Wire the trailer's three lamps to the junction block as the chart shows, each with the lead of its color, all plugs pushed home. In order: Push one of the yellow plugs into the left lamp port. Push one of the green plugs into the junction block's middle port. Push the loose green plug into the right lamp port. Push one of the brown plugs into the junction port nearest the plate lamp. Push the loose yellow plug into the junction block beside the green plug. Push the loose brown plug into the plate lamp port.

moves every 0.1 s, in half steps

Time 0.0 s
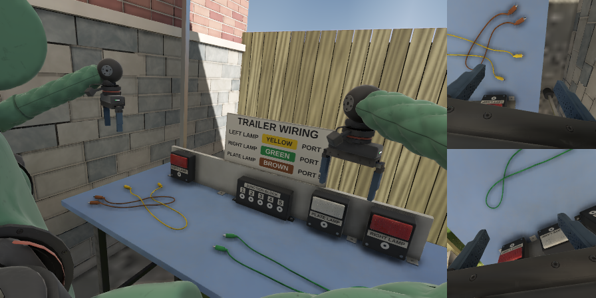C517 R583567397500600500431500573110e592529271 L396560497500600500431500573110e286561469

R501498497 L501496497
L503500498502498499500
L509508499502492499490
L520520501505482497500
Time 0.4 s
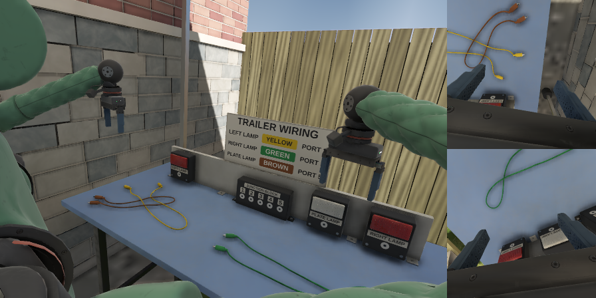C517 R583567397500600500431500573110e592529272 L397562497501600501429500570106e286561469

L532534505507472493478
L546550508511460491500
L558566512515448490486
L568576515518440491500
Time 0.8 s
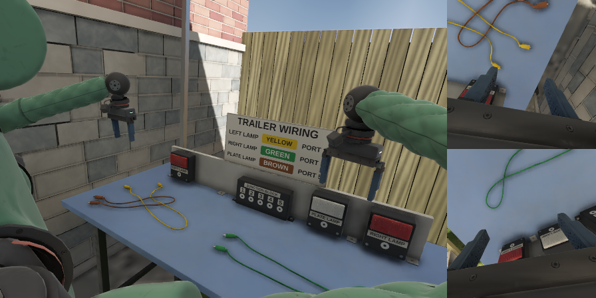C517 R583567397500600500431500573110e592529272 L405571499504600508413500550074e287560470

L571582518521436491487
L570580519522436493500
L569582517522436497486
L569582517523436499500e581428554
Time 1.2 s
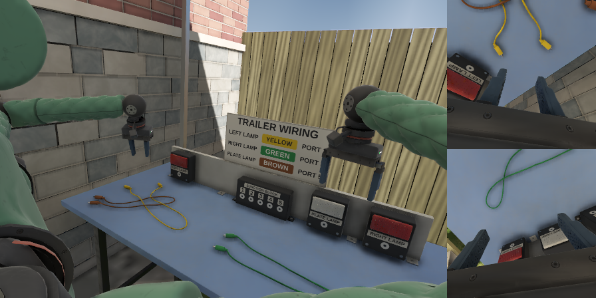C517 R583567397500600500431500573110e592529272 L421591504499597526400499501047e295551476

L570582516524436501488e604414561
L565580515521436503500e622406561
L562576514520438506492
L555568511518446505500e647418552
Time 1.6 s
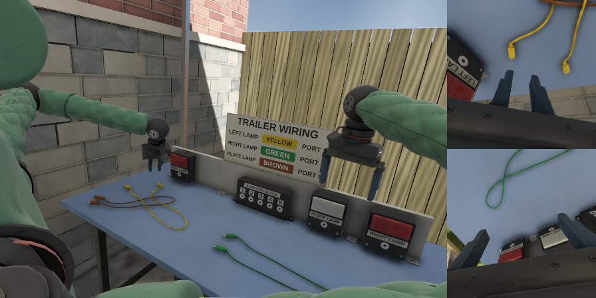C517 R583567397500600500431500573110e592529272 L433606507484592535408499462027e317534488

L545556506515456505500e637418537
L529538505511466505500e614432524
L518520502507478503500e582460516
R497496495 L509510499503488501500
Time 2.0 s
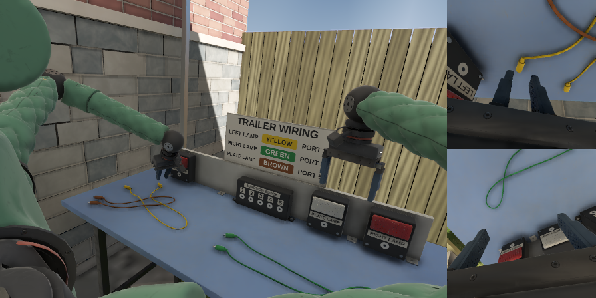C517 R583567397500600500431500573110e592529272 L440616509472588537420499440027e337521493

L503500498502496499497
L499498498500500500497
L499496498500500500497
hold
hold
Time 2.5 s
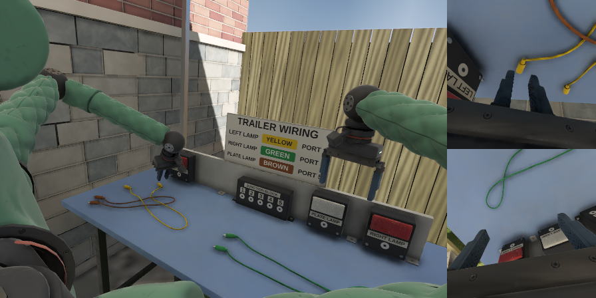C517 R583567397500600500431500573110e592529271 L441616509471588537421500438024e339521493

hold
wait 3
L498494497
L498492497
hold
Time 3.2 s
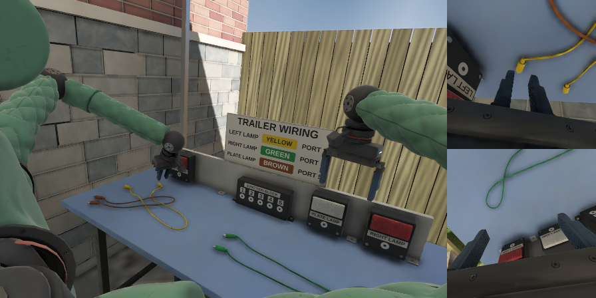C517 R583567397500600500431500573110e592529271 L441616509471588537421500438024e339521493

hold
hold
L497504499500502500500
L493512504e520488501
L489526512500504500500e524482501
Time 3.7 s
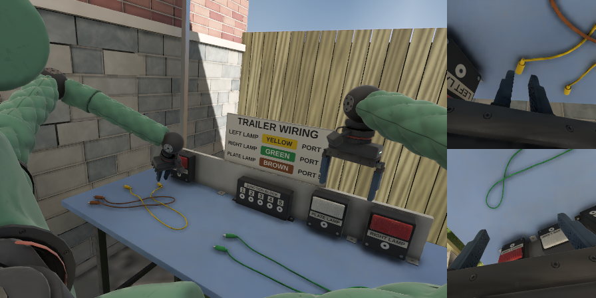C517 R583567397500600500431500573110e592529271 L440617509471588537421500439024e339520493

L488534518e521490503
L487536516500504500500
L488532515
L491522508
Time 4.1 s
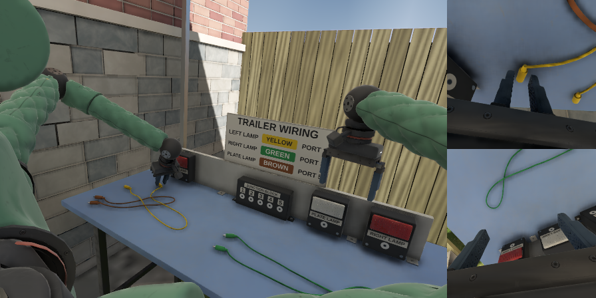C517 R583567397500600500431500573110e592529271 L438625513472588538419500441024e339520493

L492516505
hold
L499500498
hold
hold
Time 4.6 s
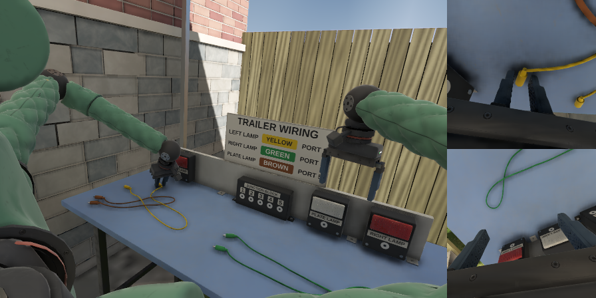C517 R583567397500600500431500573110e592529271 L437627514472588538419500441024e339521493

hold
hold
L499496498500500500476
hold
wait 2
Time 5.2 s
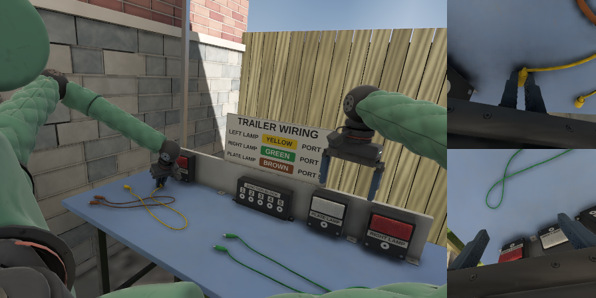C517 R583567397500600500431500573110e592529271 L437627514472588537419500441012e339521493

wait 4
L501486497
L501476497500504500500
L502466499502518499500
L502462499503534501500
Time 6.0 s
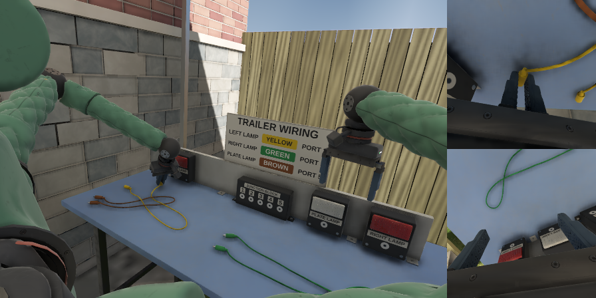C517 R583567397500600500431500573110e592529271 L437624514474588539416500445012e336520492

L504454499501548502500
L507450500500558500500e452508486
L511452498500560500500e452514486
L514460496500554500500e462514489
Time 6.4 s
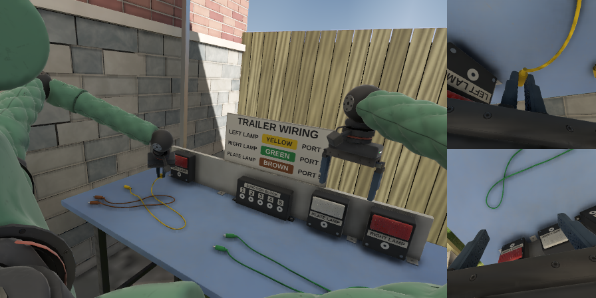C517 R583567397500600500431500573110e592529271 L439615515490588546402500480012e325522489

L516470495500542500500
L516478495500532500500
L513486494502522499500
L512490492502516499500
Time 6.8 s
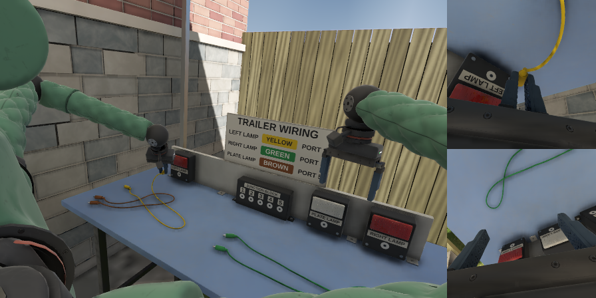C517 R583567397500600500431500573110e592529271 L442611514502588547400500505012e320524487

L516494495500522500500
L522498500500534500500
L525510510500548500500
L525520517500556500500
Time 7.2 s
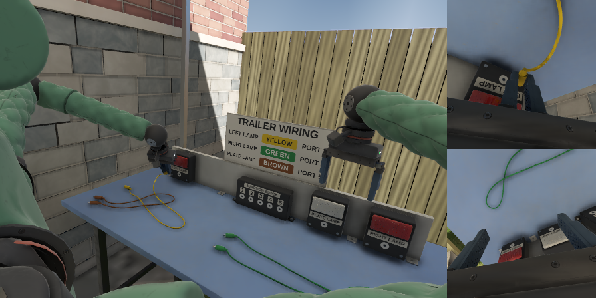C517 R583567397500600500431500573110e592529272 L445611514510588546403500522012e318526486

L523524521502552499500
L523524523502542499500
L518520520500524500500
L514512515
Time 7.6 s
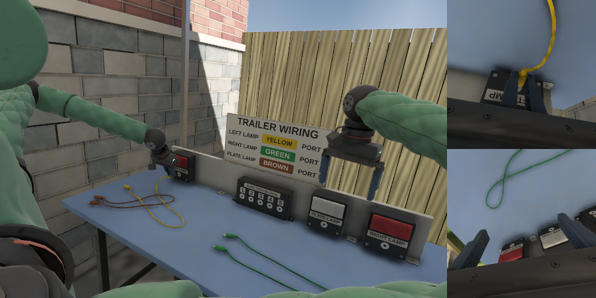C517 R583567397500600500431500573110e592529271 L451617519525588540416500554012e317528487

L507504507e524496511
L503498501
hold
hold
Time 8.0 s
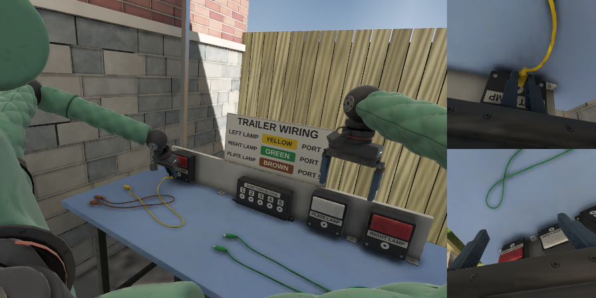C517 R583567397500600500431500573110e592529271 L452618521525588540416500554012e318529487

L501498502
L506500506
L508500509
L507498510
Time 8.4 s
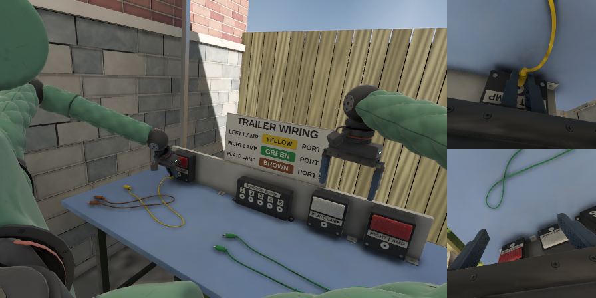C517 R583567397500600500431500573110e592529271 L453619522525588540416500554012e320528488

L507496510
L505496508
L507496510
L508494512
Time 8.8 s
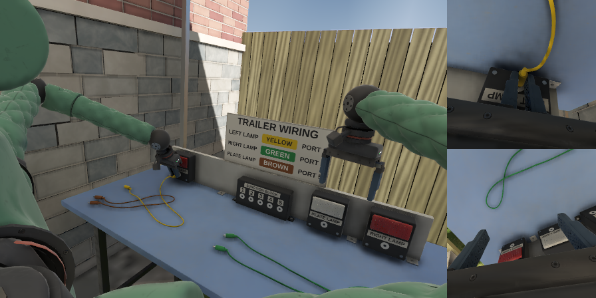C517 R583567397500600500431500573110e592529271 L454619524525588539416500554012e322526488

L511494517
L512496518
L514496522
L514496525505500497500
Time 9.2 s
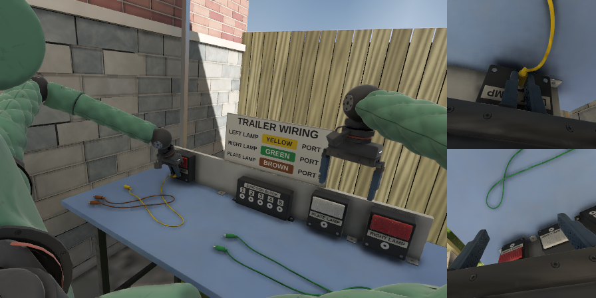C517 R583567397500600500431500573110e592529272 L455619526524589538416500554012e324525489

L510496519
hold
hold
hold
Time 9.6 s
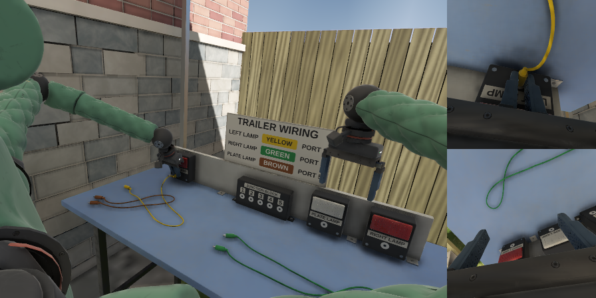C517 R583567396500600500431500573110e592529272 L455619526524590537416500554012e325524489

L505496508
L501496502
L498496497
L498496494
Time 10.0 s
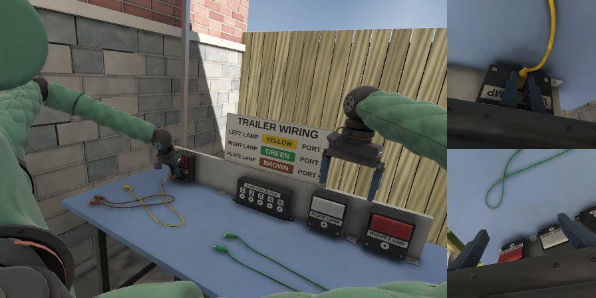C517 R583567397500600500431500573110e592529272 L455619526525588539416500554012e323525489

L498496494
L498496494
hold
hold
L499496496
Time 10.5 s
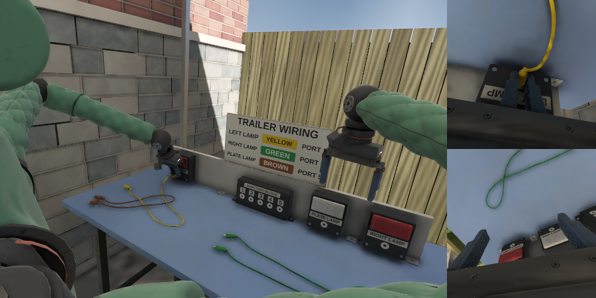C517 R583567397500600500431500573110e592529271 L455619526526588540416500554012e323526489

L501496497500500500513
L500496500
hold
hold
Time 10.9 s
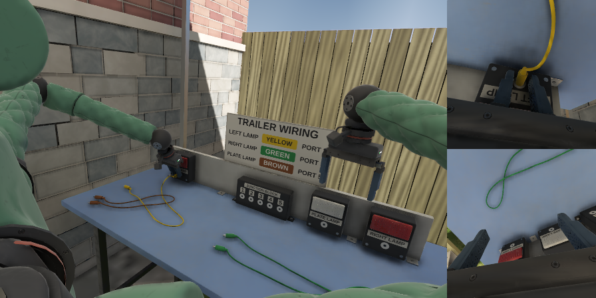C517 R583567397500600500431500573110e592529271 L455619526526588540416500554025e323526489

hold
L499496496
hold
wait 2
R494502499502496499500 L497488495
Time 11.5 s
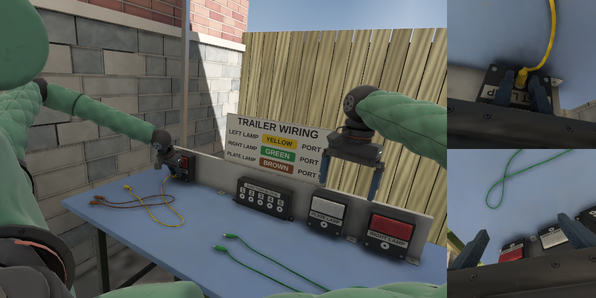C517 R583567397500600500431500573110e592529271 L455619526526588540416500554025e323526489

R488508500503488498493 L493476490
R475516502505478497500 L487456480
R464524504507468496484 L483438470
R449534507508456495500 L475422459e466504484
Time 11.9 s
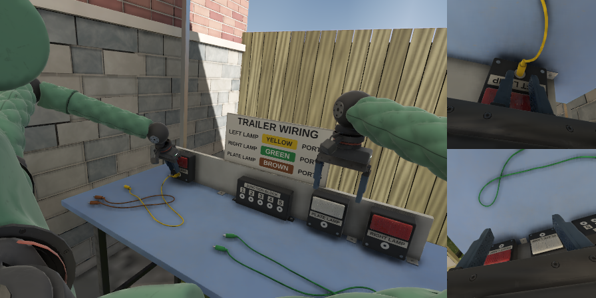C517 R577571398502600504419500559094e592531271 L452609522526588540416500554025e318526486

R440542511510446493491 L470412450e459512481
R434546512513442494500 L465412447
R432548513514440496491e505528508 L467414445
R429550513515438497500 L469422449
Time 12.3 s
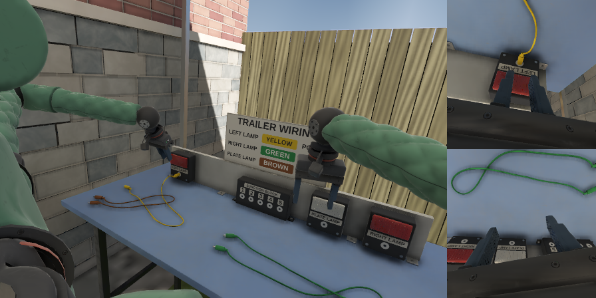C517 R564581401503599514402500521076e593536271 L445592511526588540416500554025e306531481

R431548515513438498492 L474436457
R428550514514438500500 L482454469
R428550514516436502491 L490470481
R426550511515436505500e506544513 L495484489
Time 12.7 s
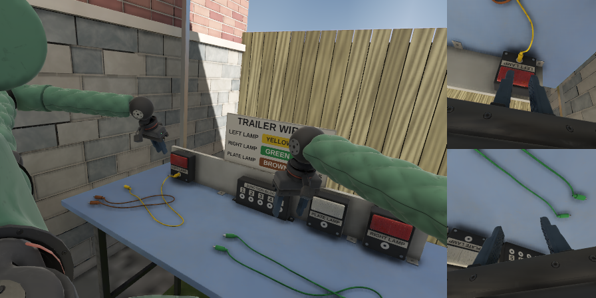C517 R549592404495597523403500476059e594544273 L442584506526588540416500554025e302533479

R426548511513438506490e504540521
R426546511514440507500e504542521
R423550510513438508491e504552528
R425548509512438511500e504552531
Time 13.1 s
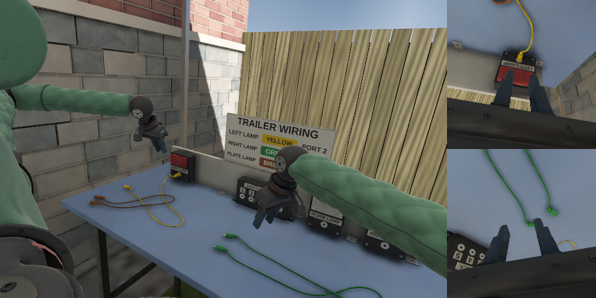C517 R533602407479594526422500437040e595552276 L442584506526588540416500554025e301533479

R426548508511440510492e502552539
R425546506510440512500e499550546
R430544506508442512495
R440536503507450510500
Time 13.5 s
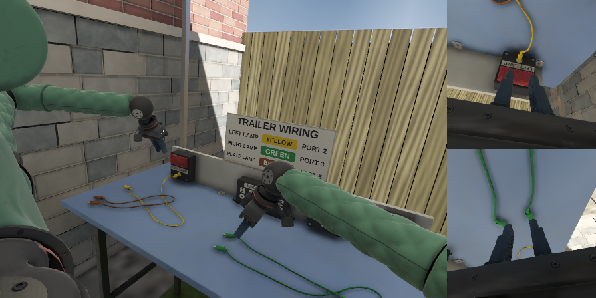C517 R519612409462590519455499411027e595562284 L442584506526588540416500554025e301533479

R452530500505460508500
R466520499503472508500
R480510499501484504500
R492502498501492502500
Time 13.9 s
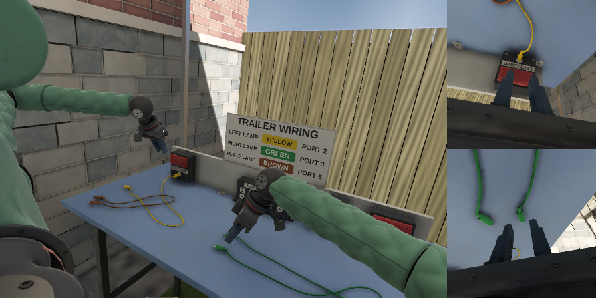C517 R512616409455588513471499404027e595568290 L442584506526588540416500554025e302533479

R496498498500498500497
R501498497500500500497
R501498497500500500497
R501498497
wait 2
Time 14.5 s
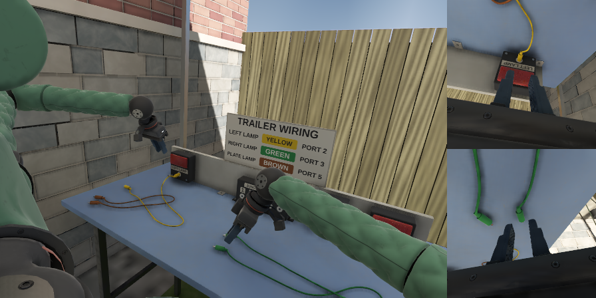C517 R512616409455588513472499404024e595568290 L442584506526588540416500554025e301533479

hold
hold
R499496496
hold
R499496496
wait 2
R497504499
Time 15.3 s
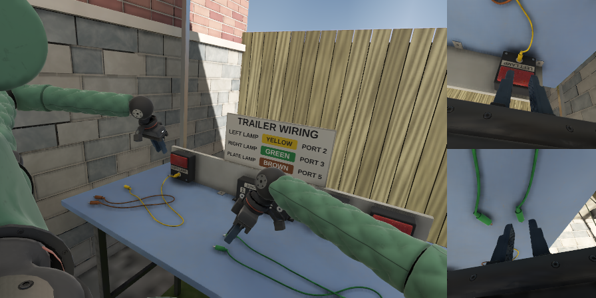C517 R512616409455588513472499404024e595568290 L442584506526588540416500554025e301533479

R491512501
R484526505
R481536508502502499500e497518521
R482536505e495518522
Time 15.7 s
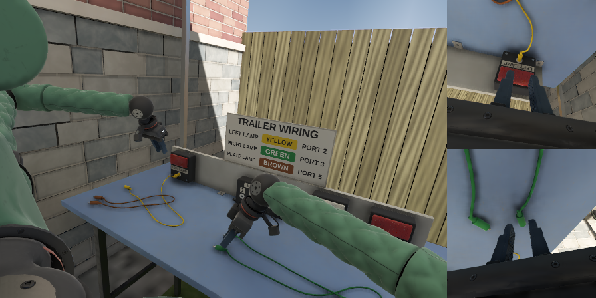C517 R509622411455588513471500404024e594570292 L442584506526588540416500554025e301533479

R482530502e496516519
R487522502e497516517
R490516499e497512514
R494510499
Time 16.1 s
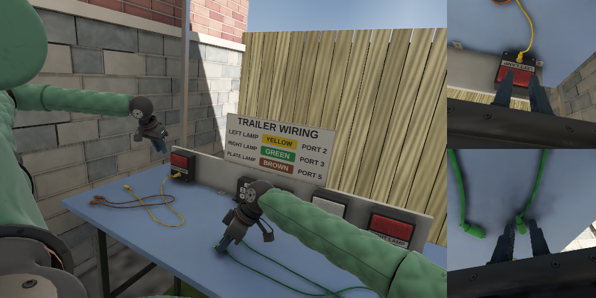C517 R507627411455588514471500404024e594573294 L442584506526588540416500554025e302533479

hold
hold
hold
R501496497500500500476
hold
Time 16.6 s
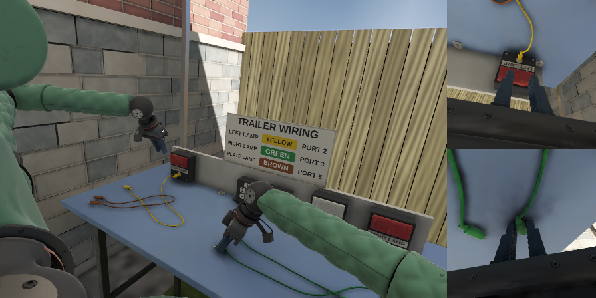C517 R507627412455588513471500404018e594573295 L442584506526588540416500554025e302533479

hold
hold
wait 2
R501488497
R501476497501504502500
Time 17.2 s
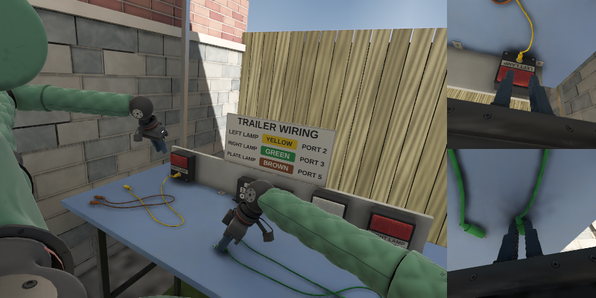C517 R507627412455588513471500404012e594573295 L442584506526588540416500554025e302533479

R500462500501516502500
R501452502500532500500
R505444511500546500500
R514442524500558500500e504464495
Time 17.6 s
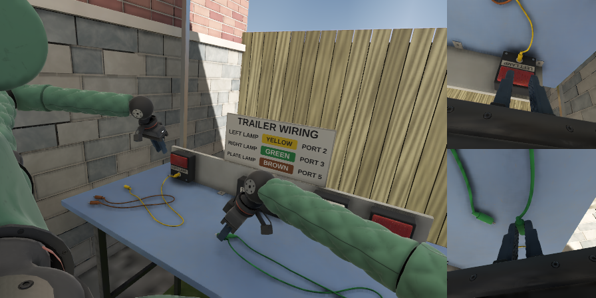C517 R507616414460588524448500415012e594568292 L442584506526588540416500554025e301533479

R525458541500562500500e500466512
R535470556500564500500e500476522
R541484566501564502500e495484537 L499498498
R546488573502564499500
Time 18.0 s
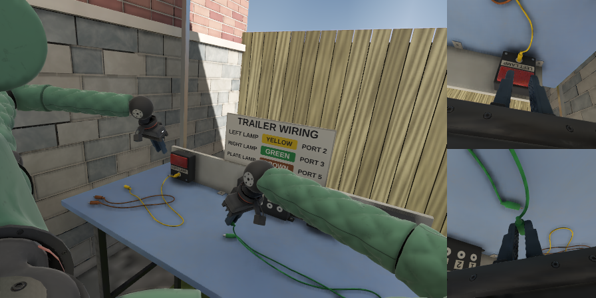C517 R515612426474588539416499446012e594562295 L442584506526588540416500554025e301533479

R547492575502566499500
R546490573502564499500
R547492572502566499500
R549492571500566500500
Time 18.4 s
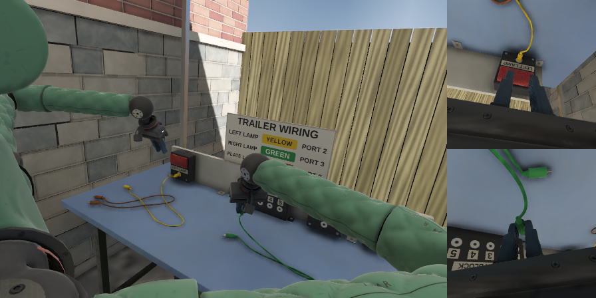C517 R524610441494588547401500488012e593560306 L442584506526588540416500554025e301534479

R548494569500566500500e485492575
R547498567502566499500
R543508562502564499500
R541520555500560500500
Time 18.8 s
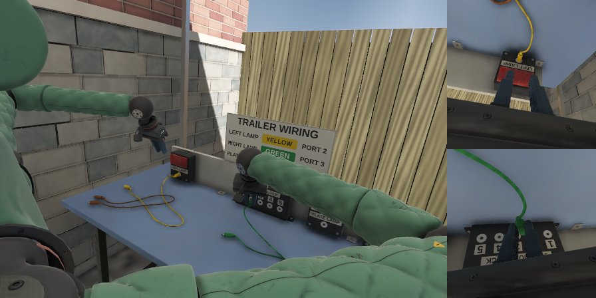C517 R534611455515588545406499534012e589558320 L442584506526588540416500554025e301533479

R536528543500550500500
R529532533501538497500e480518554
R521526522501522497500e485516539
R513516516e491510523
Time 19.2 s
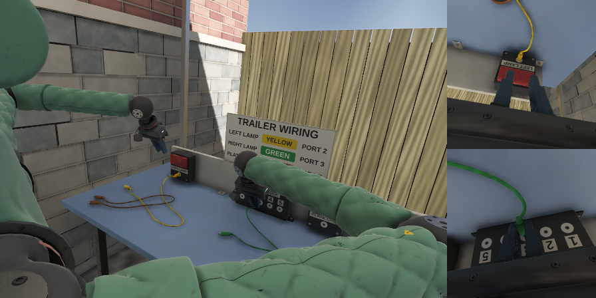C517 R539617462526588540416500554012e586561329 L442584506526588540416500554025e302533479

R508508504 Le508500504
hold
hold
R500494500
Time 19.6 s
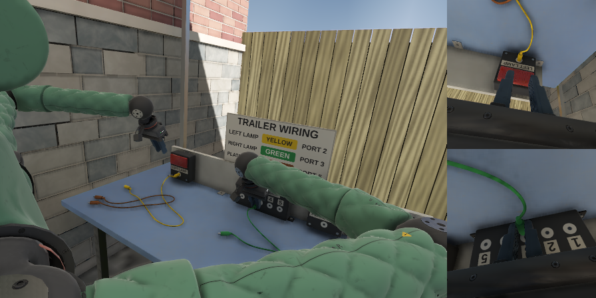C517 R540618463526588540416500554012e586562330 L442584506526588540416500554025e301534479

R499498498
R500498500
R502500503
R505500508
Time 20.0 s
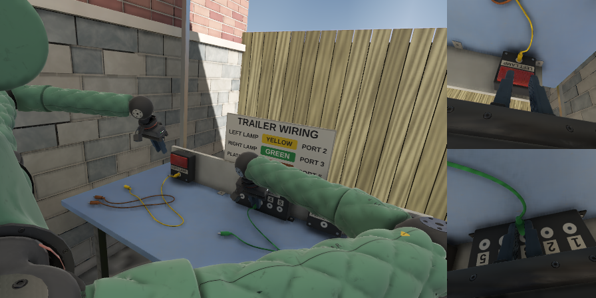C517 R540618464526588540416500554012e586562330 L442584506526588540416500554025e301534479

R507498510
R507496510
R505496508
R508498509e494502513
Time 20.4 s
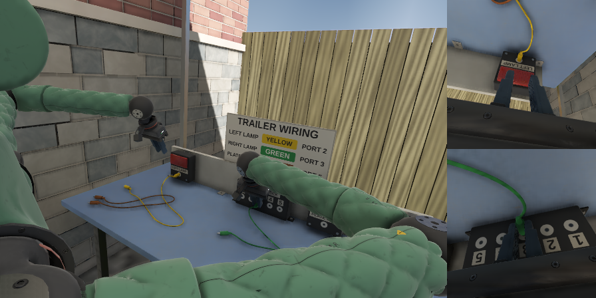C517 R542618467526588540416500554012e585563332 L442584506526588540416500554025e301534479

R510496508e494502513
R511496509e494502513
R512496511e494504513
R514496515
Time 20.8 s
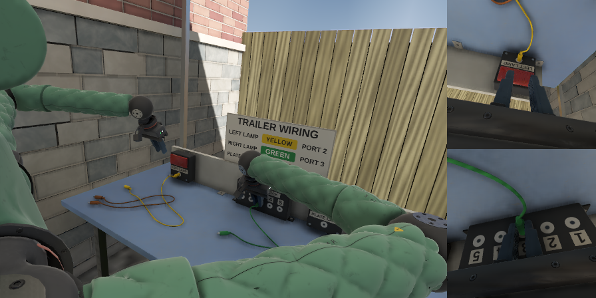C517 R543618468525588539416500554012e585562333 L442584506526588540416500554025e302533479

R517496515
R517496515
hold
hold
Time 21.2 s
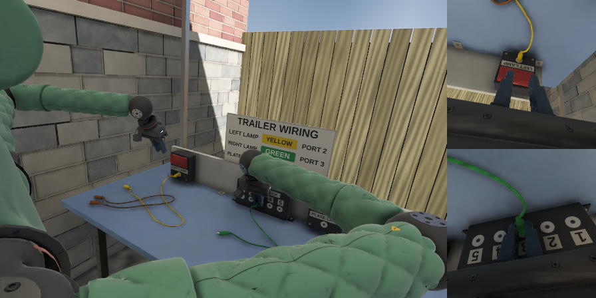C517 R543618468524590537416500554012e584562334 L442584505526588540416500554025e302533479

R510496508
R503496501
R501496497
R499496496
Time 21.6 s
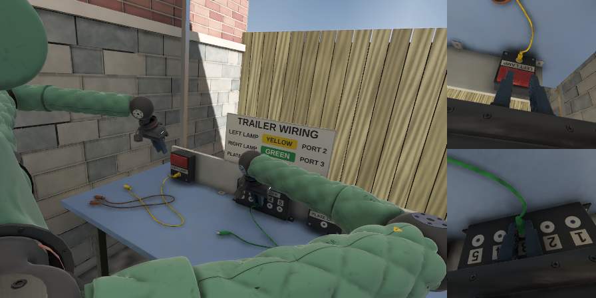C517 R543619468526588539416500554012e584562333 L442584506526588540416500554025e302533479

R498496494
hold
hold
hold
R499496498
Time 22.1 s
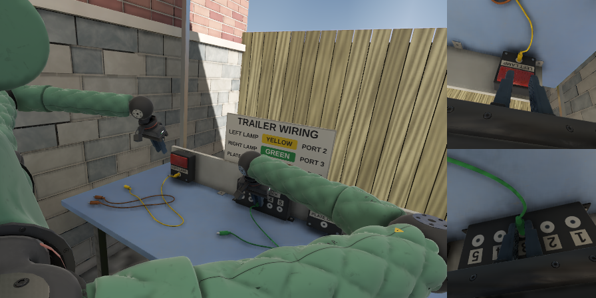C517 R543619468526588540416500554012e585562333 L442584506526588540416500554025e301534479

R501496502500500500513
hold
hold
hold
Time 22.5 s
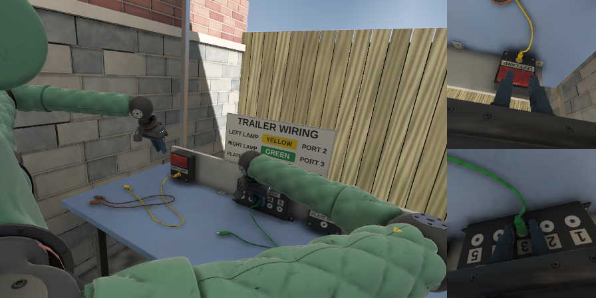C517 R543618469526588540416500554025e584562333 L442584506526588540416500554025e301534479

R501498497
hold
hold
R497488492
R495478489500498500500
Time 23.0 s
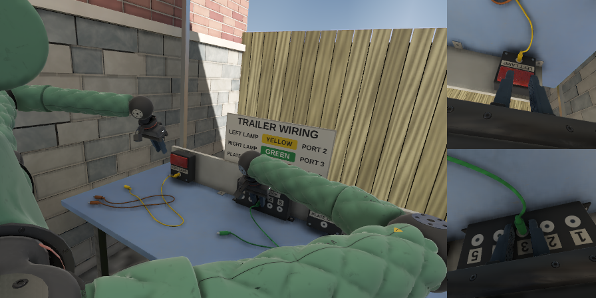C517 R543618468526588540416500554025e585562333 L442584506526588540416500554025e301534479

R491470487500482500500
R486466485500466500500e508488480
R485464484500450500500e512488471
R482462483501440502500e512490468
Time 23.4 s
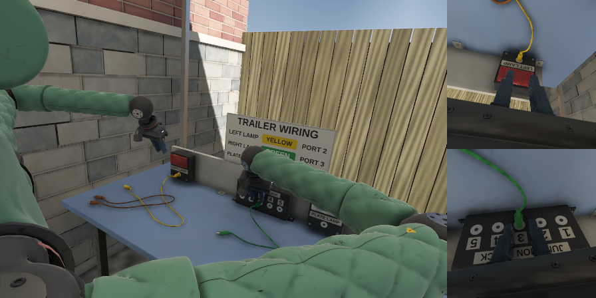C517 R541613466519588543408500540025e587559328 L442584506526588540416500554025e301533479

R479472478501436502500
R476480475500436500500
R474490472500436500500
R473496470498434501500
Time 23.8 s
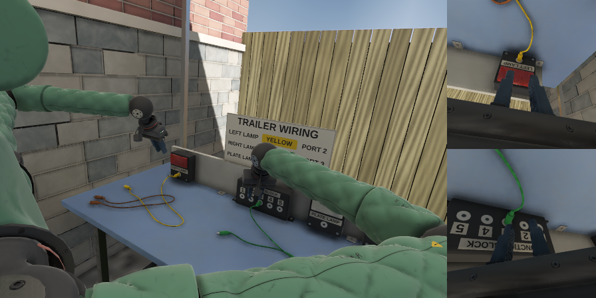C517 R536608462496588547400500491025e589559320 L442584506526588540416500554025e301534479

R471500467500436500500e505518482
R471504464500436500500
R470506462500436500500
R469508460500436500500
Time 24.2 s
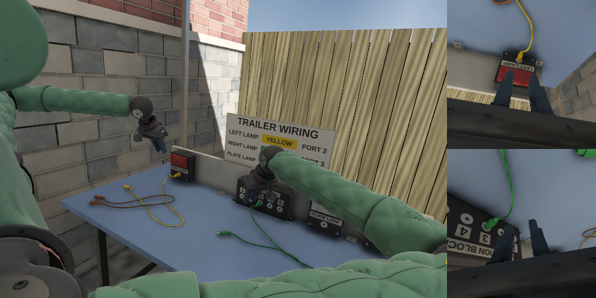C517 R530609455476588540414500448025e591563315 L442584506526588540416500554025e301534479

R471508459500434500500
R473510458500436500500e495528511
R473510458498436501500e494524516
R473508458500436500500e493522519
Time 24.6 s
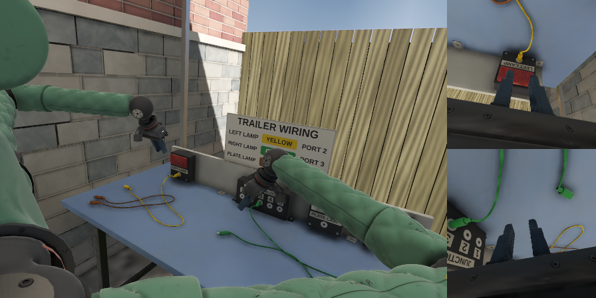C517 R525611448462588528442500419025e590568315 L442584506526588540416500554025e301534479

R473510458500436500500e493524519
R474508457500434500500e490522528
R477508458500436500500e490518528
R477508458500436500500e489516531
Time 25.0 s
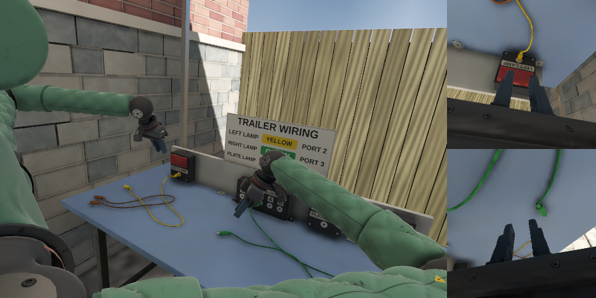C517 R520614440454588508483500401025e589571318 L442584506526588540416500554025e301534479

R479508461500442500500e489514531
R484506468500452500500e490512528
R489502476500466500500e493508519
R493500483500478500500e493504519
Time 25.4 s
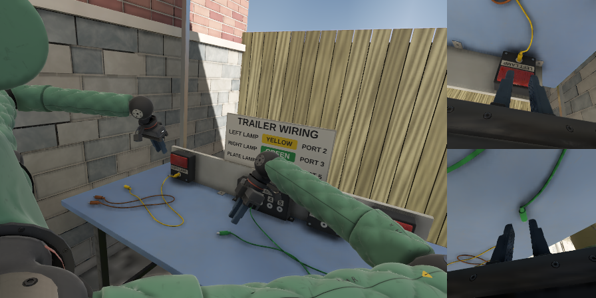C517 R516616433454588489524500403025e588573321 L442584506526588540416500554025e301534479

R498500489500490500500
R499498496
hold
hold
hold
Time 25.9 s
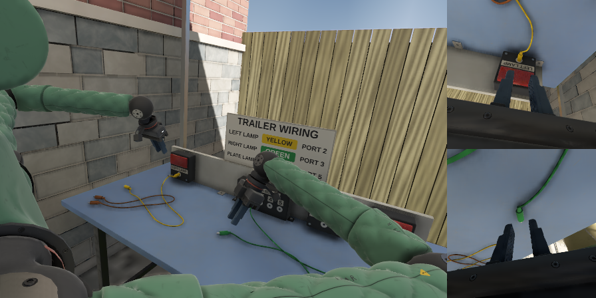C517 R515616432455588487528500404025e588573322 L442584506526588540416500554025e301534479

R495504496500502500500
R492512496500506500500
R484526494500512500500
R480534494500516500500
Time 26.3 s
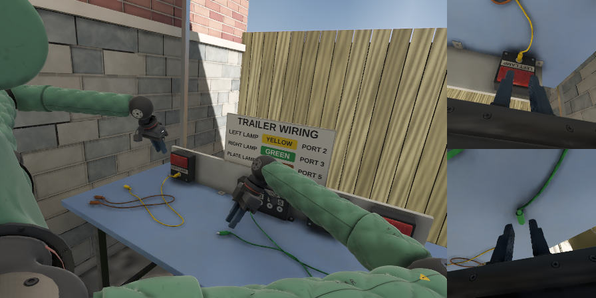C517 R513620431454588489522500403025e588574321 L442584506526588540416500554025e301534479

R478536493500512500500
R481532493
R485526495
R489516498
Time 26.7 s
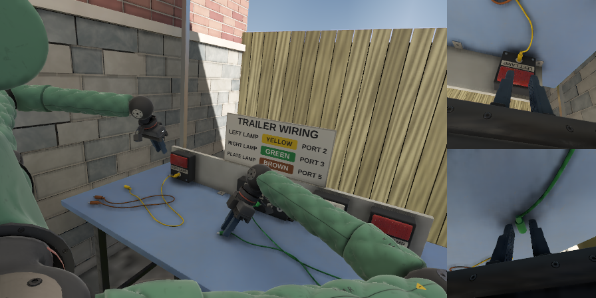C517 R509627431454588491519499402025e587579321 L442584506526588540416500554025e301534479

R495506496
hold
hold
hold
R499498498500500500475
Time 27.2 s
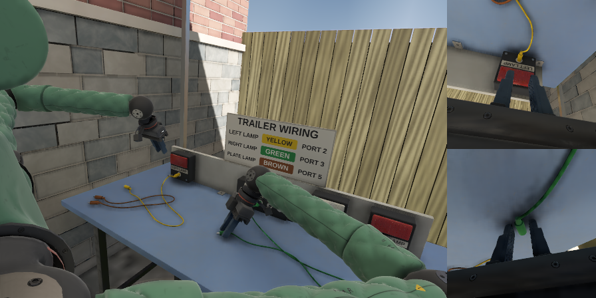C517 R509627431454588491519500402025e587580321 L442584506526588540416500554025e301534479

hold
hold
hold
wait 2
R501486497502502499500e501490504
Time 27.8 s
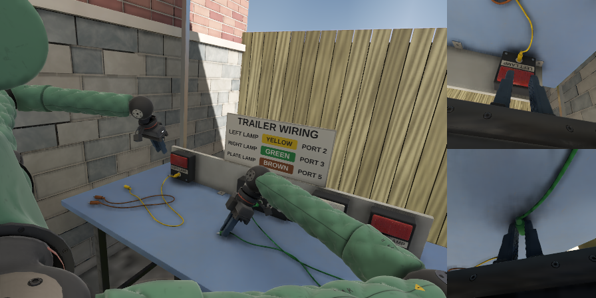C517 R509627431454588491519499402012e587580321 L442584506526588540416500554025e301534479

R501472497502504499500
R500448500500516500500
R504436499500530500500
R533436492500546500500
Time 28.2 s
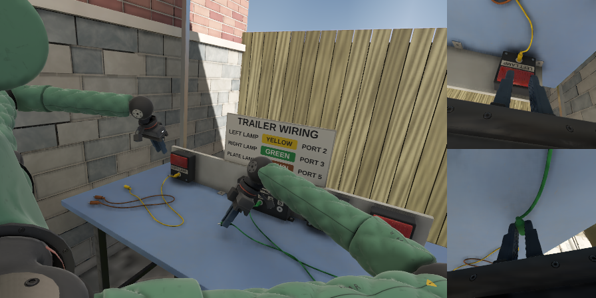C517 R509619431453588496508500400012e589575319 L442584506526588540416500554025e301534479

R564448482501556502500e523472422
R594464472501562502500
R608482467501560502500
R612494467500558500500
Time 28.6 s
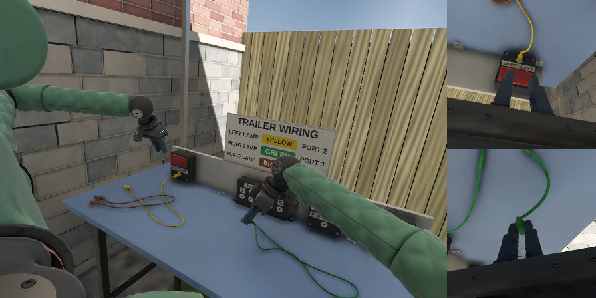C517 R529612426456588518462500407012e593570299 L442584506526588540416500554025e301534479

R615496467500558500500e509492405
R615496467500558500500e506488410
R616496465500558500500e503486414
R613496464500558500500
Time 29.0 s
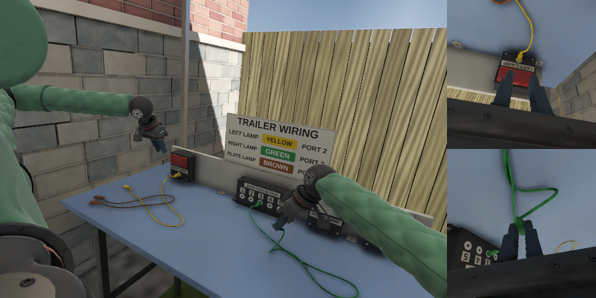C517 R550611420465588532432499427012e595567279 L442584506526588540416500554025e301534479

R616494465502558499500
R616492465502556499500
R617496464500556500500e494492444
R619496462500558500500e494488447
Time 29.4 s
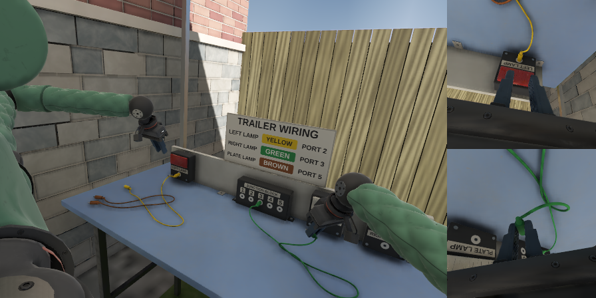C517 R577611412482588545407499464012e594566263 L442584506526588540416500554025e301534479

R617494464500558500500e494486458
R618496461499560498500
R620494460499560498500
R617494459502556499500
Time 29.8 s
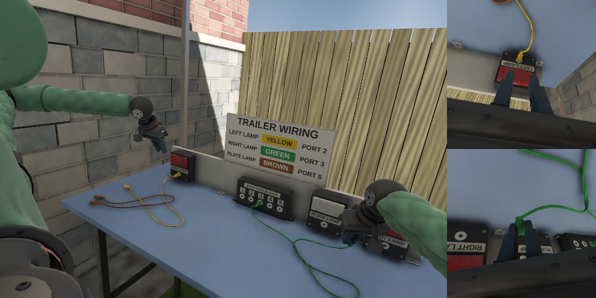C517 R601610405502588548400500506012e592563253 L442584506526588540416500554025e301534479

R615496460502556499500
R612504470502558499500e500496500
R600514485499558498500
R573526509499548498500
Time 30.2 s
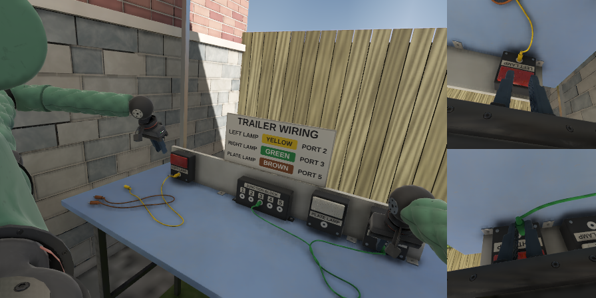C517 R621611400519588544408499540012e592562250 L442584506526588540416500554025e301534479

R544536526499534498500
R523532531500518500500
R514520522
R507508510
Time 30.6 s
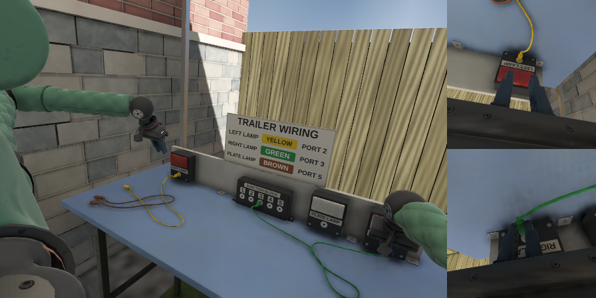C517 R628618405526588540416500554012e593565258 L442584506526588540416500554025e301534479

R500500500502500499500
hold
hold
hold
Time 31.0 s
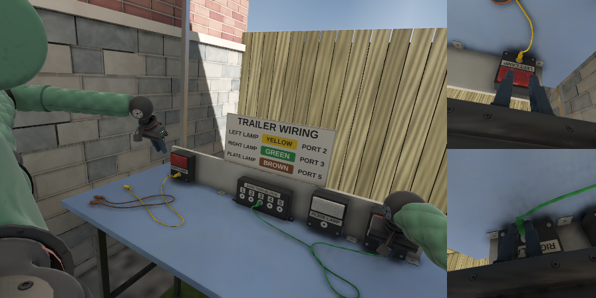C517 R628618406526588541416500554012e593565258 L442584506526588540416500554025e301534479

hold
R500498500
hold
hold
R499498498
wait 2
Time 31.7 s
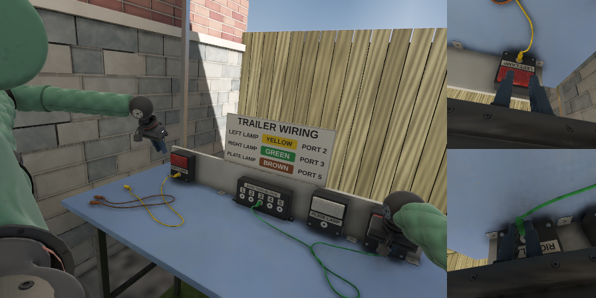C517 R628619406526588541416500554012e593565259 L442584506526588540416500554025e301534479

R501498502
R503498508
R505498511
R507498510
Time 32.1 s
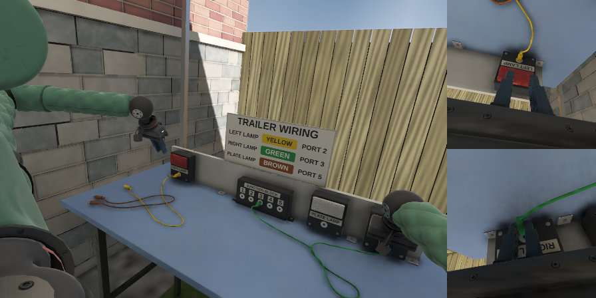C517 R629619407526588541416500554012e594566260 L442584506526588540416500554025e301534479

R507498510
R507498510
R507496510
R507496510
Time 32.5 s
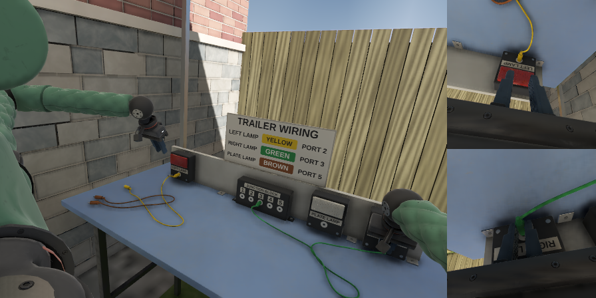C517 R630619410526588540416500554012e594566263 L442584506526588540416500554025e301534479

R509498513e503500527
R511498517e503498527
R512498518
R512498521
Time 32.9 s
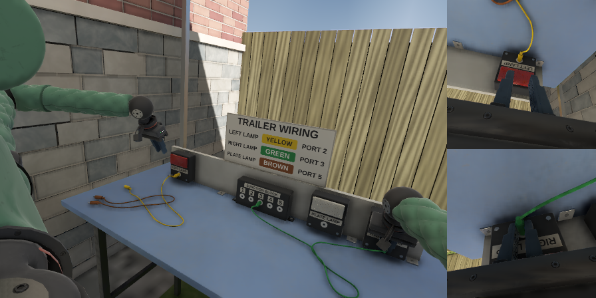C517 R631619411525588539416500554012e594565265 L442584505526588540416500554025e302534479

hold
hold
hold
hold
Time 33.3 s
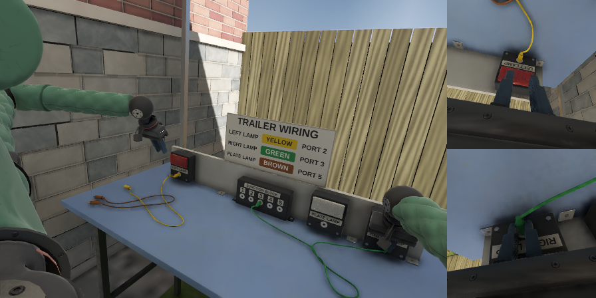C517 R631619411525589539416500554012e594565266 L442584505526588540416500554025e302534479

R506498508
R501498502
R499498498
R497498495
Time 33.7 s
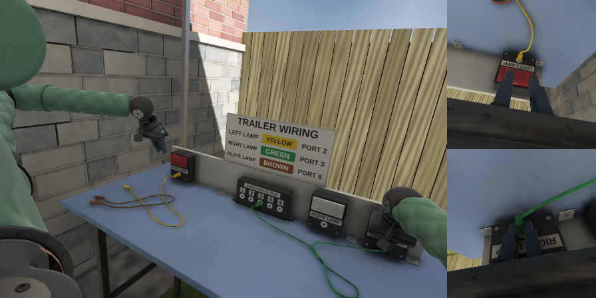C517 R631619411526588540416500554012e594565265 L442584506525588540416500554025e302534479

hold
R496498498
hold
hold
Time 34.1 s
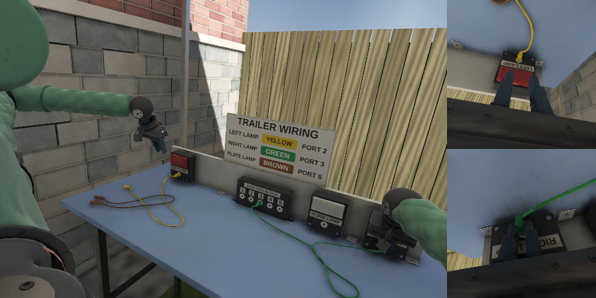C517 R631619411526587541416500554012e594565264 L442584506526588540416500554025e301534479

R499498498
R500496500500500500513
R501496502
hold
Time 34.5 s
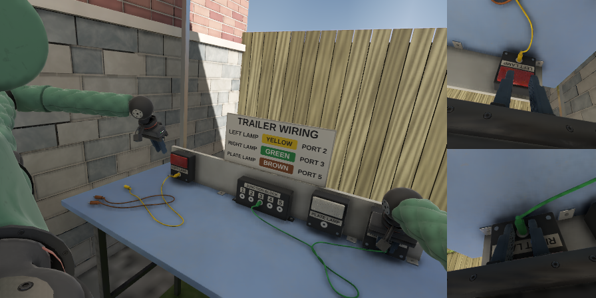C517 R631619412526587541416500555025e594565264 L442584506526588540416500554025e301534479

hold
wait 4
R499496496
hold
hold
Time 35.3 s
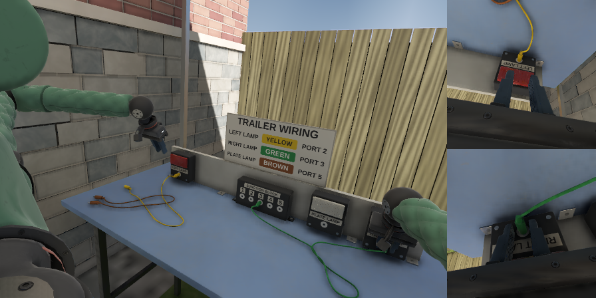C517 R631618411526587541416500555025e594565264 L442584506526588540416500554025e301534479

hold
R496488493 L498486497
R491474487500498500500 L496472493
R483452478500492500500 L492450491
R469440475500484500500 L487430487
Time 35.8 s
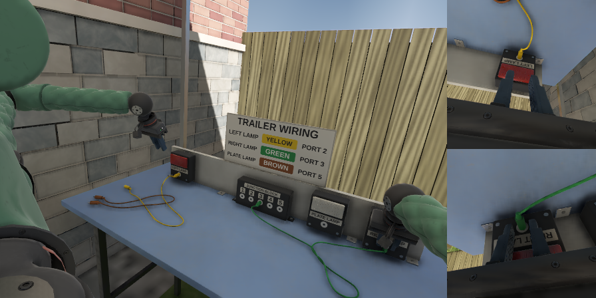C517 R630614410525588541415500553025e594564262 L441579505526588540416500554025e300534478

R439450487500476500500e498486487 L484410487
R405472508500470500500e501492504 L485396484
R388490523498470501500e502498518 L485392484e506462494
R383500529498470501500e503504527 L483390485e506466494
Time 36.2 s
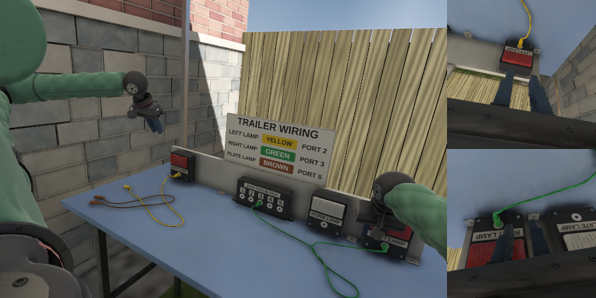C517 R613607410517588545407500536025e594561259 L438560502526588540416500554025e299530476

R384504531500472500500e505506533 L482392483
R379500531501472502500 L482384483
R380502529501472502500 L481386482
R382500528500470500500 L482386483
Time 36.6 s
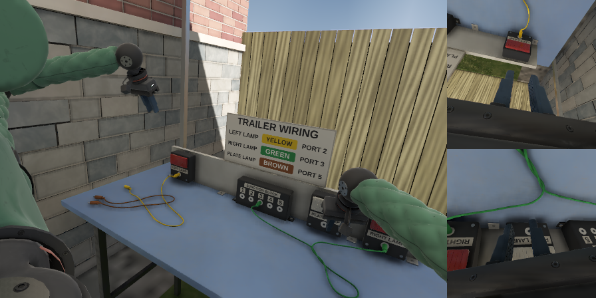C517 R589608417508588547401500517025e594562264 L434538500526588540416500554025e298524474

R383502529500470500500e504508550 L483388482
R386502527498472501500e505504554 L485394484e512446490
R383504529499472503500e504504560 L486404485
R384506528501472502500e502512561 L487422487
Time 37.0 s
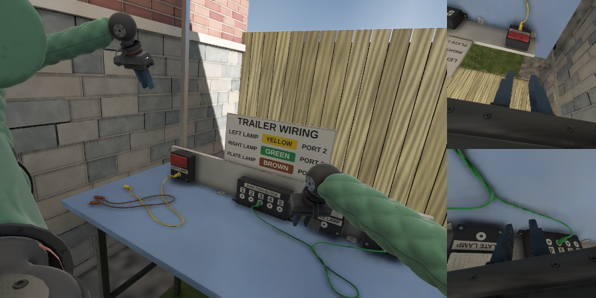C517 R565609423498588547400500496025e595563274 L431517497526588540416500554025e299514471

R386500530500472500500e500508569 L491438489
R383502526500470500500e500506569 L493460490
R382504528500470500500
R382502528501472502500 L499492496
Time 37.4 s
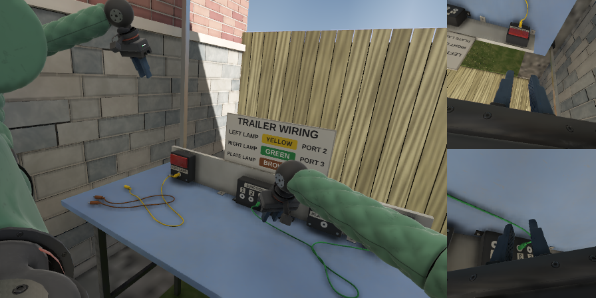C517 R542611429489588546403500476025e595564287 L429509496526588540416500554025e300511469

R381496530501472502500
R382502525500470500500e490508583
R382502525500470500500e486504591 L499498496
R383502526500472500500
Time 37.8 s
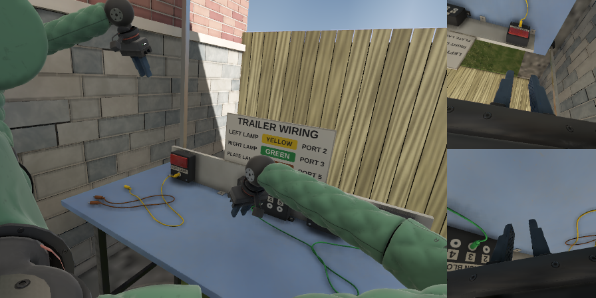C517 R517611436480588543410500457025e593564304 L430508496526588540416500554025e300510469

R386504527500472500500
R386498527501472502500
R385502525501472502500e470510596
R385502525500472500500
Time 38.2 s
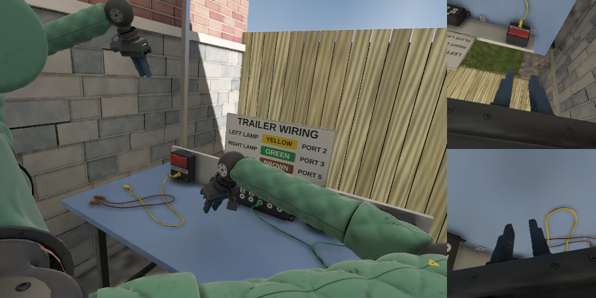C517 R494612442471588538420500440025e588566322 L430508496526588540416500554025e300510469

R383500526500472500500
R385502525500472500500
R384502524500472500500e454510597
R387502524500472500500e448510596
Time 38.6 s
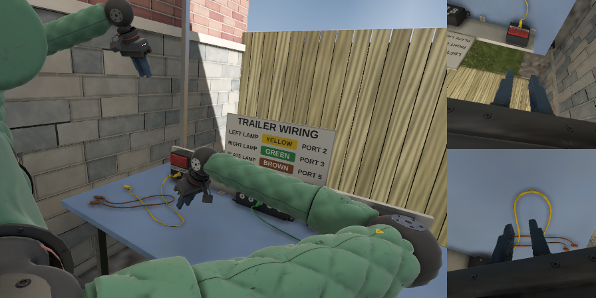C517 R470613447465588531434500425025e580567343 L429508496526588540416500554025e300510469

R387502524501472502500e443512595
R385502525501472502500
R385502525500472500500
R385500525500470500500
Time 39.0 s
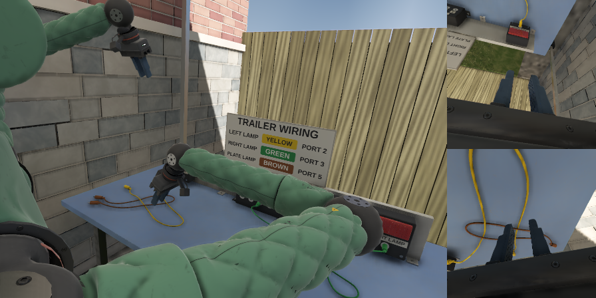C517 R446614453459588523450499413025e567569362 L429508496526588540416500554025e300509469

R387500524502472499500
R384502524501472502500e417512588
R387500524501472502500
R387500524500472500500
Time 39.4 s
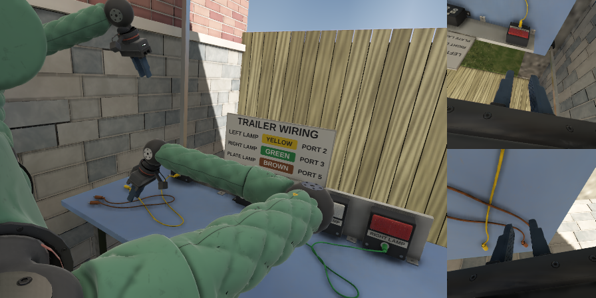C517 R423615459455588514469499405025e551570380 L429508496526588540416500554025e300509469

R388500523502472499500
R390502522502474499500
R399502521501476502500e406516562
R416500517501480502500e422508549
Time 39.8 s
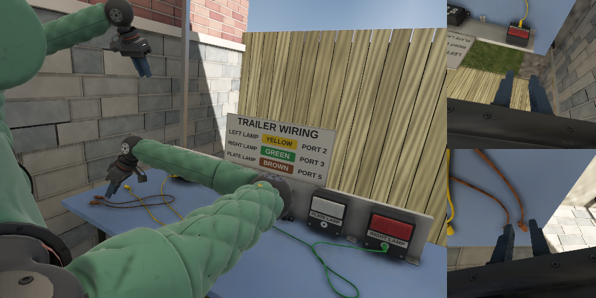C517 R400616464454588505487499401025e533573394 L429508496526588540416500554025e300509469

R443498511501484502500e439510535
R466498506502490499500
R484494501
hold
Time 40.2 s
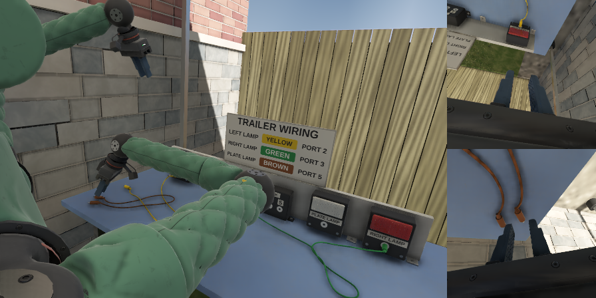C517 R392616466453588502496500400025e524573399 L429508496526588540416500554025e301508469

hold
hold
R497504499500496500500
R491512501500492500500
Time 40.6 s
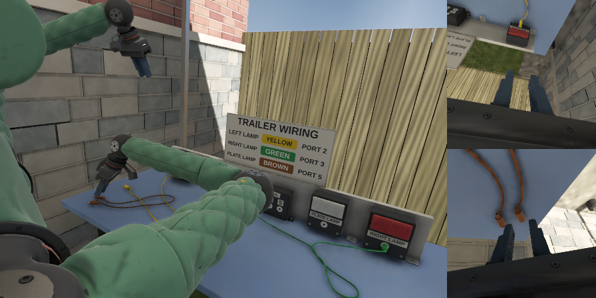C517 R391617467453588501497500400025e524573399 L429508496526588540416500554025e300508469

R482524502500486500500
R478534503500484500500
R478536503500488500500
R480532499501492502500
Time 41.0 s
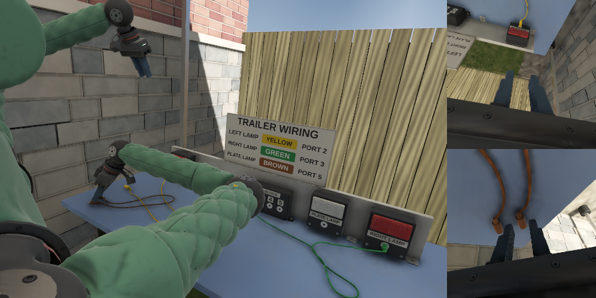C517 R387623468453588497506499400025e519578401 L429508496526588540416500554025e300508469

R485524495
R491518497
R493508497
hold
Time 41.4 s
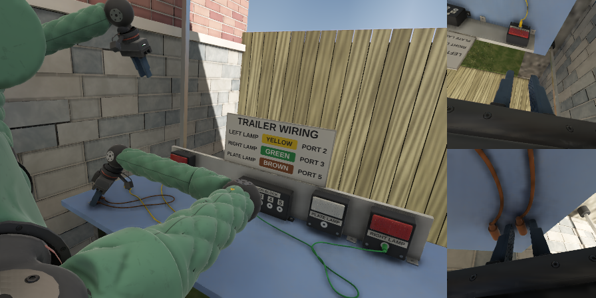C517 R385628467453588496507500400025e517581401 L430508496526588540416500554025e301508469

hold
hold
R501496497500500500475
hold
hold
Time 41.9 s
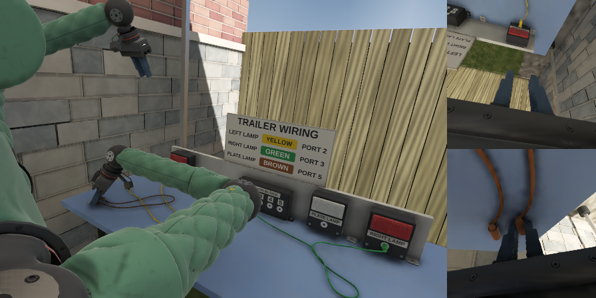C517 R385628467453588496507500400013e517581401 L429508496526588540416500554025e301508469

hold
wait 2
R501486497
R501470497500504500500e496482505
R502448499500512500500
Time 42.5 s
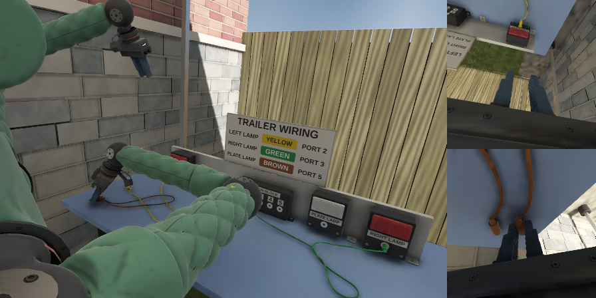C517 R385624467453588497505500400012e517579401 L429508496526588540416500554025e301508469

R509434499502522499500
R542436494500534500500
R577448490500542500500
R604470487500544500500
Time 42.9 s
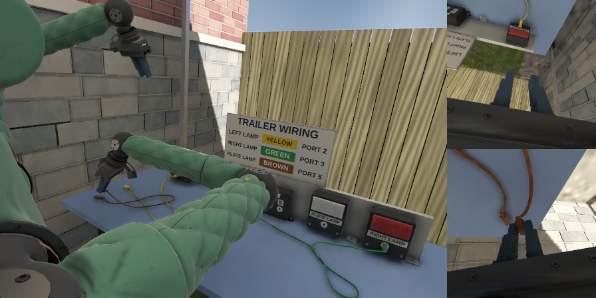C517 R395613467454588509481500402012e527571398 L429508496526588540416500554025e301508469

R612486484500542500500e592480444
R618494482500542500500
R618496482500540500500
R618494482500540500500
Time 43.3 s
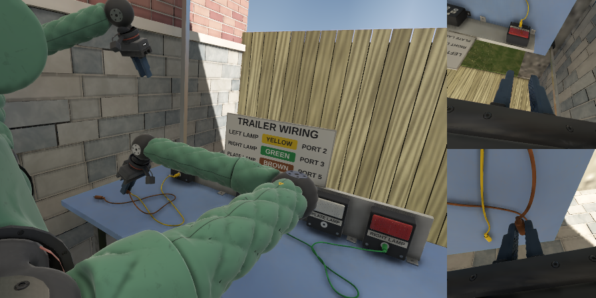C517 R420612464458588523453500412012e546566385 L430508496526588540416500554025e301509469

R615498482500540500500
R616496484500540500500e571492429
R618496482500540500500e569490426
R618494482500540500500e561490429
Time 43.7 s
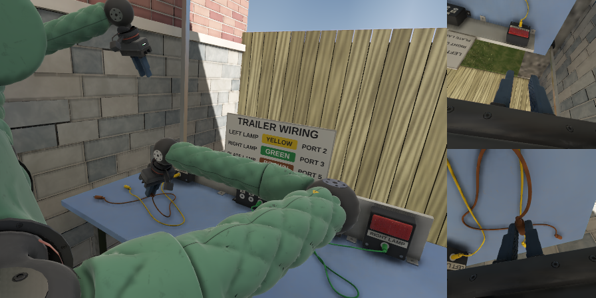C517 R440611461465588532432500426012e562564369 L430508496526588540416500554025e300508469

R618498480500540500500e559496426
R619494481500540500500
R618492482499540498500
R619498481499540498500
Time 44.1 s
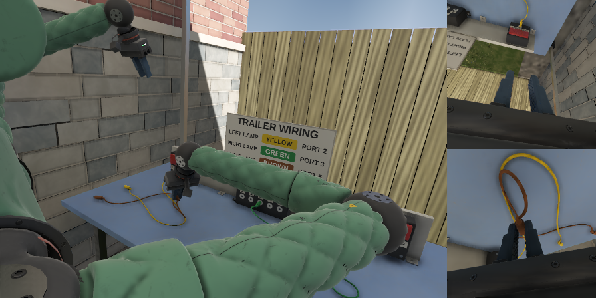C517 R468611457477588542412500452012e574562353 L430508496526588540416500554025e300508470

R617496481500540500500
R618494480500540500500e539494429
R618494480500540500500e534492432
R617494481500540500500e529498435
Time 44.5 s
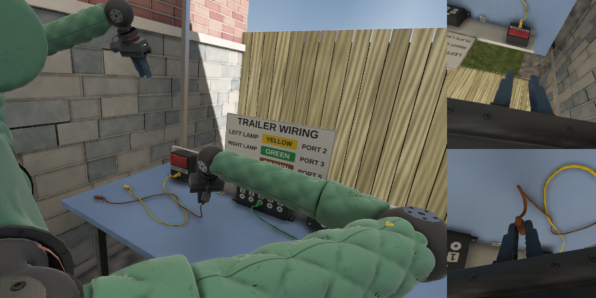C517 R489611454487588546403499475012e583561337 L430508496526588540416500554025e300510469

R621494480500540500500e528496434
R617498478501538497500
R622498477501540497500
R621490480500542500500
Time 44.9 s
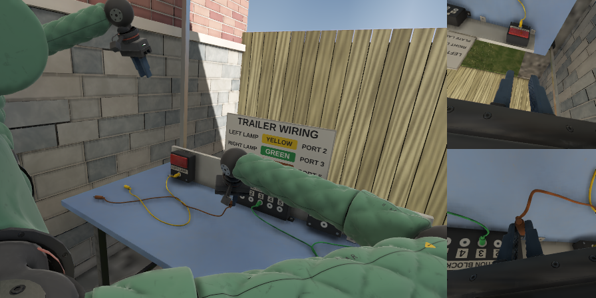C517 R514610450501588548400500503012e589560322 L430508496526588540416500554025e300510469

R617496478500540500500
R617496478500540500500e513496453
R618496480501540497500
R613502486501540497500
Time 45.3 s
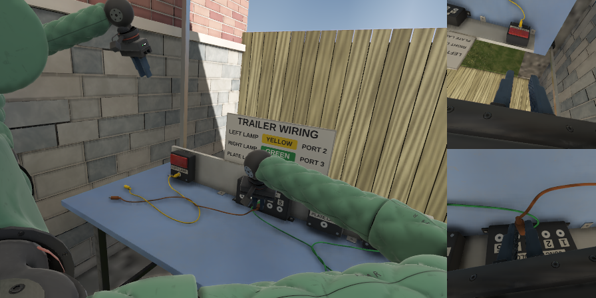C517 R542610446517588545406500535012e592559311 L429508496526588540416500554025e300510469

R599516497500538500500
R572528515500532500500
R546536530500524500500e491522534
R524532530501514497500e491514537
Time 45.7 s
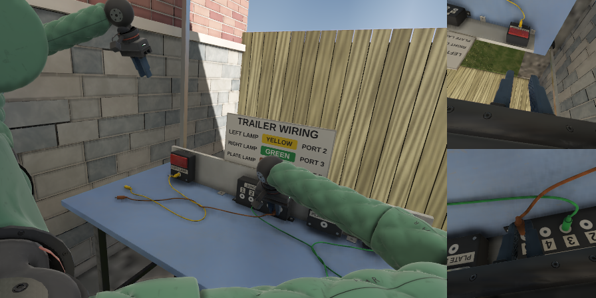C517 R555616450525588540415500553012e592563311 L430508496526588540416500554025e300510469

R514520522
hold
R503498501
hold
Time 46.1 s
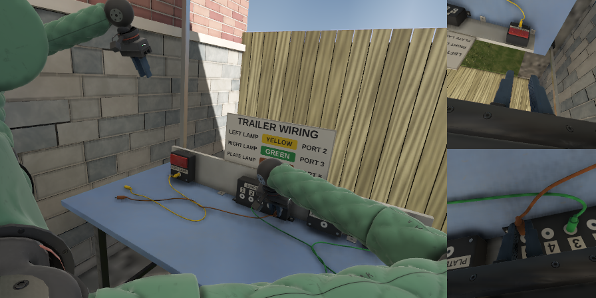C517 R557618452526588541416500554012e591564313 L430508496526588540416500554025e300510469

hold
R502498503
R504500509
R506500513
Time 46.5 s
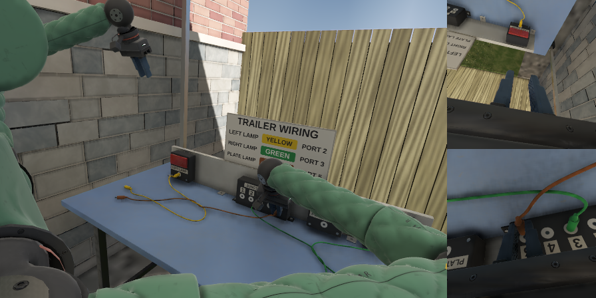C517 R557619454526588540416500554012e591564314 L429508496526588540416500554025e300510469

R507498510
R508496509
R508496509
R508496509
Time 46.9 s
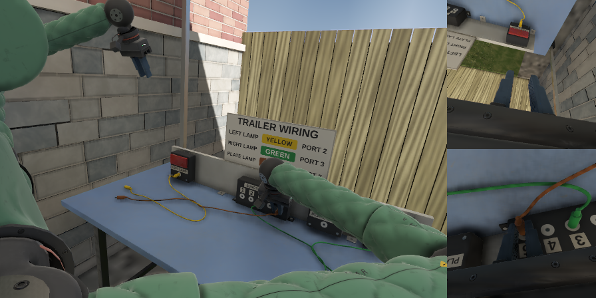C517 R559619456526588540416500554012e590564316 L429508496526588540416500554025e300510469

R508496509
R512496514
R514498515
R517498518
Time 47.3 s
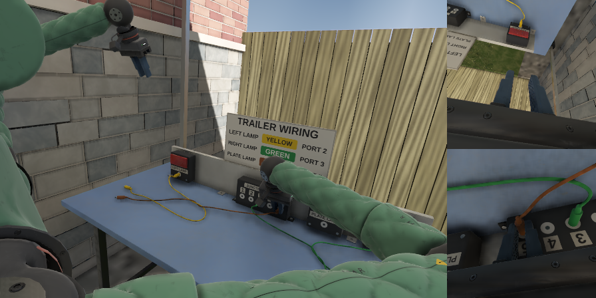C517 R560619457526588539416500554012e590564317 L429508495526588540416500554025e300510469

R518498520
hold
hold
hold
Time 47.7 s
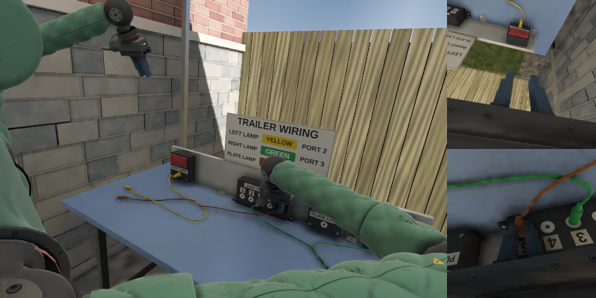C517 R560619458525589539416500554012e590565318 L429508496526588540416500554025e300510469

R510498508
R503498501
R501498497
R497498495
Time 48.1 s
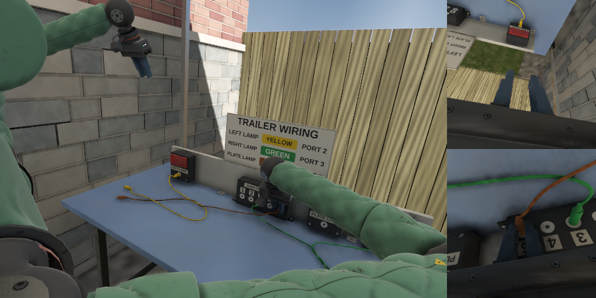C517 R560619458526588540416501554012e590565318 L430508496526588540416500554025e300510469

Re499498503
hold
hold
hold
R501496497
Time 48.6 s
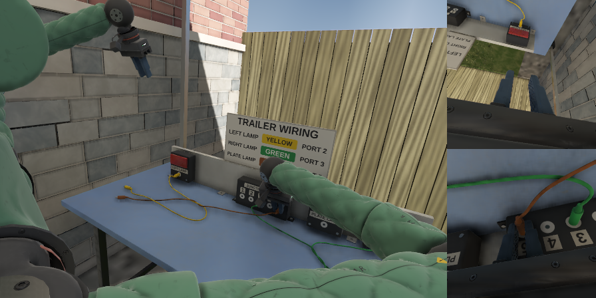C517 R560619458527587541416500554012e590564317 L430508496526588540416500554025e300510469

R502496499501500502513
hold
hold
hold
hold
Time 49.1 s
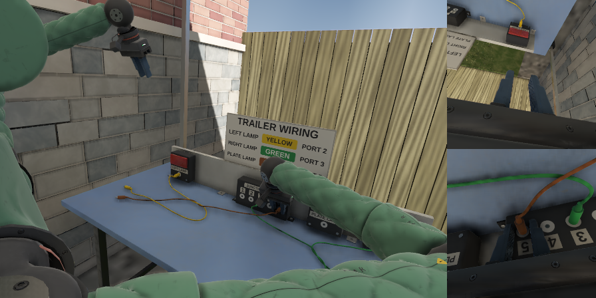C517 R560619458526587541416500554025e590564317 L429508496526588540416500554025e300510469

hold
R498486494
R494474487500498500500
R486454478500492500500
R472442475500484500500
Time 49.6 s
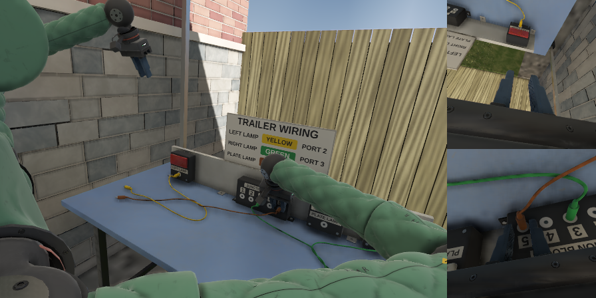C517 R559614456525588541415500553025e591562315 L430508496526588540416500554025e300510469

R438448490500474500500
R408470510500468500500e489488538
R392488528498466501500e486494555
R389498535500466500500e479502566
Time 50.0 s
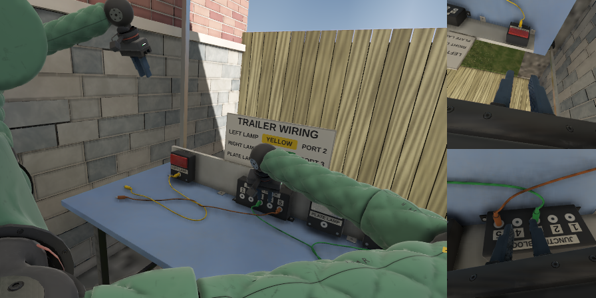C517 R546607456518587545407500537025e590558319 L429508496526588540416500554025e300510469

R386508534500466500500e477514568
R388504533500468500500e473510572
R388504533500468500500
R386504534500468500500
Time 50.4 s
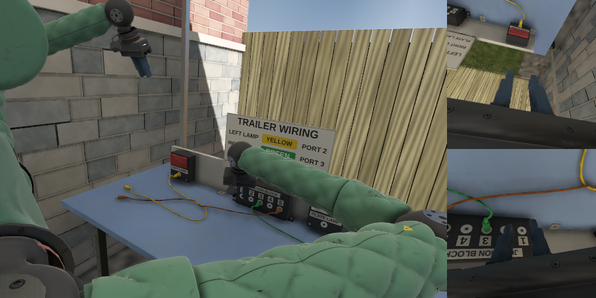C517 R520609465506588547401501512025e585560332 L430508496526588540416500554025e300510469

R386502534501468502500
R386504534501468502500e459514580
R389504535500468500500e458506578
R386504534500468500500e453506581
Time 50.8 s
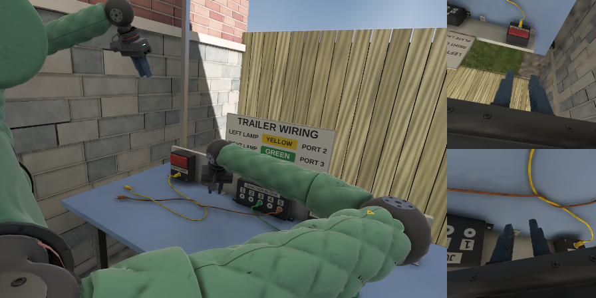C517 R497610473495588548401500489025e578561347 L429508496526588540416500554025e300509469

R388506533500468500500
R388502533501468502500
R385502533501468502500
R389504532500468500500e441516575
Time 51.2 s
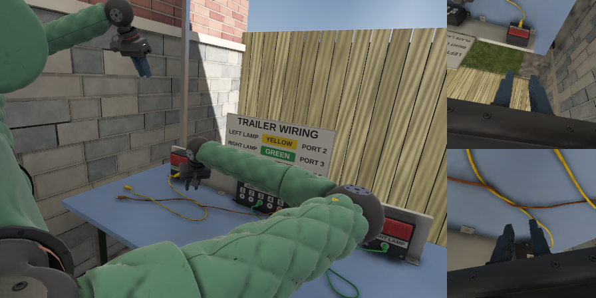C517 R474612480484588545406500467025e568563362 L429508496526588540416500554025e300510469

R387504531500468500500e437510575
R389502532500468500500
R391504531500468500500
R389502532500468500500
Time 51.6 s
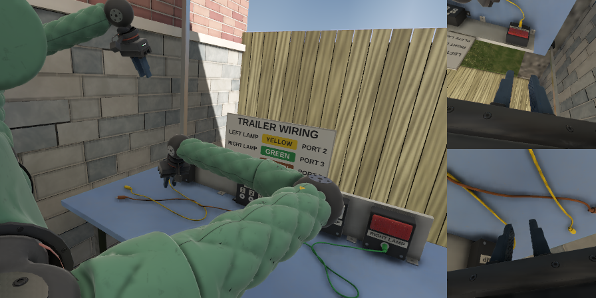C517 R453613487476588540414500448025e555565377 L429508496526588540416500554025e300509469

R390504529500470500500e421520569
R388504530501470502500e417518567
R388504530501468502500e413520564
R393502530500468500500e409518562
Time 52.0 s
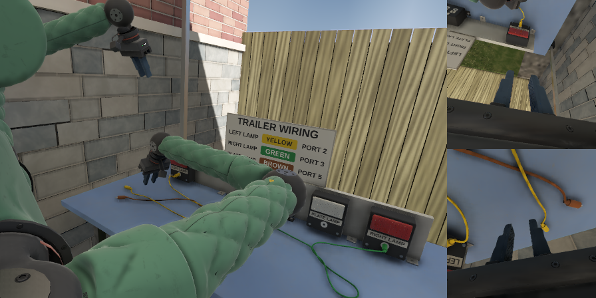C517 R428615494466588533430499429025e539567390 L429508496526588540416500554025e300508469

R402502526502472499500
R419498522502478499500
R444500513501484502500
R467498508501490502500
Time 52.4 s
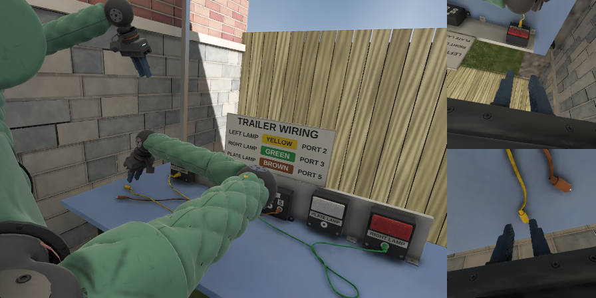C517 R412616499462589527442500419025e525570399 L429508496526588540416500554025e301508469

R487498502
hold
hold
R501498497
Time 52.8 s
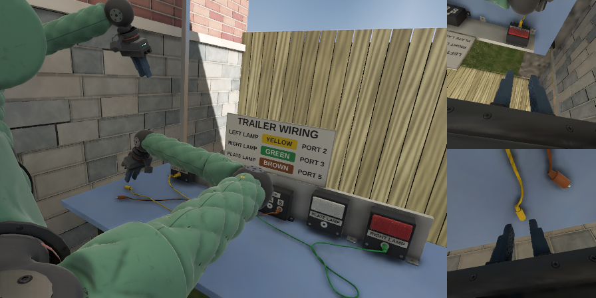C517 R409616500461588526444500417025e523570399 L430508496526588540416500554025e300508469

hold
R499504498500496500500
R496510501500492500500
R492524505500484500500
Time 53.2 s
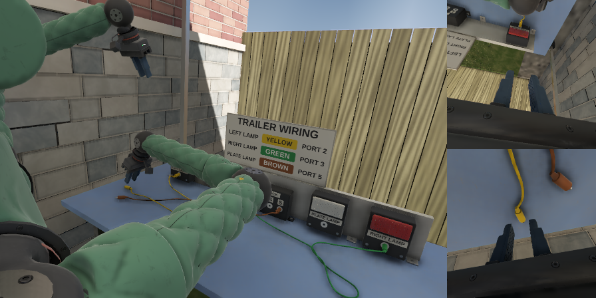C517 R408618501459588524448499415025e523572400 L429508496526588540416500554025e300508469

R488532510502480499500
R485536510502484499500
R486532507500492500500e471524510
R488524503500496500500e473516510
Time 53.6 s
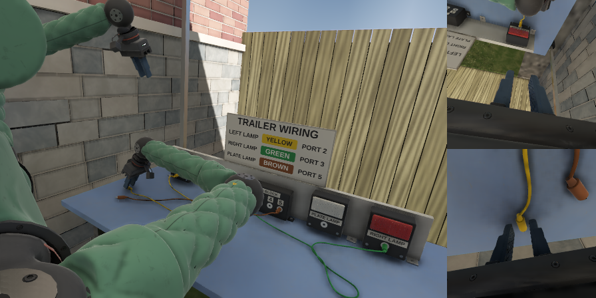C517 R406626503458588520456500410025e518577401 L429508496526588540416500554025e300508469

R491516501
R494508499
hold
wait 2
R501496497500500500475
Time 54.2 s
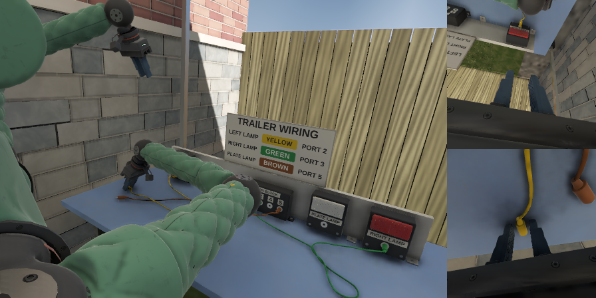C517 R405628503458588520457500410025e517578402 L429508496526588540416500554025e300508469

hold
hold
hold
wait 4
R499486498500502500500
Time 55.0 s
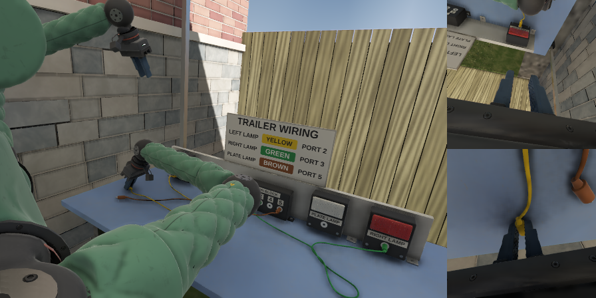C517 R405627503458588520457500410012e517578402 L429508496526588540416500554025e300508469

R499472498500504500500
R501448497500512500500
R508432495500520500500
R539432486500532500500e534454487
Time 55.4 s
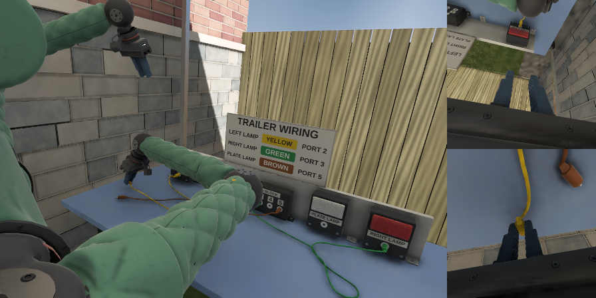C517 R405621504459588522452499413012e518573402 L429508496526588540416500554025e300508469

R573446476500540500500
R599466466500542500500
R606486461500540500500
R608494460500538500500e579492448
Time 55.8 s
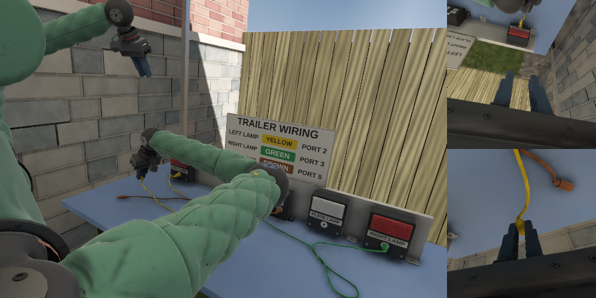C517 R423612498467588534427500431012e534565393 L430508496526588540416500554025e300508469

R608496460500538500500e576490445
R611496458500538500500e574488444
R611492458500538500500e566490444
R610494459500536500500e564496441
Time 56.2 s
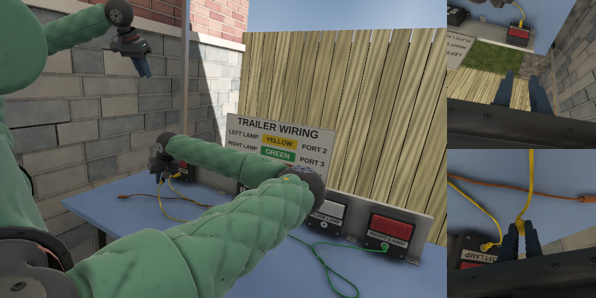C517 R446612490478588542411499454012e551562381 L429509496526588540416500554025e300510469

R611490461500536500500e560488442
R611500458499538498500
R611496458499538498500
R611492458499538498500
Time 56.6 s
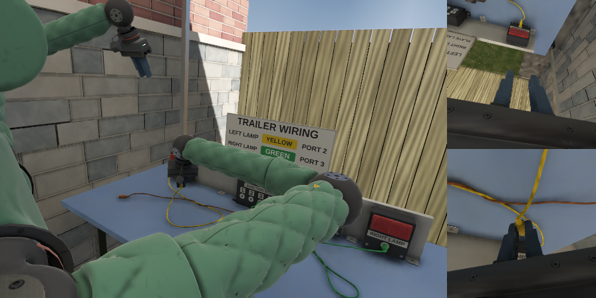C517 R468611482490588546402500479012e564560367 L430508496526588540416500554025e300509469

R613496457500538500500
R610496456500538500500e543494441
R610494456500538500500
R613492457500538500500
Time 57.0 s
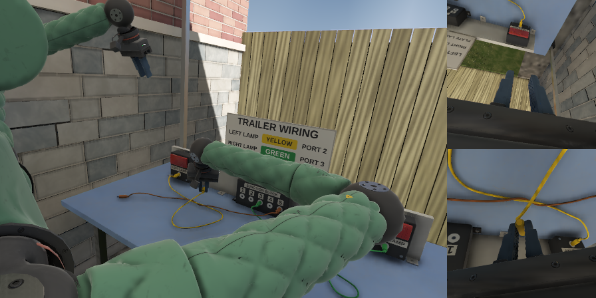C517 R492610473503588548400500506012e574558353 L430508496526588540416500554025e300509469

R608496457500538500500
R612496455499540498500e534500439
R608496457499538498500e529498445
R603504468500538500500e522500454
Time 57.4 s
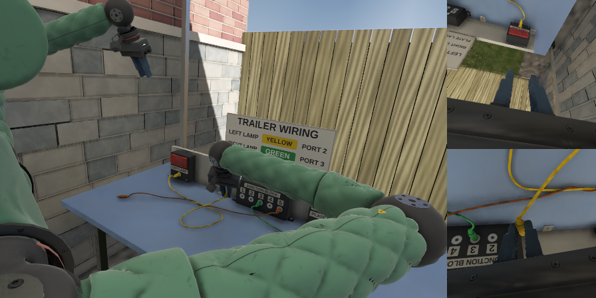C517 R514610465515588545405500532012e582558339 L430508496526588540416500554025e300509469

R596516482502538499500
R567528507501530497500
R543536525499522498500
R524532530500512500500
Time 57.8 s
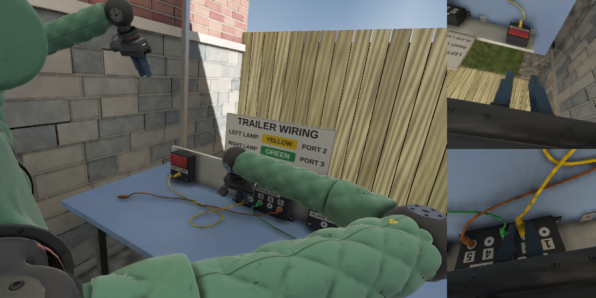C517 R529614464524588541414500551012e583560337 L429508496526588540416500554025e300510469

R514518522
R508504509
hold
hold
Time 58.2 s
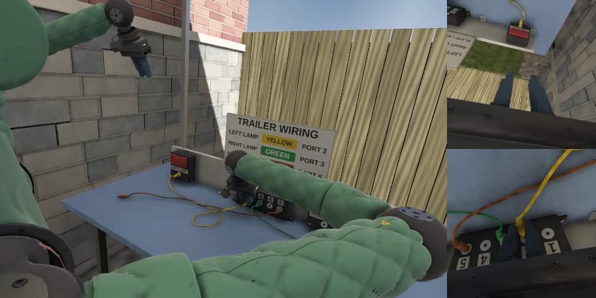C517 R532619469526588540416500554012e582562338 L430508496526588540416500554025e300509469

hold
hold
R499498498500502500500
R500498500
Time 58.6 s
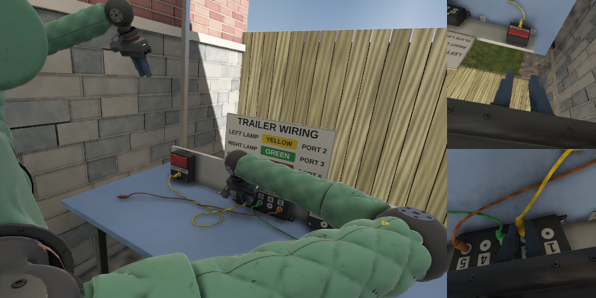C517 R532619469526588540416500554012e582562338 L429508496526588540416500554025e300510469

R503498505
R505498508
R505498508
R505498508
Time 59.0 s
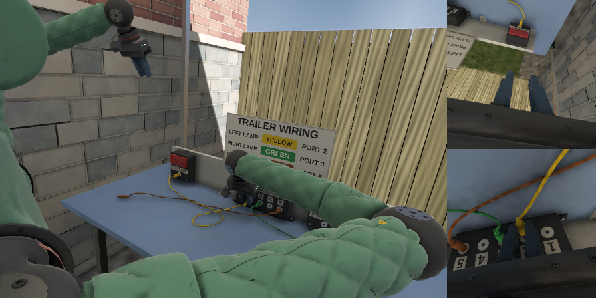C517 R532619471526588540416500555012e582563339 L429508496526588540416500554025e300510469

R508496509e493500514
R508496509e493500514
R509496511e495500511
R512498511
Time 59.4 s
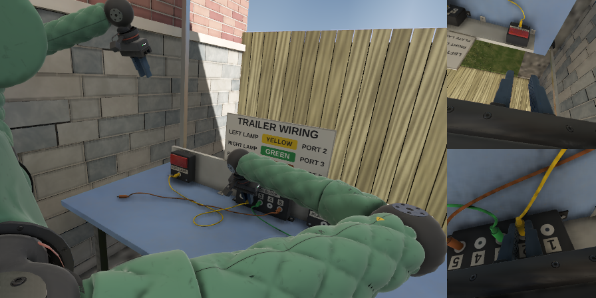C517 R534619472526588540416500554012e581562340 L429508496526588540416500554025e300509469

R514498515
R518498517
R520498520
R518498517
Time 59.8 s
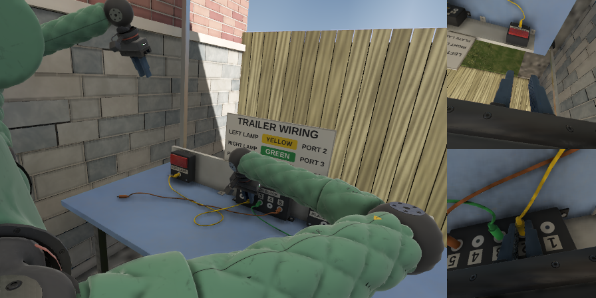C517 R535619474525589538416500554012e581562342 L429508496526588540416500554025e300509469

R517498515505500497500
hold
hold
R510498508
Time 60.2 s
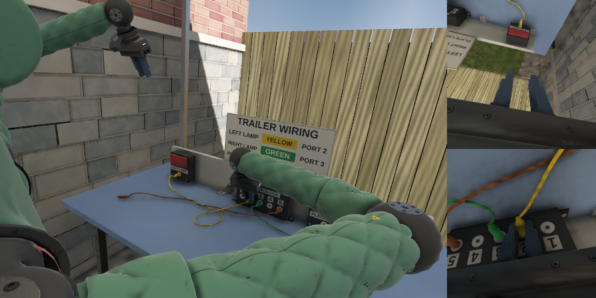C517 R535619474524589538416500554012e580562342 L429508496526588540416500554025e300509469

R503498501
R501498497
R498496494
hold
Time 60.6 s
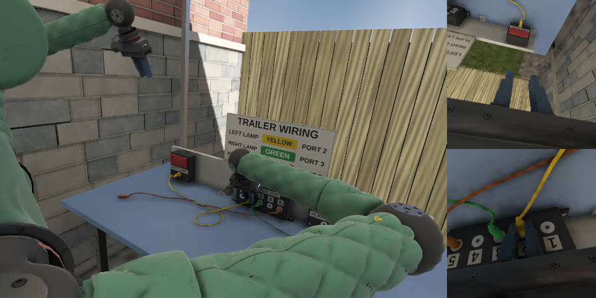C517 R535619474526588540416500554012e581562341 L430508496526588540416500554025e300509469

R497496495
hold
hold
R501496497
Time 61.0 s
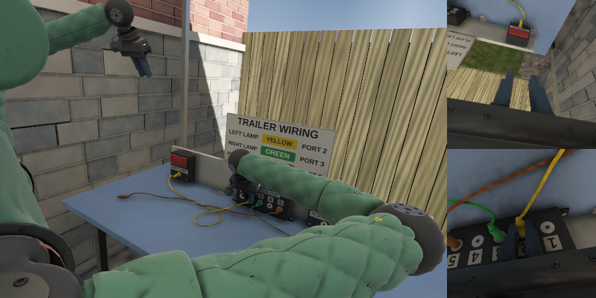C517 R535619474526588540416500554012e581562341 L430508496526588540416500554025e300509469

R502496499500500500513
hold
hold
hold
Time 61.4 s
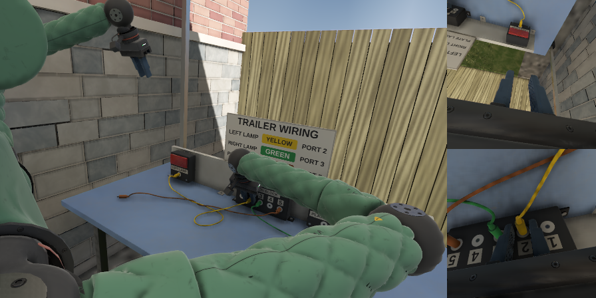C517 R535619474526588540416500554025e581562341 L429508496526588540416500554025e300509469

hold
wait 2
R497486492
R494474487500496500500
R485456481500486500500e507480488
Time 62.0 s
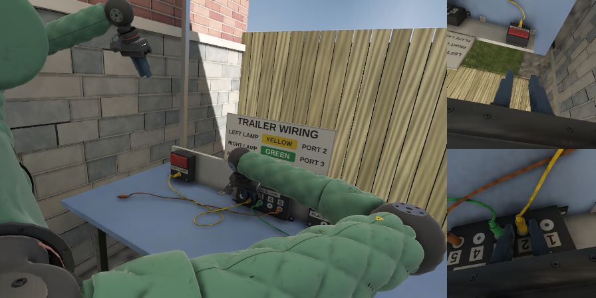C517 R534617473526588540416500554025e581561340 L429508496526588540416500554025e300509469

R475448476500472500500e510478482
R444450484500454500500e506484491
R413466495500442500500e497496509
R387486507500436500500e488506529
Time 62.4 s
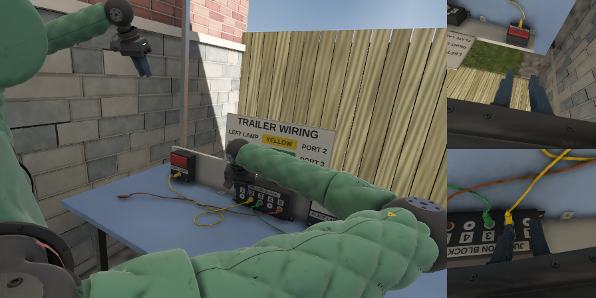C517 R523608471513588546404500527025e583557338 L429508496526588540416500554025e300509469

R382502513498438501500e480516542
R376508515498436501500e474520551 Le507500503
R376506515501436502500e470518556
R375506513501438502500e464526562
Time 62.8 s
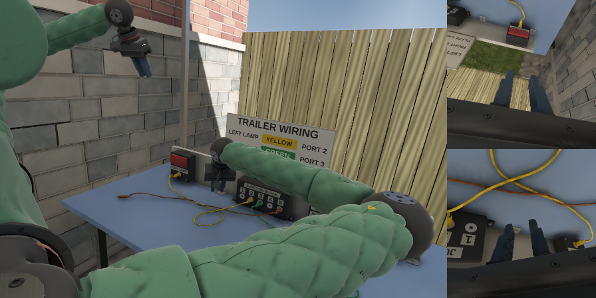C517 R502609474495588547401500488025e578559346 L429508496526588540416500554025e300510469

R378506511500438500500e461528564
R378506511500438500500e456530567
R378506511500436500500e451528571
R375506510501436502500e444528575
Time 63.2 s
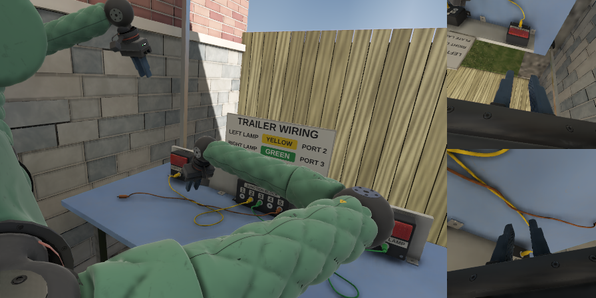C517 R474611477473588538418500442025e570563359 L429508496526588540416500554025e300509469

R376506512501436502500
R380504510500438500500
R378506508500436500500
R378506508500436500500
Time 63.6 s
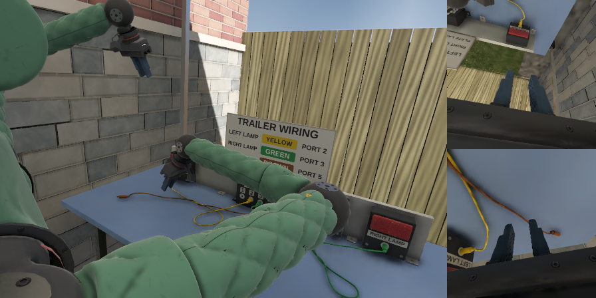C517 R449613479459588522452500412025e557568374 L429508496526588540416500554025e300509469

R383506508500438500500e408528582
R386506508500440500500e405526577
R392506507500442500500e399522576
R410504504501450502500
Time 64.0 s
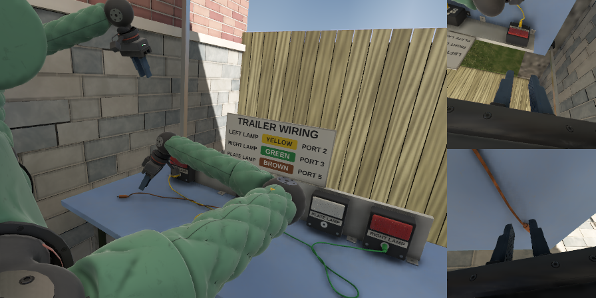C517 R428615481453588505488499401025e539573390 L429508496526588540416500554025e300509469

R426502503503460501500
R451500501502474499500
R470500498500484500500
R486498497500492500500
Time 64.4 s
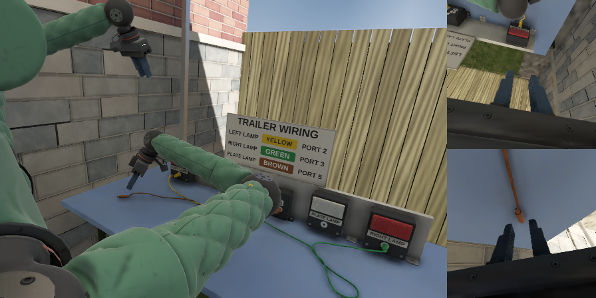C517 R414616483454588492515500401025e528575397 L429508496526588540416500554025e301509469

hold
hold
hold
R496504498
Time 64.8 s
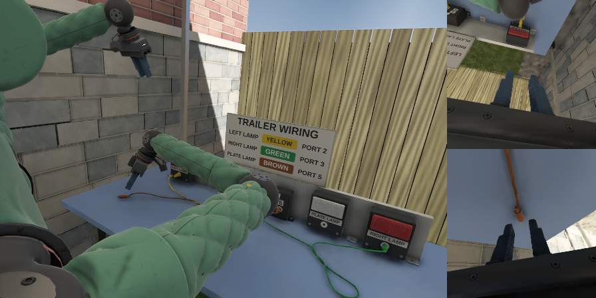C517 R413616483454588492516500401025e527575397 L429508496526588540416500554025e301509469

R490512499
R483526499500498500500
R478534500
R479536497e477522508
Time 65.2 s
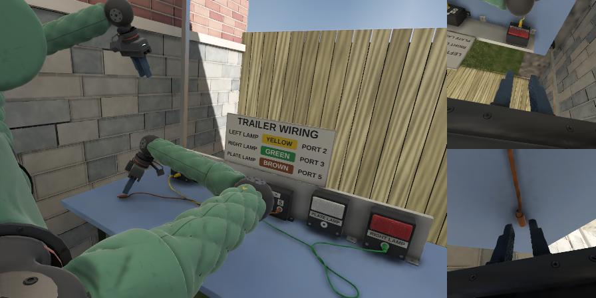C517 R409622483454588491517499401025e524578398 L429508496526588540416500554025e300509469

R482530495e478514510
R487522494
R489516495
R493506497
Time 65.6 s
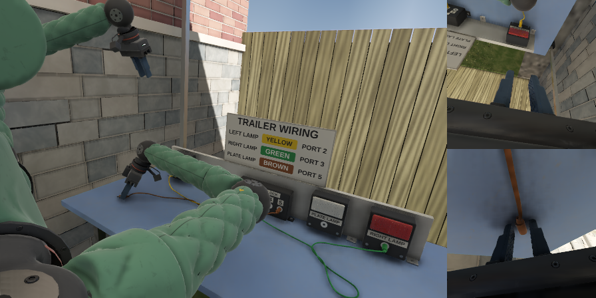C517 R407627483454588491517499401025e523580398 L429508496526588540416500554025e301509469

hold
hold
hold
R501496497500500500475
hold
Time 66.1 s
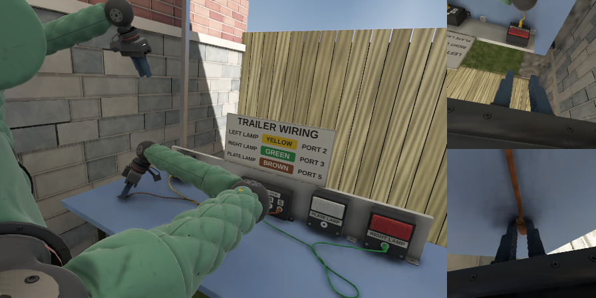C517 R407627483454588491517499401013e522580399 L429508496526588540416500554025e301509469

hold
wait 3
R499486496
R501472497502502499500
R502448499502510499500
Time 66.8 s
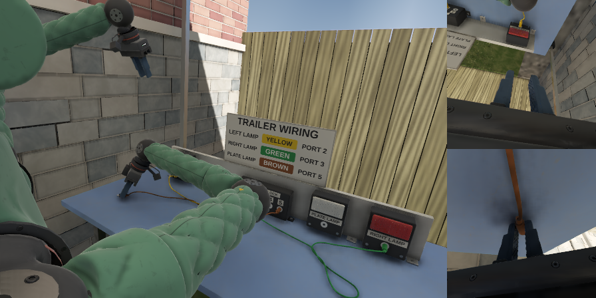C517 R407626483454588491517499401012e523579399 L429508496526588540416500554025e300509469

R508434497500520500500
R537436487501532502500e541466483
R570448475501540502500
R599468466500542500500
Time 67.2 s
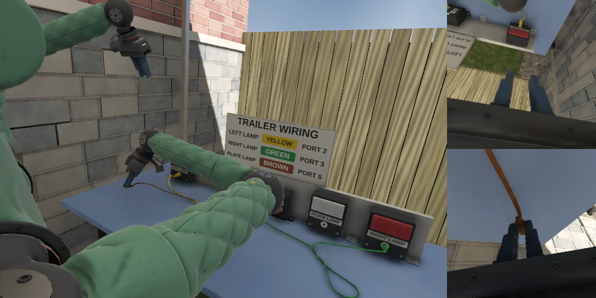C517 R411615482453588500500500400012e533571394 L429508496526588540416500554025e301508469

R605486462498538501500
R612494462498538501500e590496429
R607498463498536501500e584492428
R609496462500538500500
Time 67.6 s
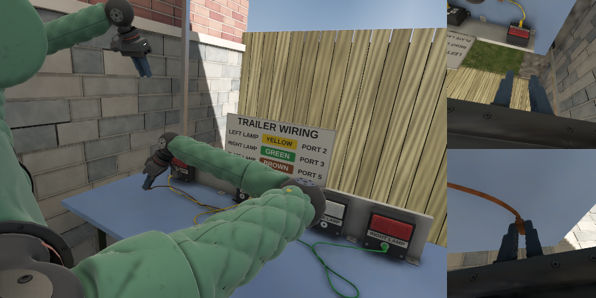C517 R433612475454588513473500404012e552569379 L430508496526588540416500554025e300509469

R611496461500538500500
R611492461500536500500
R611494461500536500500e566490418
R611496461499538498500
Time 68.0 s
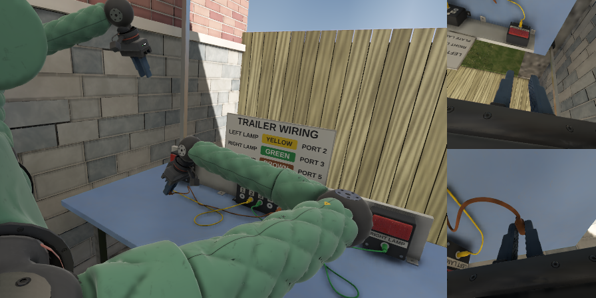C517 R458612466460588526446500416012e568567361 L430508496526588540416500554025e300509469

R612496462499538498500
R611498461500536500500
R611496461500536500500e549492415
R612496460500538500500
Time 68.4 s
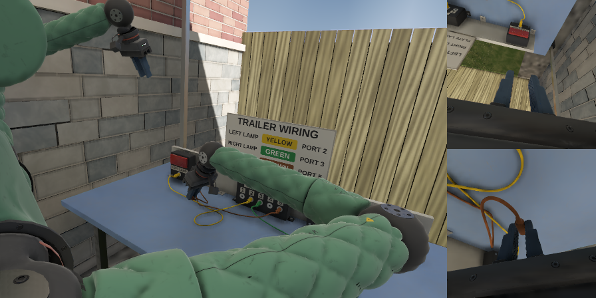C517 R481611459468588535425500433012e580564343 L430508496526588540416500554025e300509469

R611496461500538500500
R612494460500538500500
R610496459500536500500e532496417
R611496461499536498500e528492419
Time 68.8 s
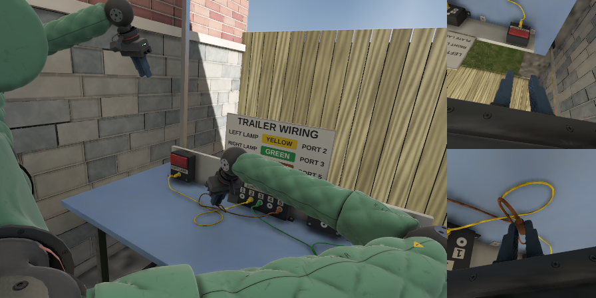C517 R504611451478588543410499456012e588563324 L430508496526588540416500554025e300510469

R612494460499536498500e523494422
R614494459500538500500e521498419
R611498458500538500500e517500427
R612496460500538500500e513500432
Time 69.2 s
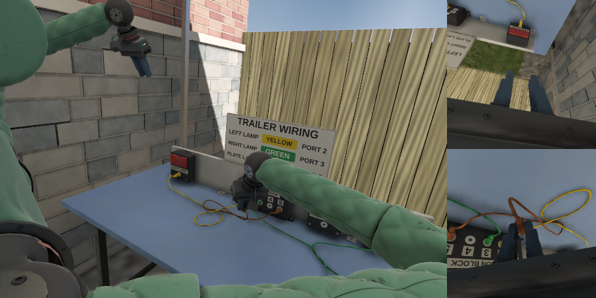C517 R527610443490588547402499480012e593561306 L430508496526588540416500554025e300509469

R611498458500538500500e512502430
R614490459502538499500
R615498456499538498500
R611496458499536498500
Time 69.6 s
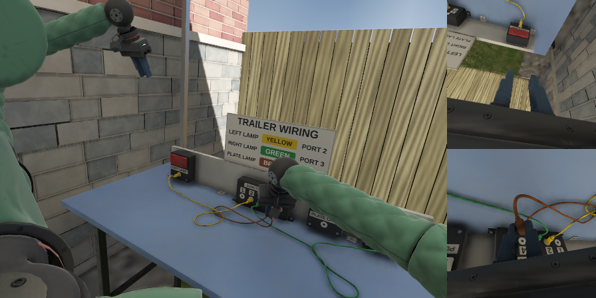C517 R550610435503588548400499507012e595561291 L429508496526588540416500554025e300510469

R613494457500538500500e503500446
R613496457502538499500e502496448
R613498457502538499500e500494457
R606506468499538498500
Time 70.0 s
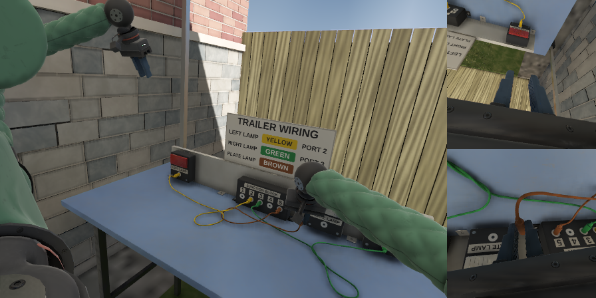C517 R573610427515588545406500533012e595560279 L429508496526588540416500554025e300510469

R594512483500536500500
R568528508500530500500
R545536525499522498500
R523532531499512498500
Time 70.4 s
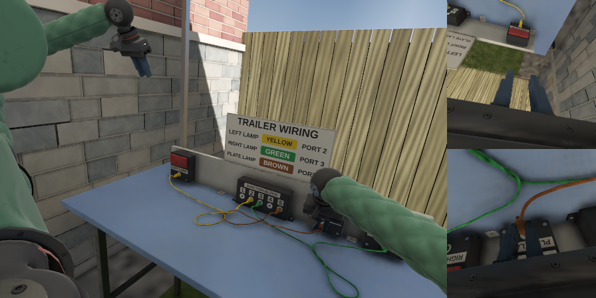C517 R588615427525588541415500552012e595562280 L429508496526588540416500554025e300510469

R514520522
R507506507
R502498499502500499500
hold
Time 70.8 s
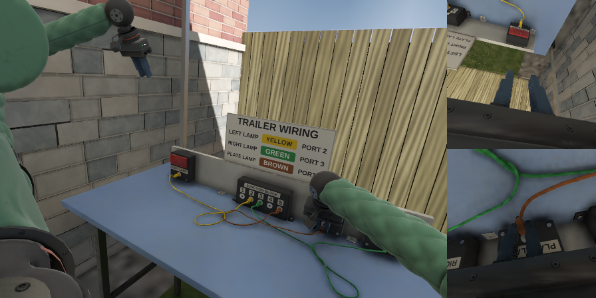C517 R591618430526588540416500554012e595564283 L430508496526588540416500554025e300510469

hold
R502500506
R503502512
R506500513
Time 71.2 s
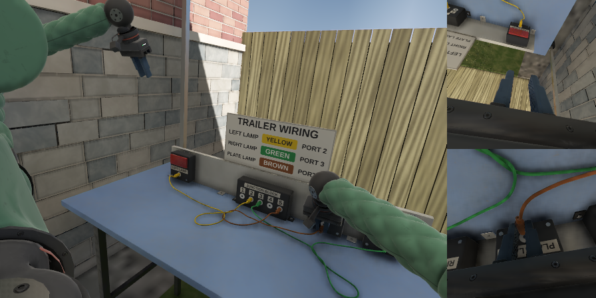C517 R591619431526588540416500554012e595564285 L429508496526588540416500554025e300510469

R507498510
R505496508
R505496508e499500520
R508496509e499498520
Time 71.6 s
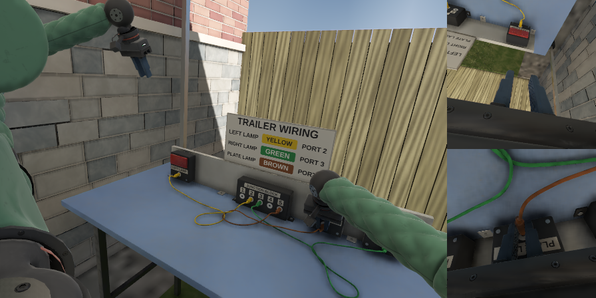C517 R592619434526588540416500554012e595564287 L430508496526588540416500554025e300510469

R510496512e499502520
R512498514e499504520
R511498517
R512498518
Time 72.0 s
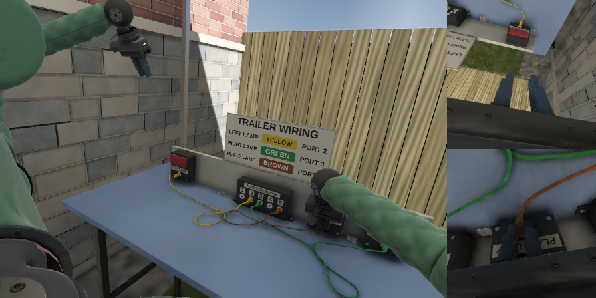C517 R593619436526588539416500554012e595563289 L429508496526588540416500554025e300510469

R512498518
hold
R514498517
hold
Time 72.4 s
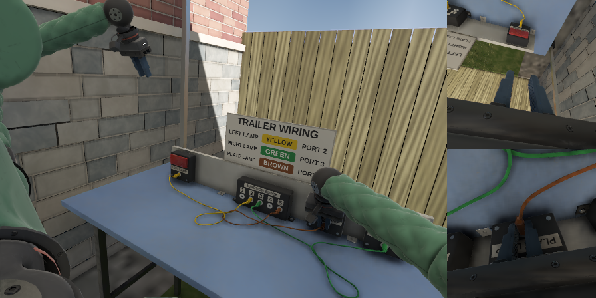C517 R593619436525589538416500554012e595563290 L429508495526588540416500554025e300510470

hold
R508498509
R502498503
R499498498
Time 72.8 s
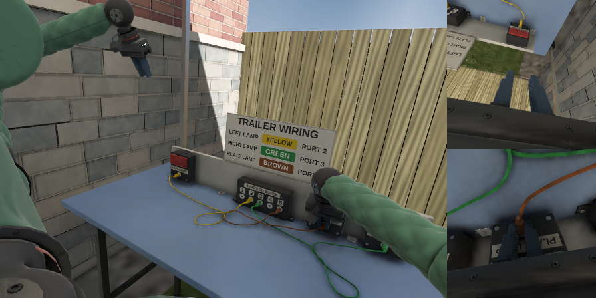C517 R593619436525589538416500554012e595563290 L430508496526588540416500554025e300510470

R498498497
hold
hold
R500496500
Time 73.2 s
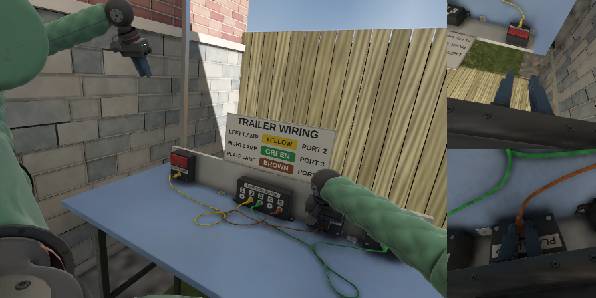C517 R593619436526588540416500554012e595564289 L430508496526588540416500554025e300510469

R501496502503500501513
hold
R503496501
R501498497500500500500
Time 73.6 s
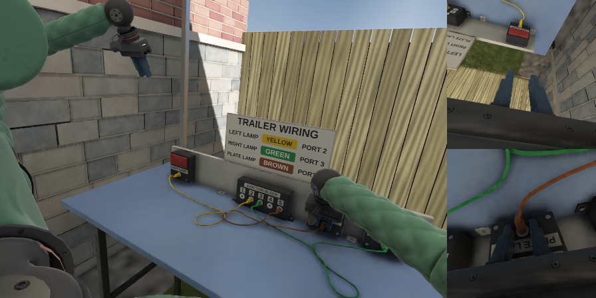C517 R594618436526588540416500554025e595564289 L429508496526588540416500554025e300510469

hold
hold
R501496497
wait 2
R497490495
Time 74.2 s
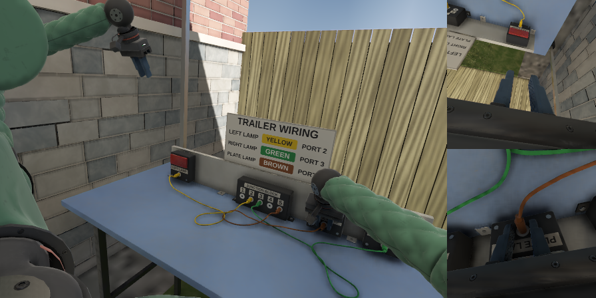C517 R594618436526588540416500555025e595564289 L429508496526588540416500554025e300510469

R494478487
R488458479
R483442470e501476487
R475426462e502468477
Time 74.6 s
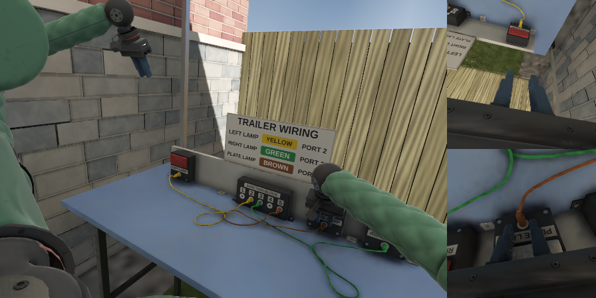C517 R592612433526588540416500555025e595561285 L430508496526588540416500554025e300510469

R467416450e500464471
R465416444e500470464
R464422442e499470465
R467430445
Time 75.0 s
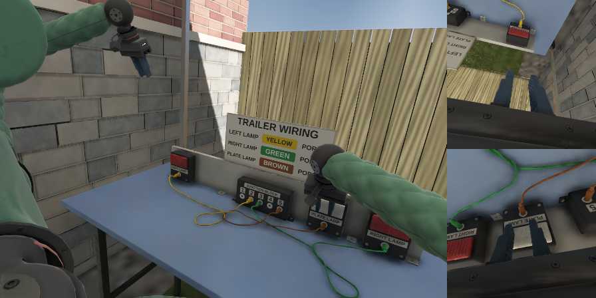C517 R586597424526588540416500555025e595553276 L429508496526588540416500554025e300510469

R472442454
R482458469
R488474479
R495486489
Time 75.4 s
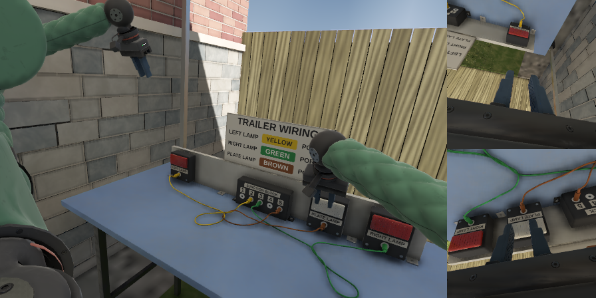C517 R580587416526588540416500555025e595550271 L429508496526588540416500554025e300510469

R498492494
hold
hold
hold
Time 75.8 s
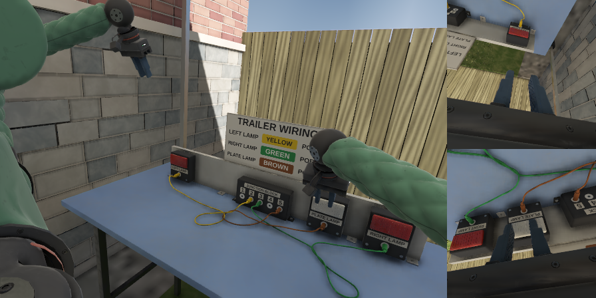C517 R580586415526588540416500555025e595550271 L430508496526588540416500554025e300510469

hold
hold
hold
hold
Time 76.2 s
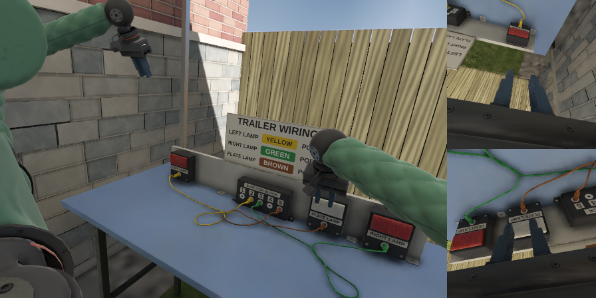C517 R580586415526588540416500555025e595550271 L430508496526588540416500554025e300510469

done
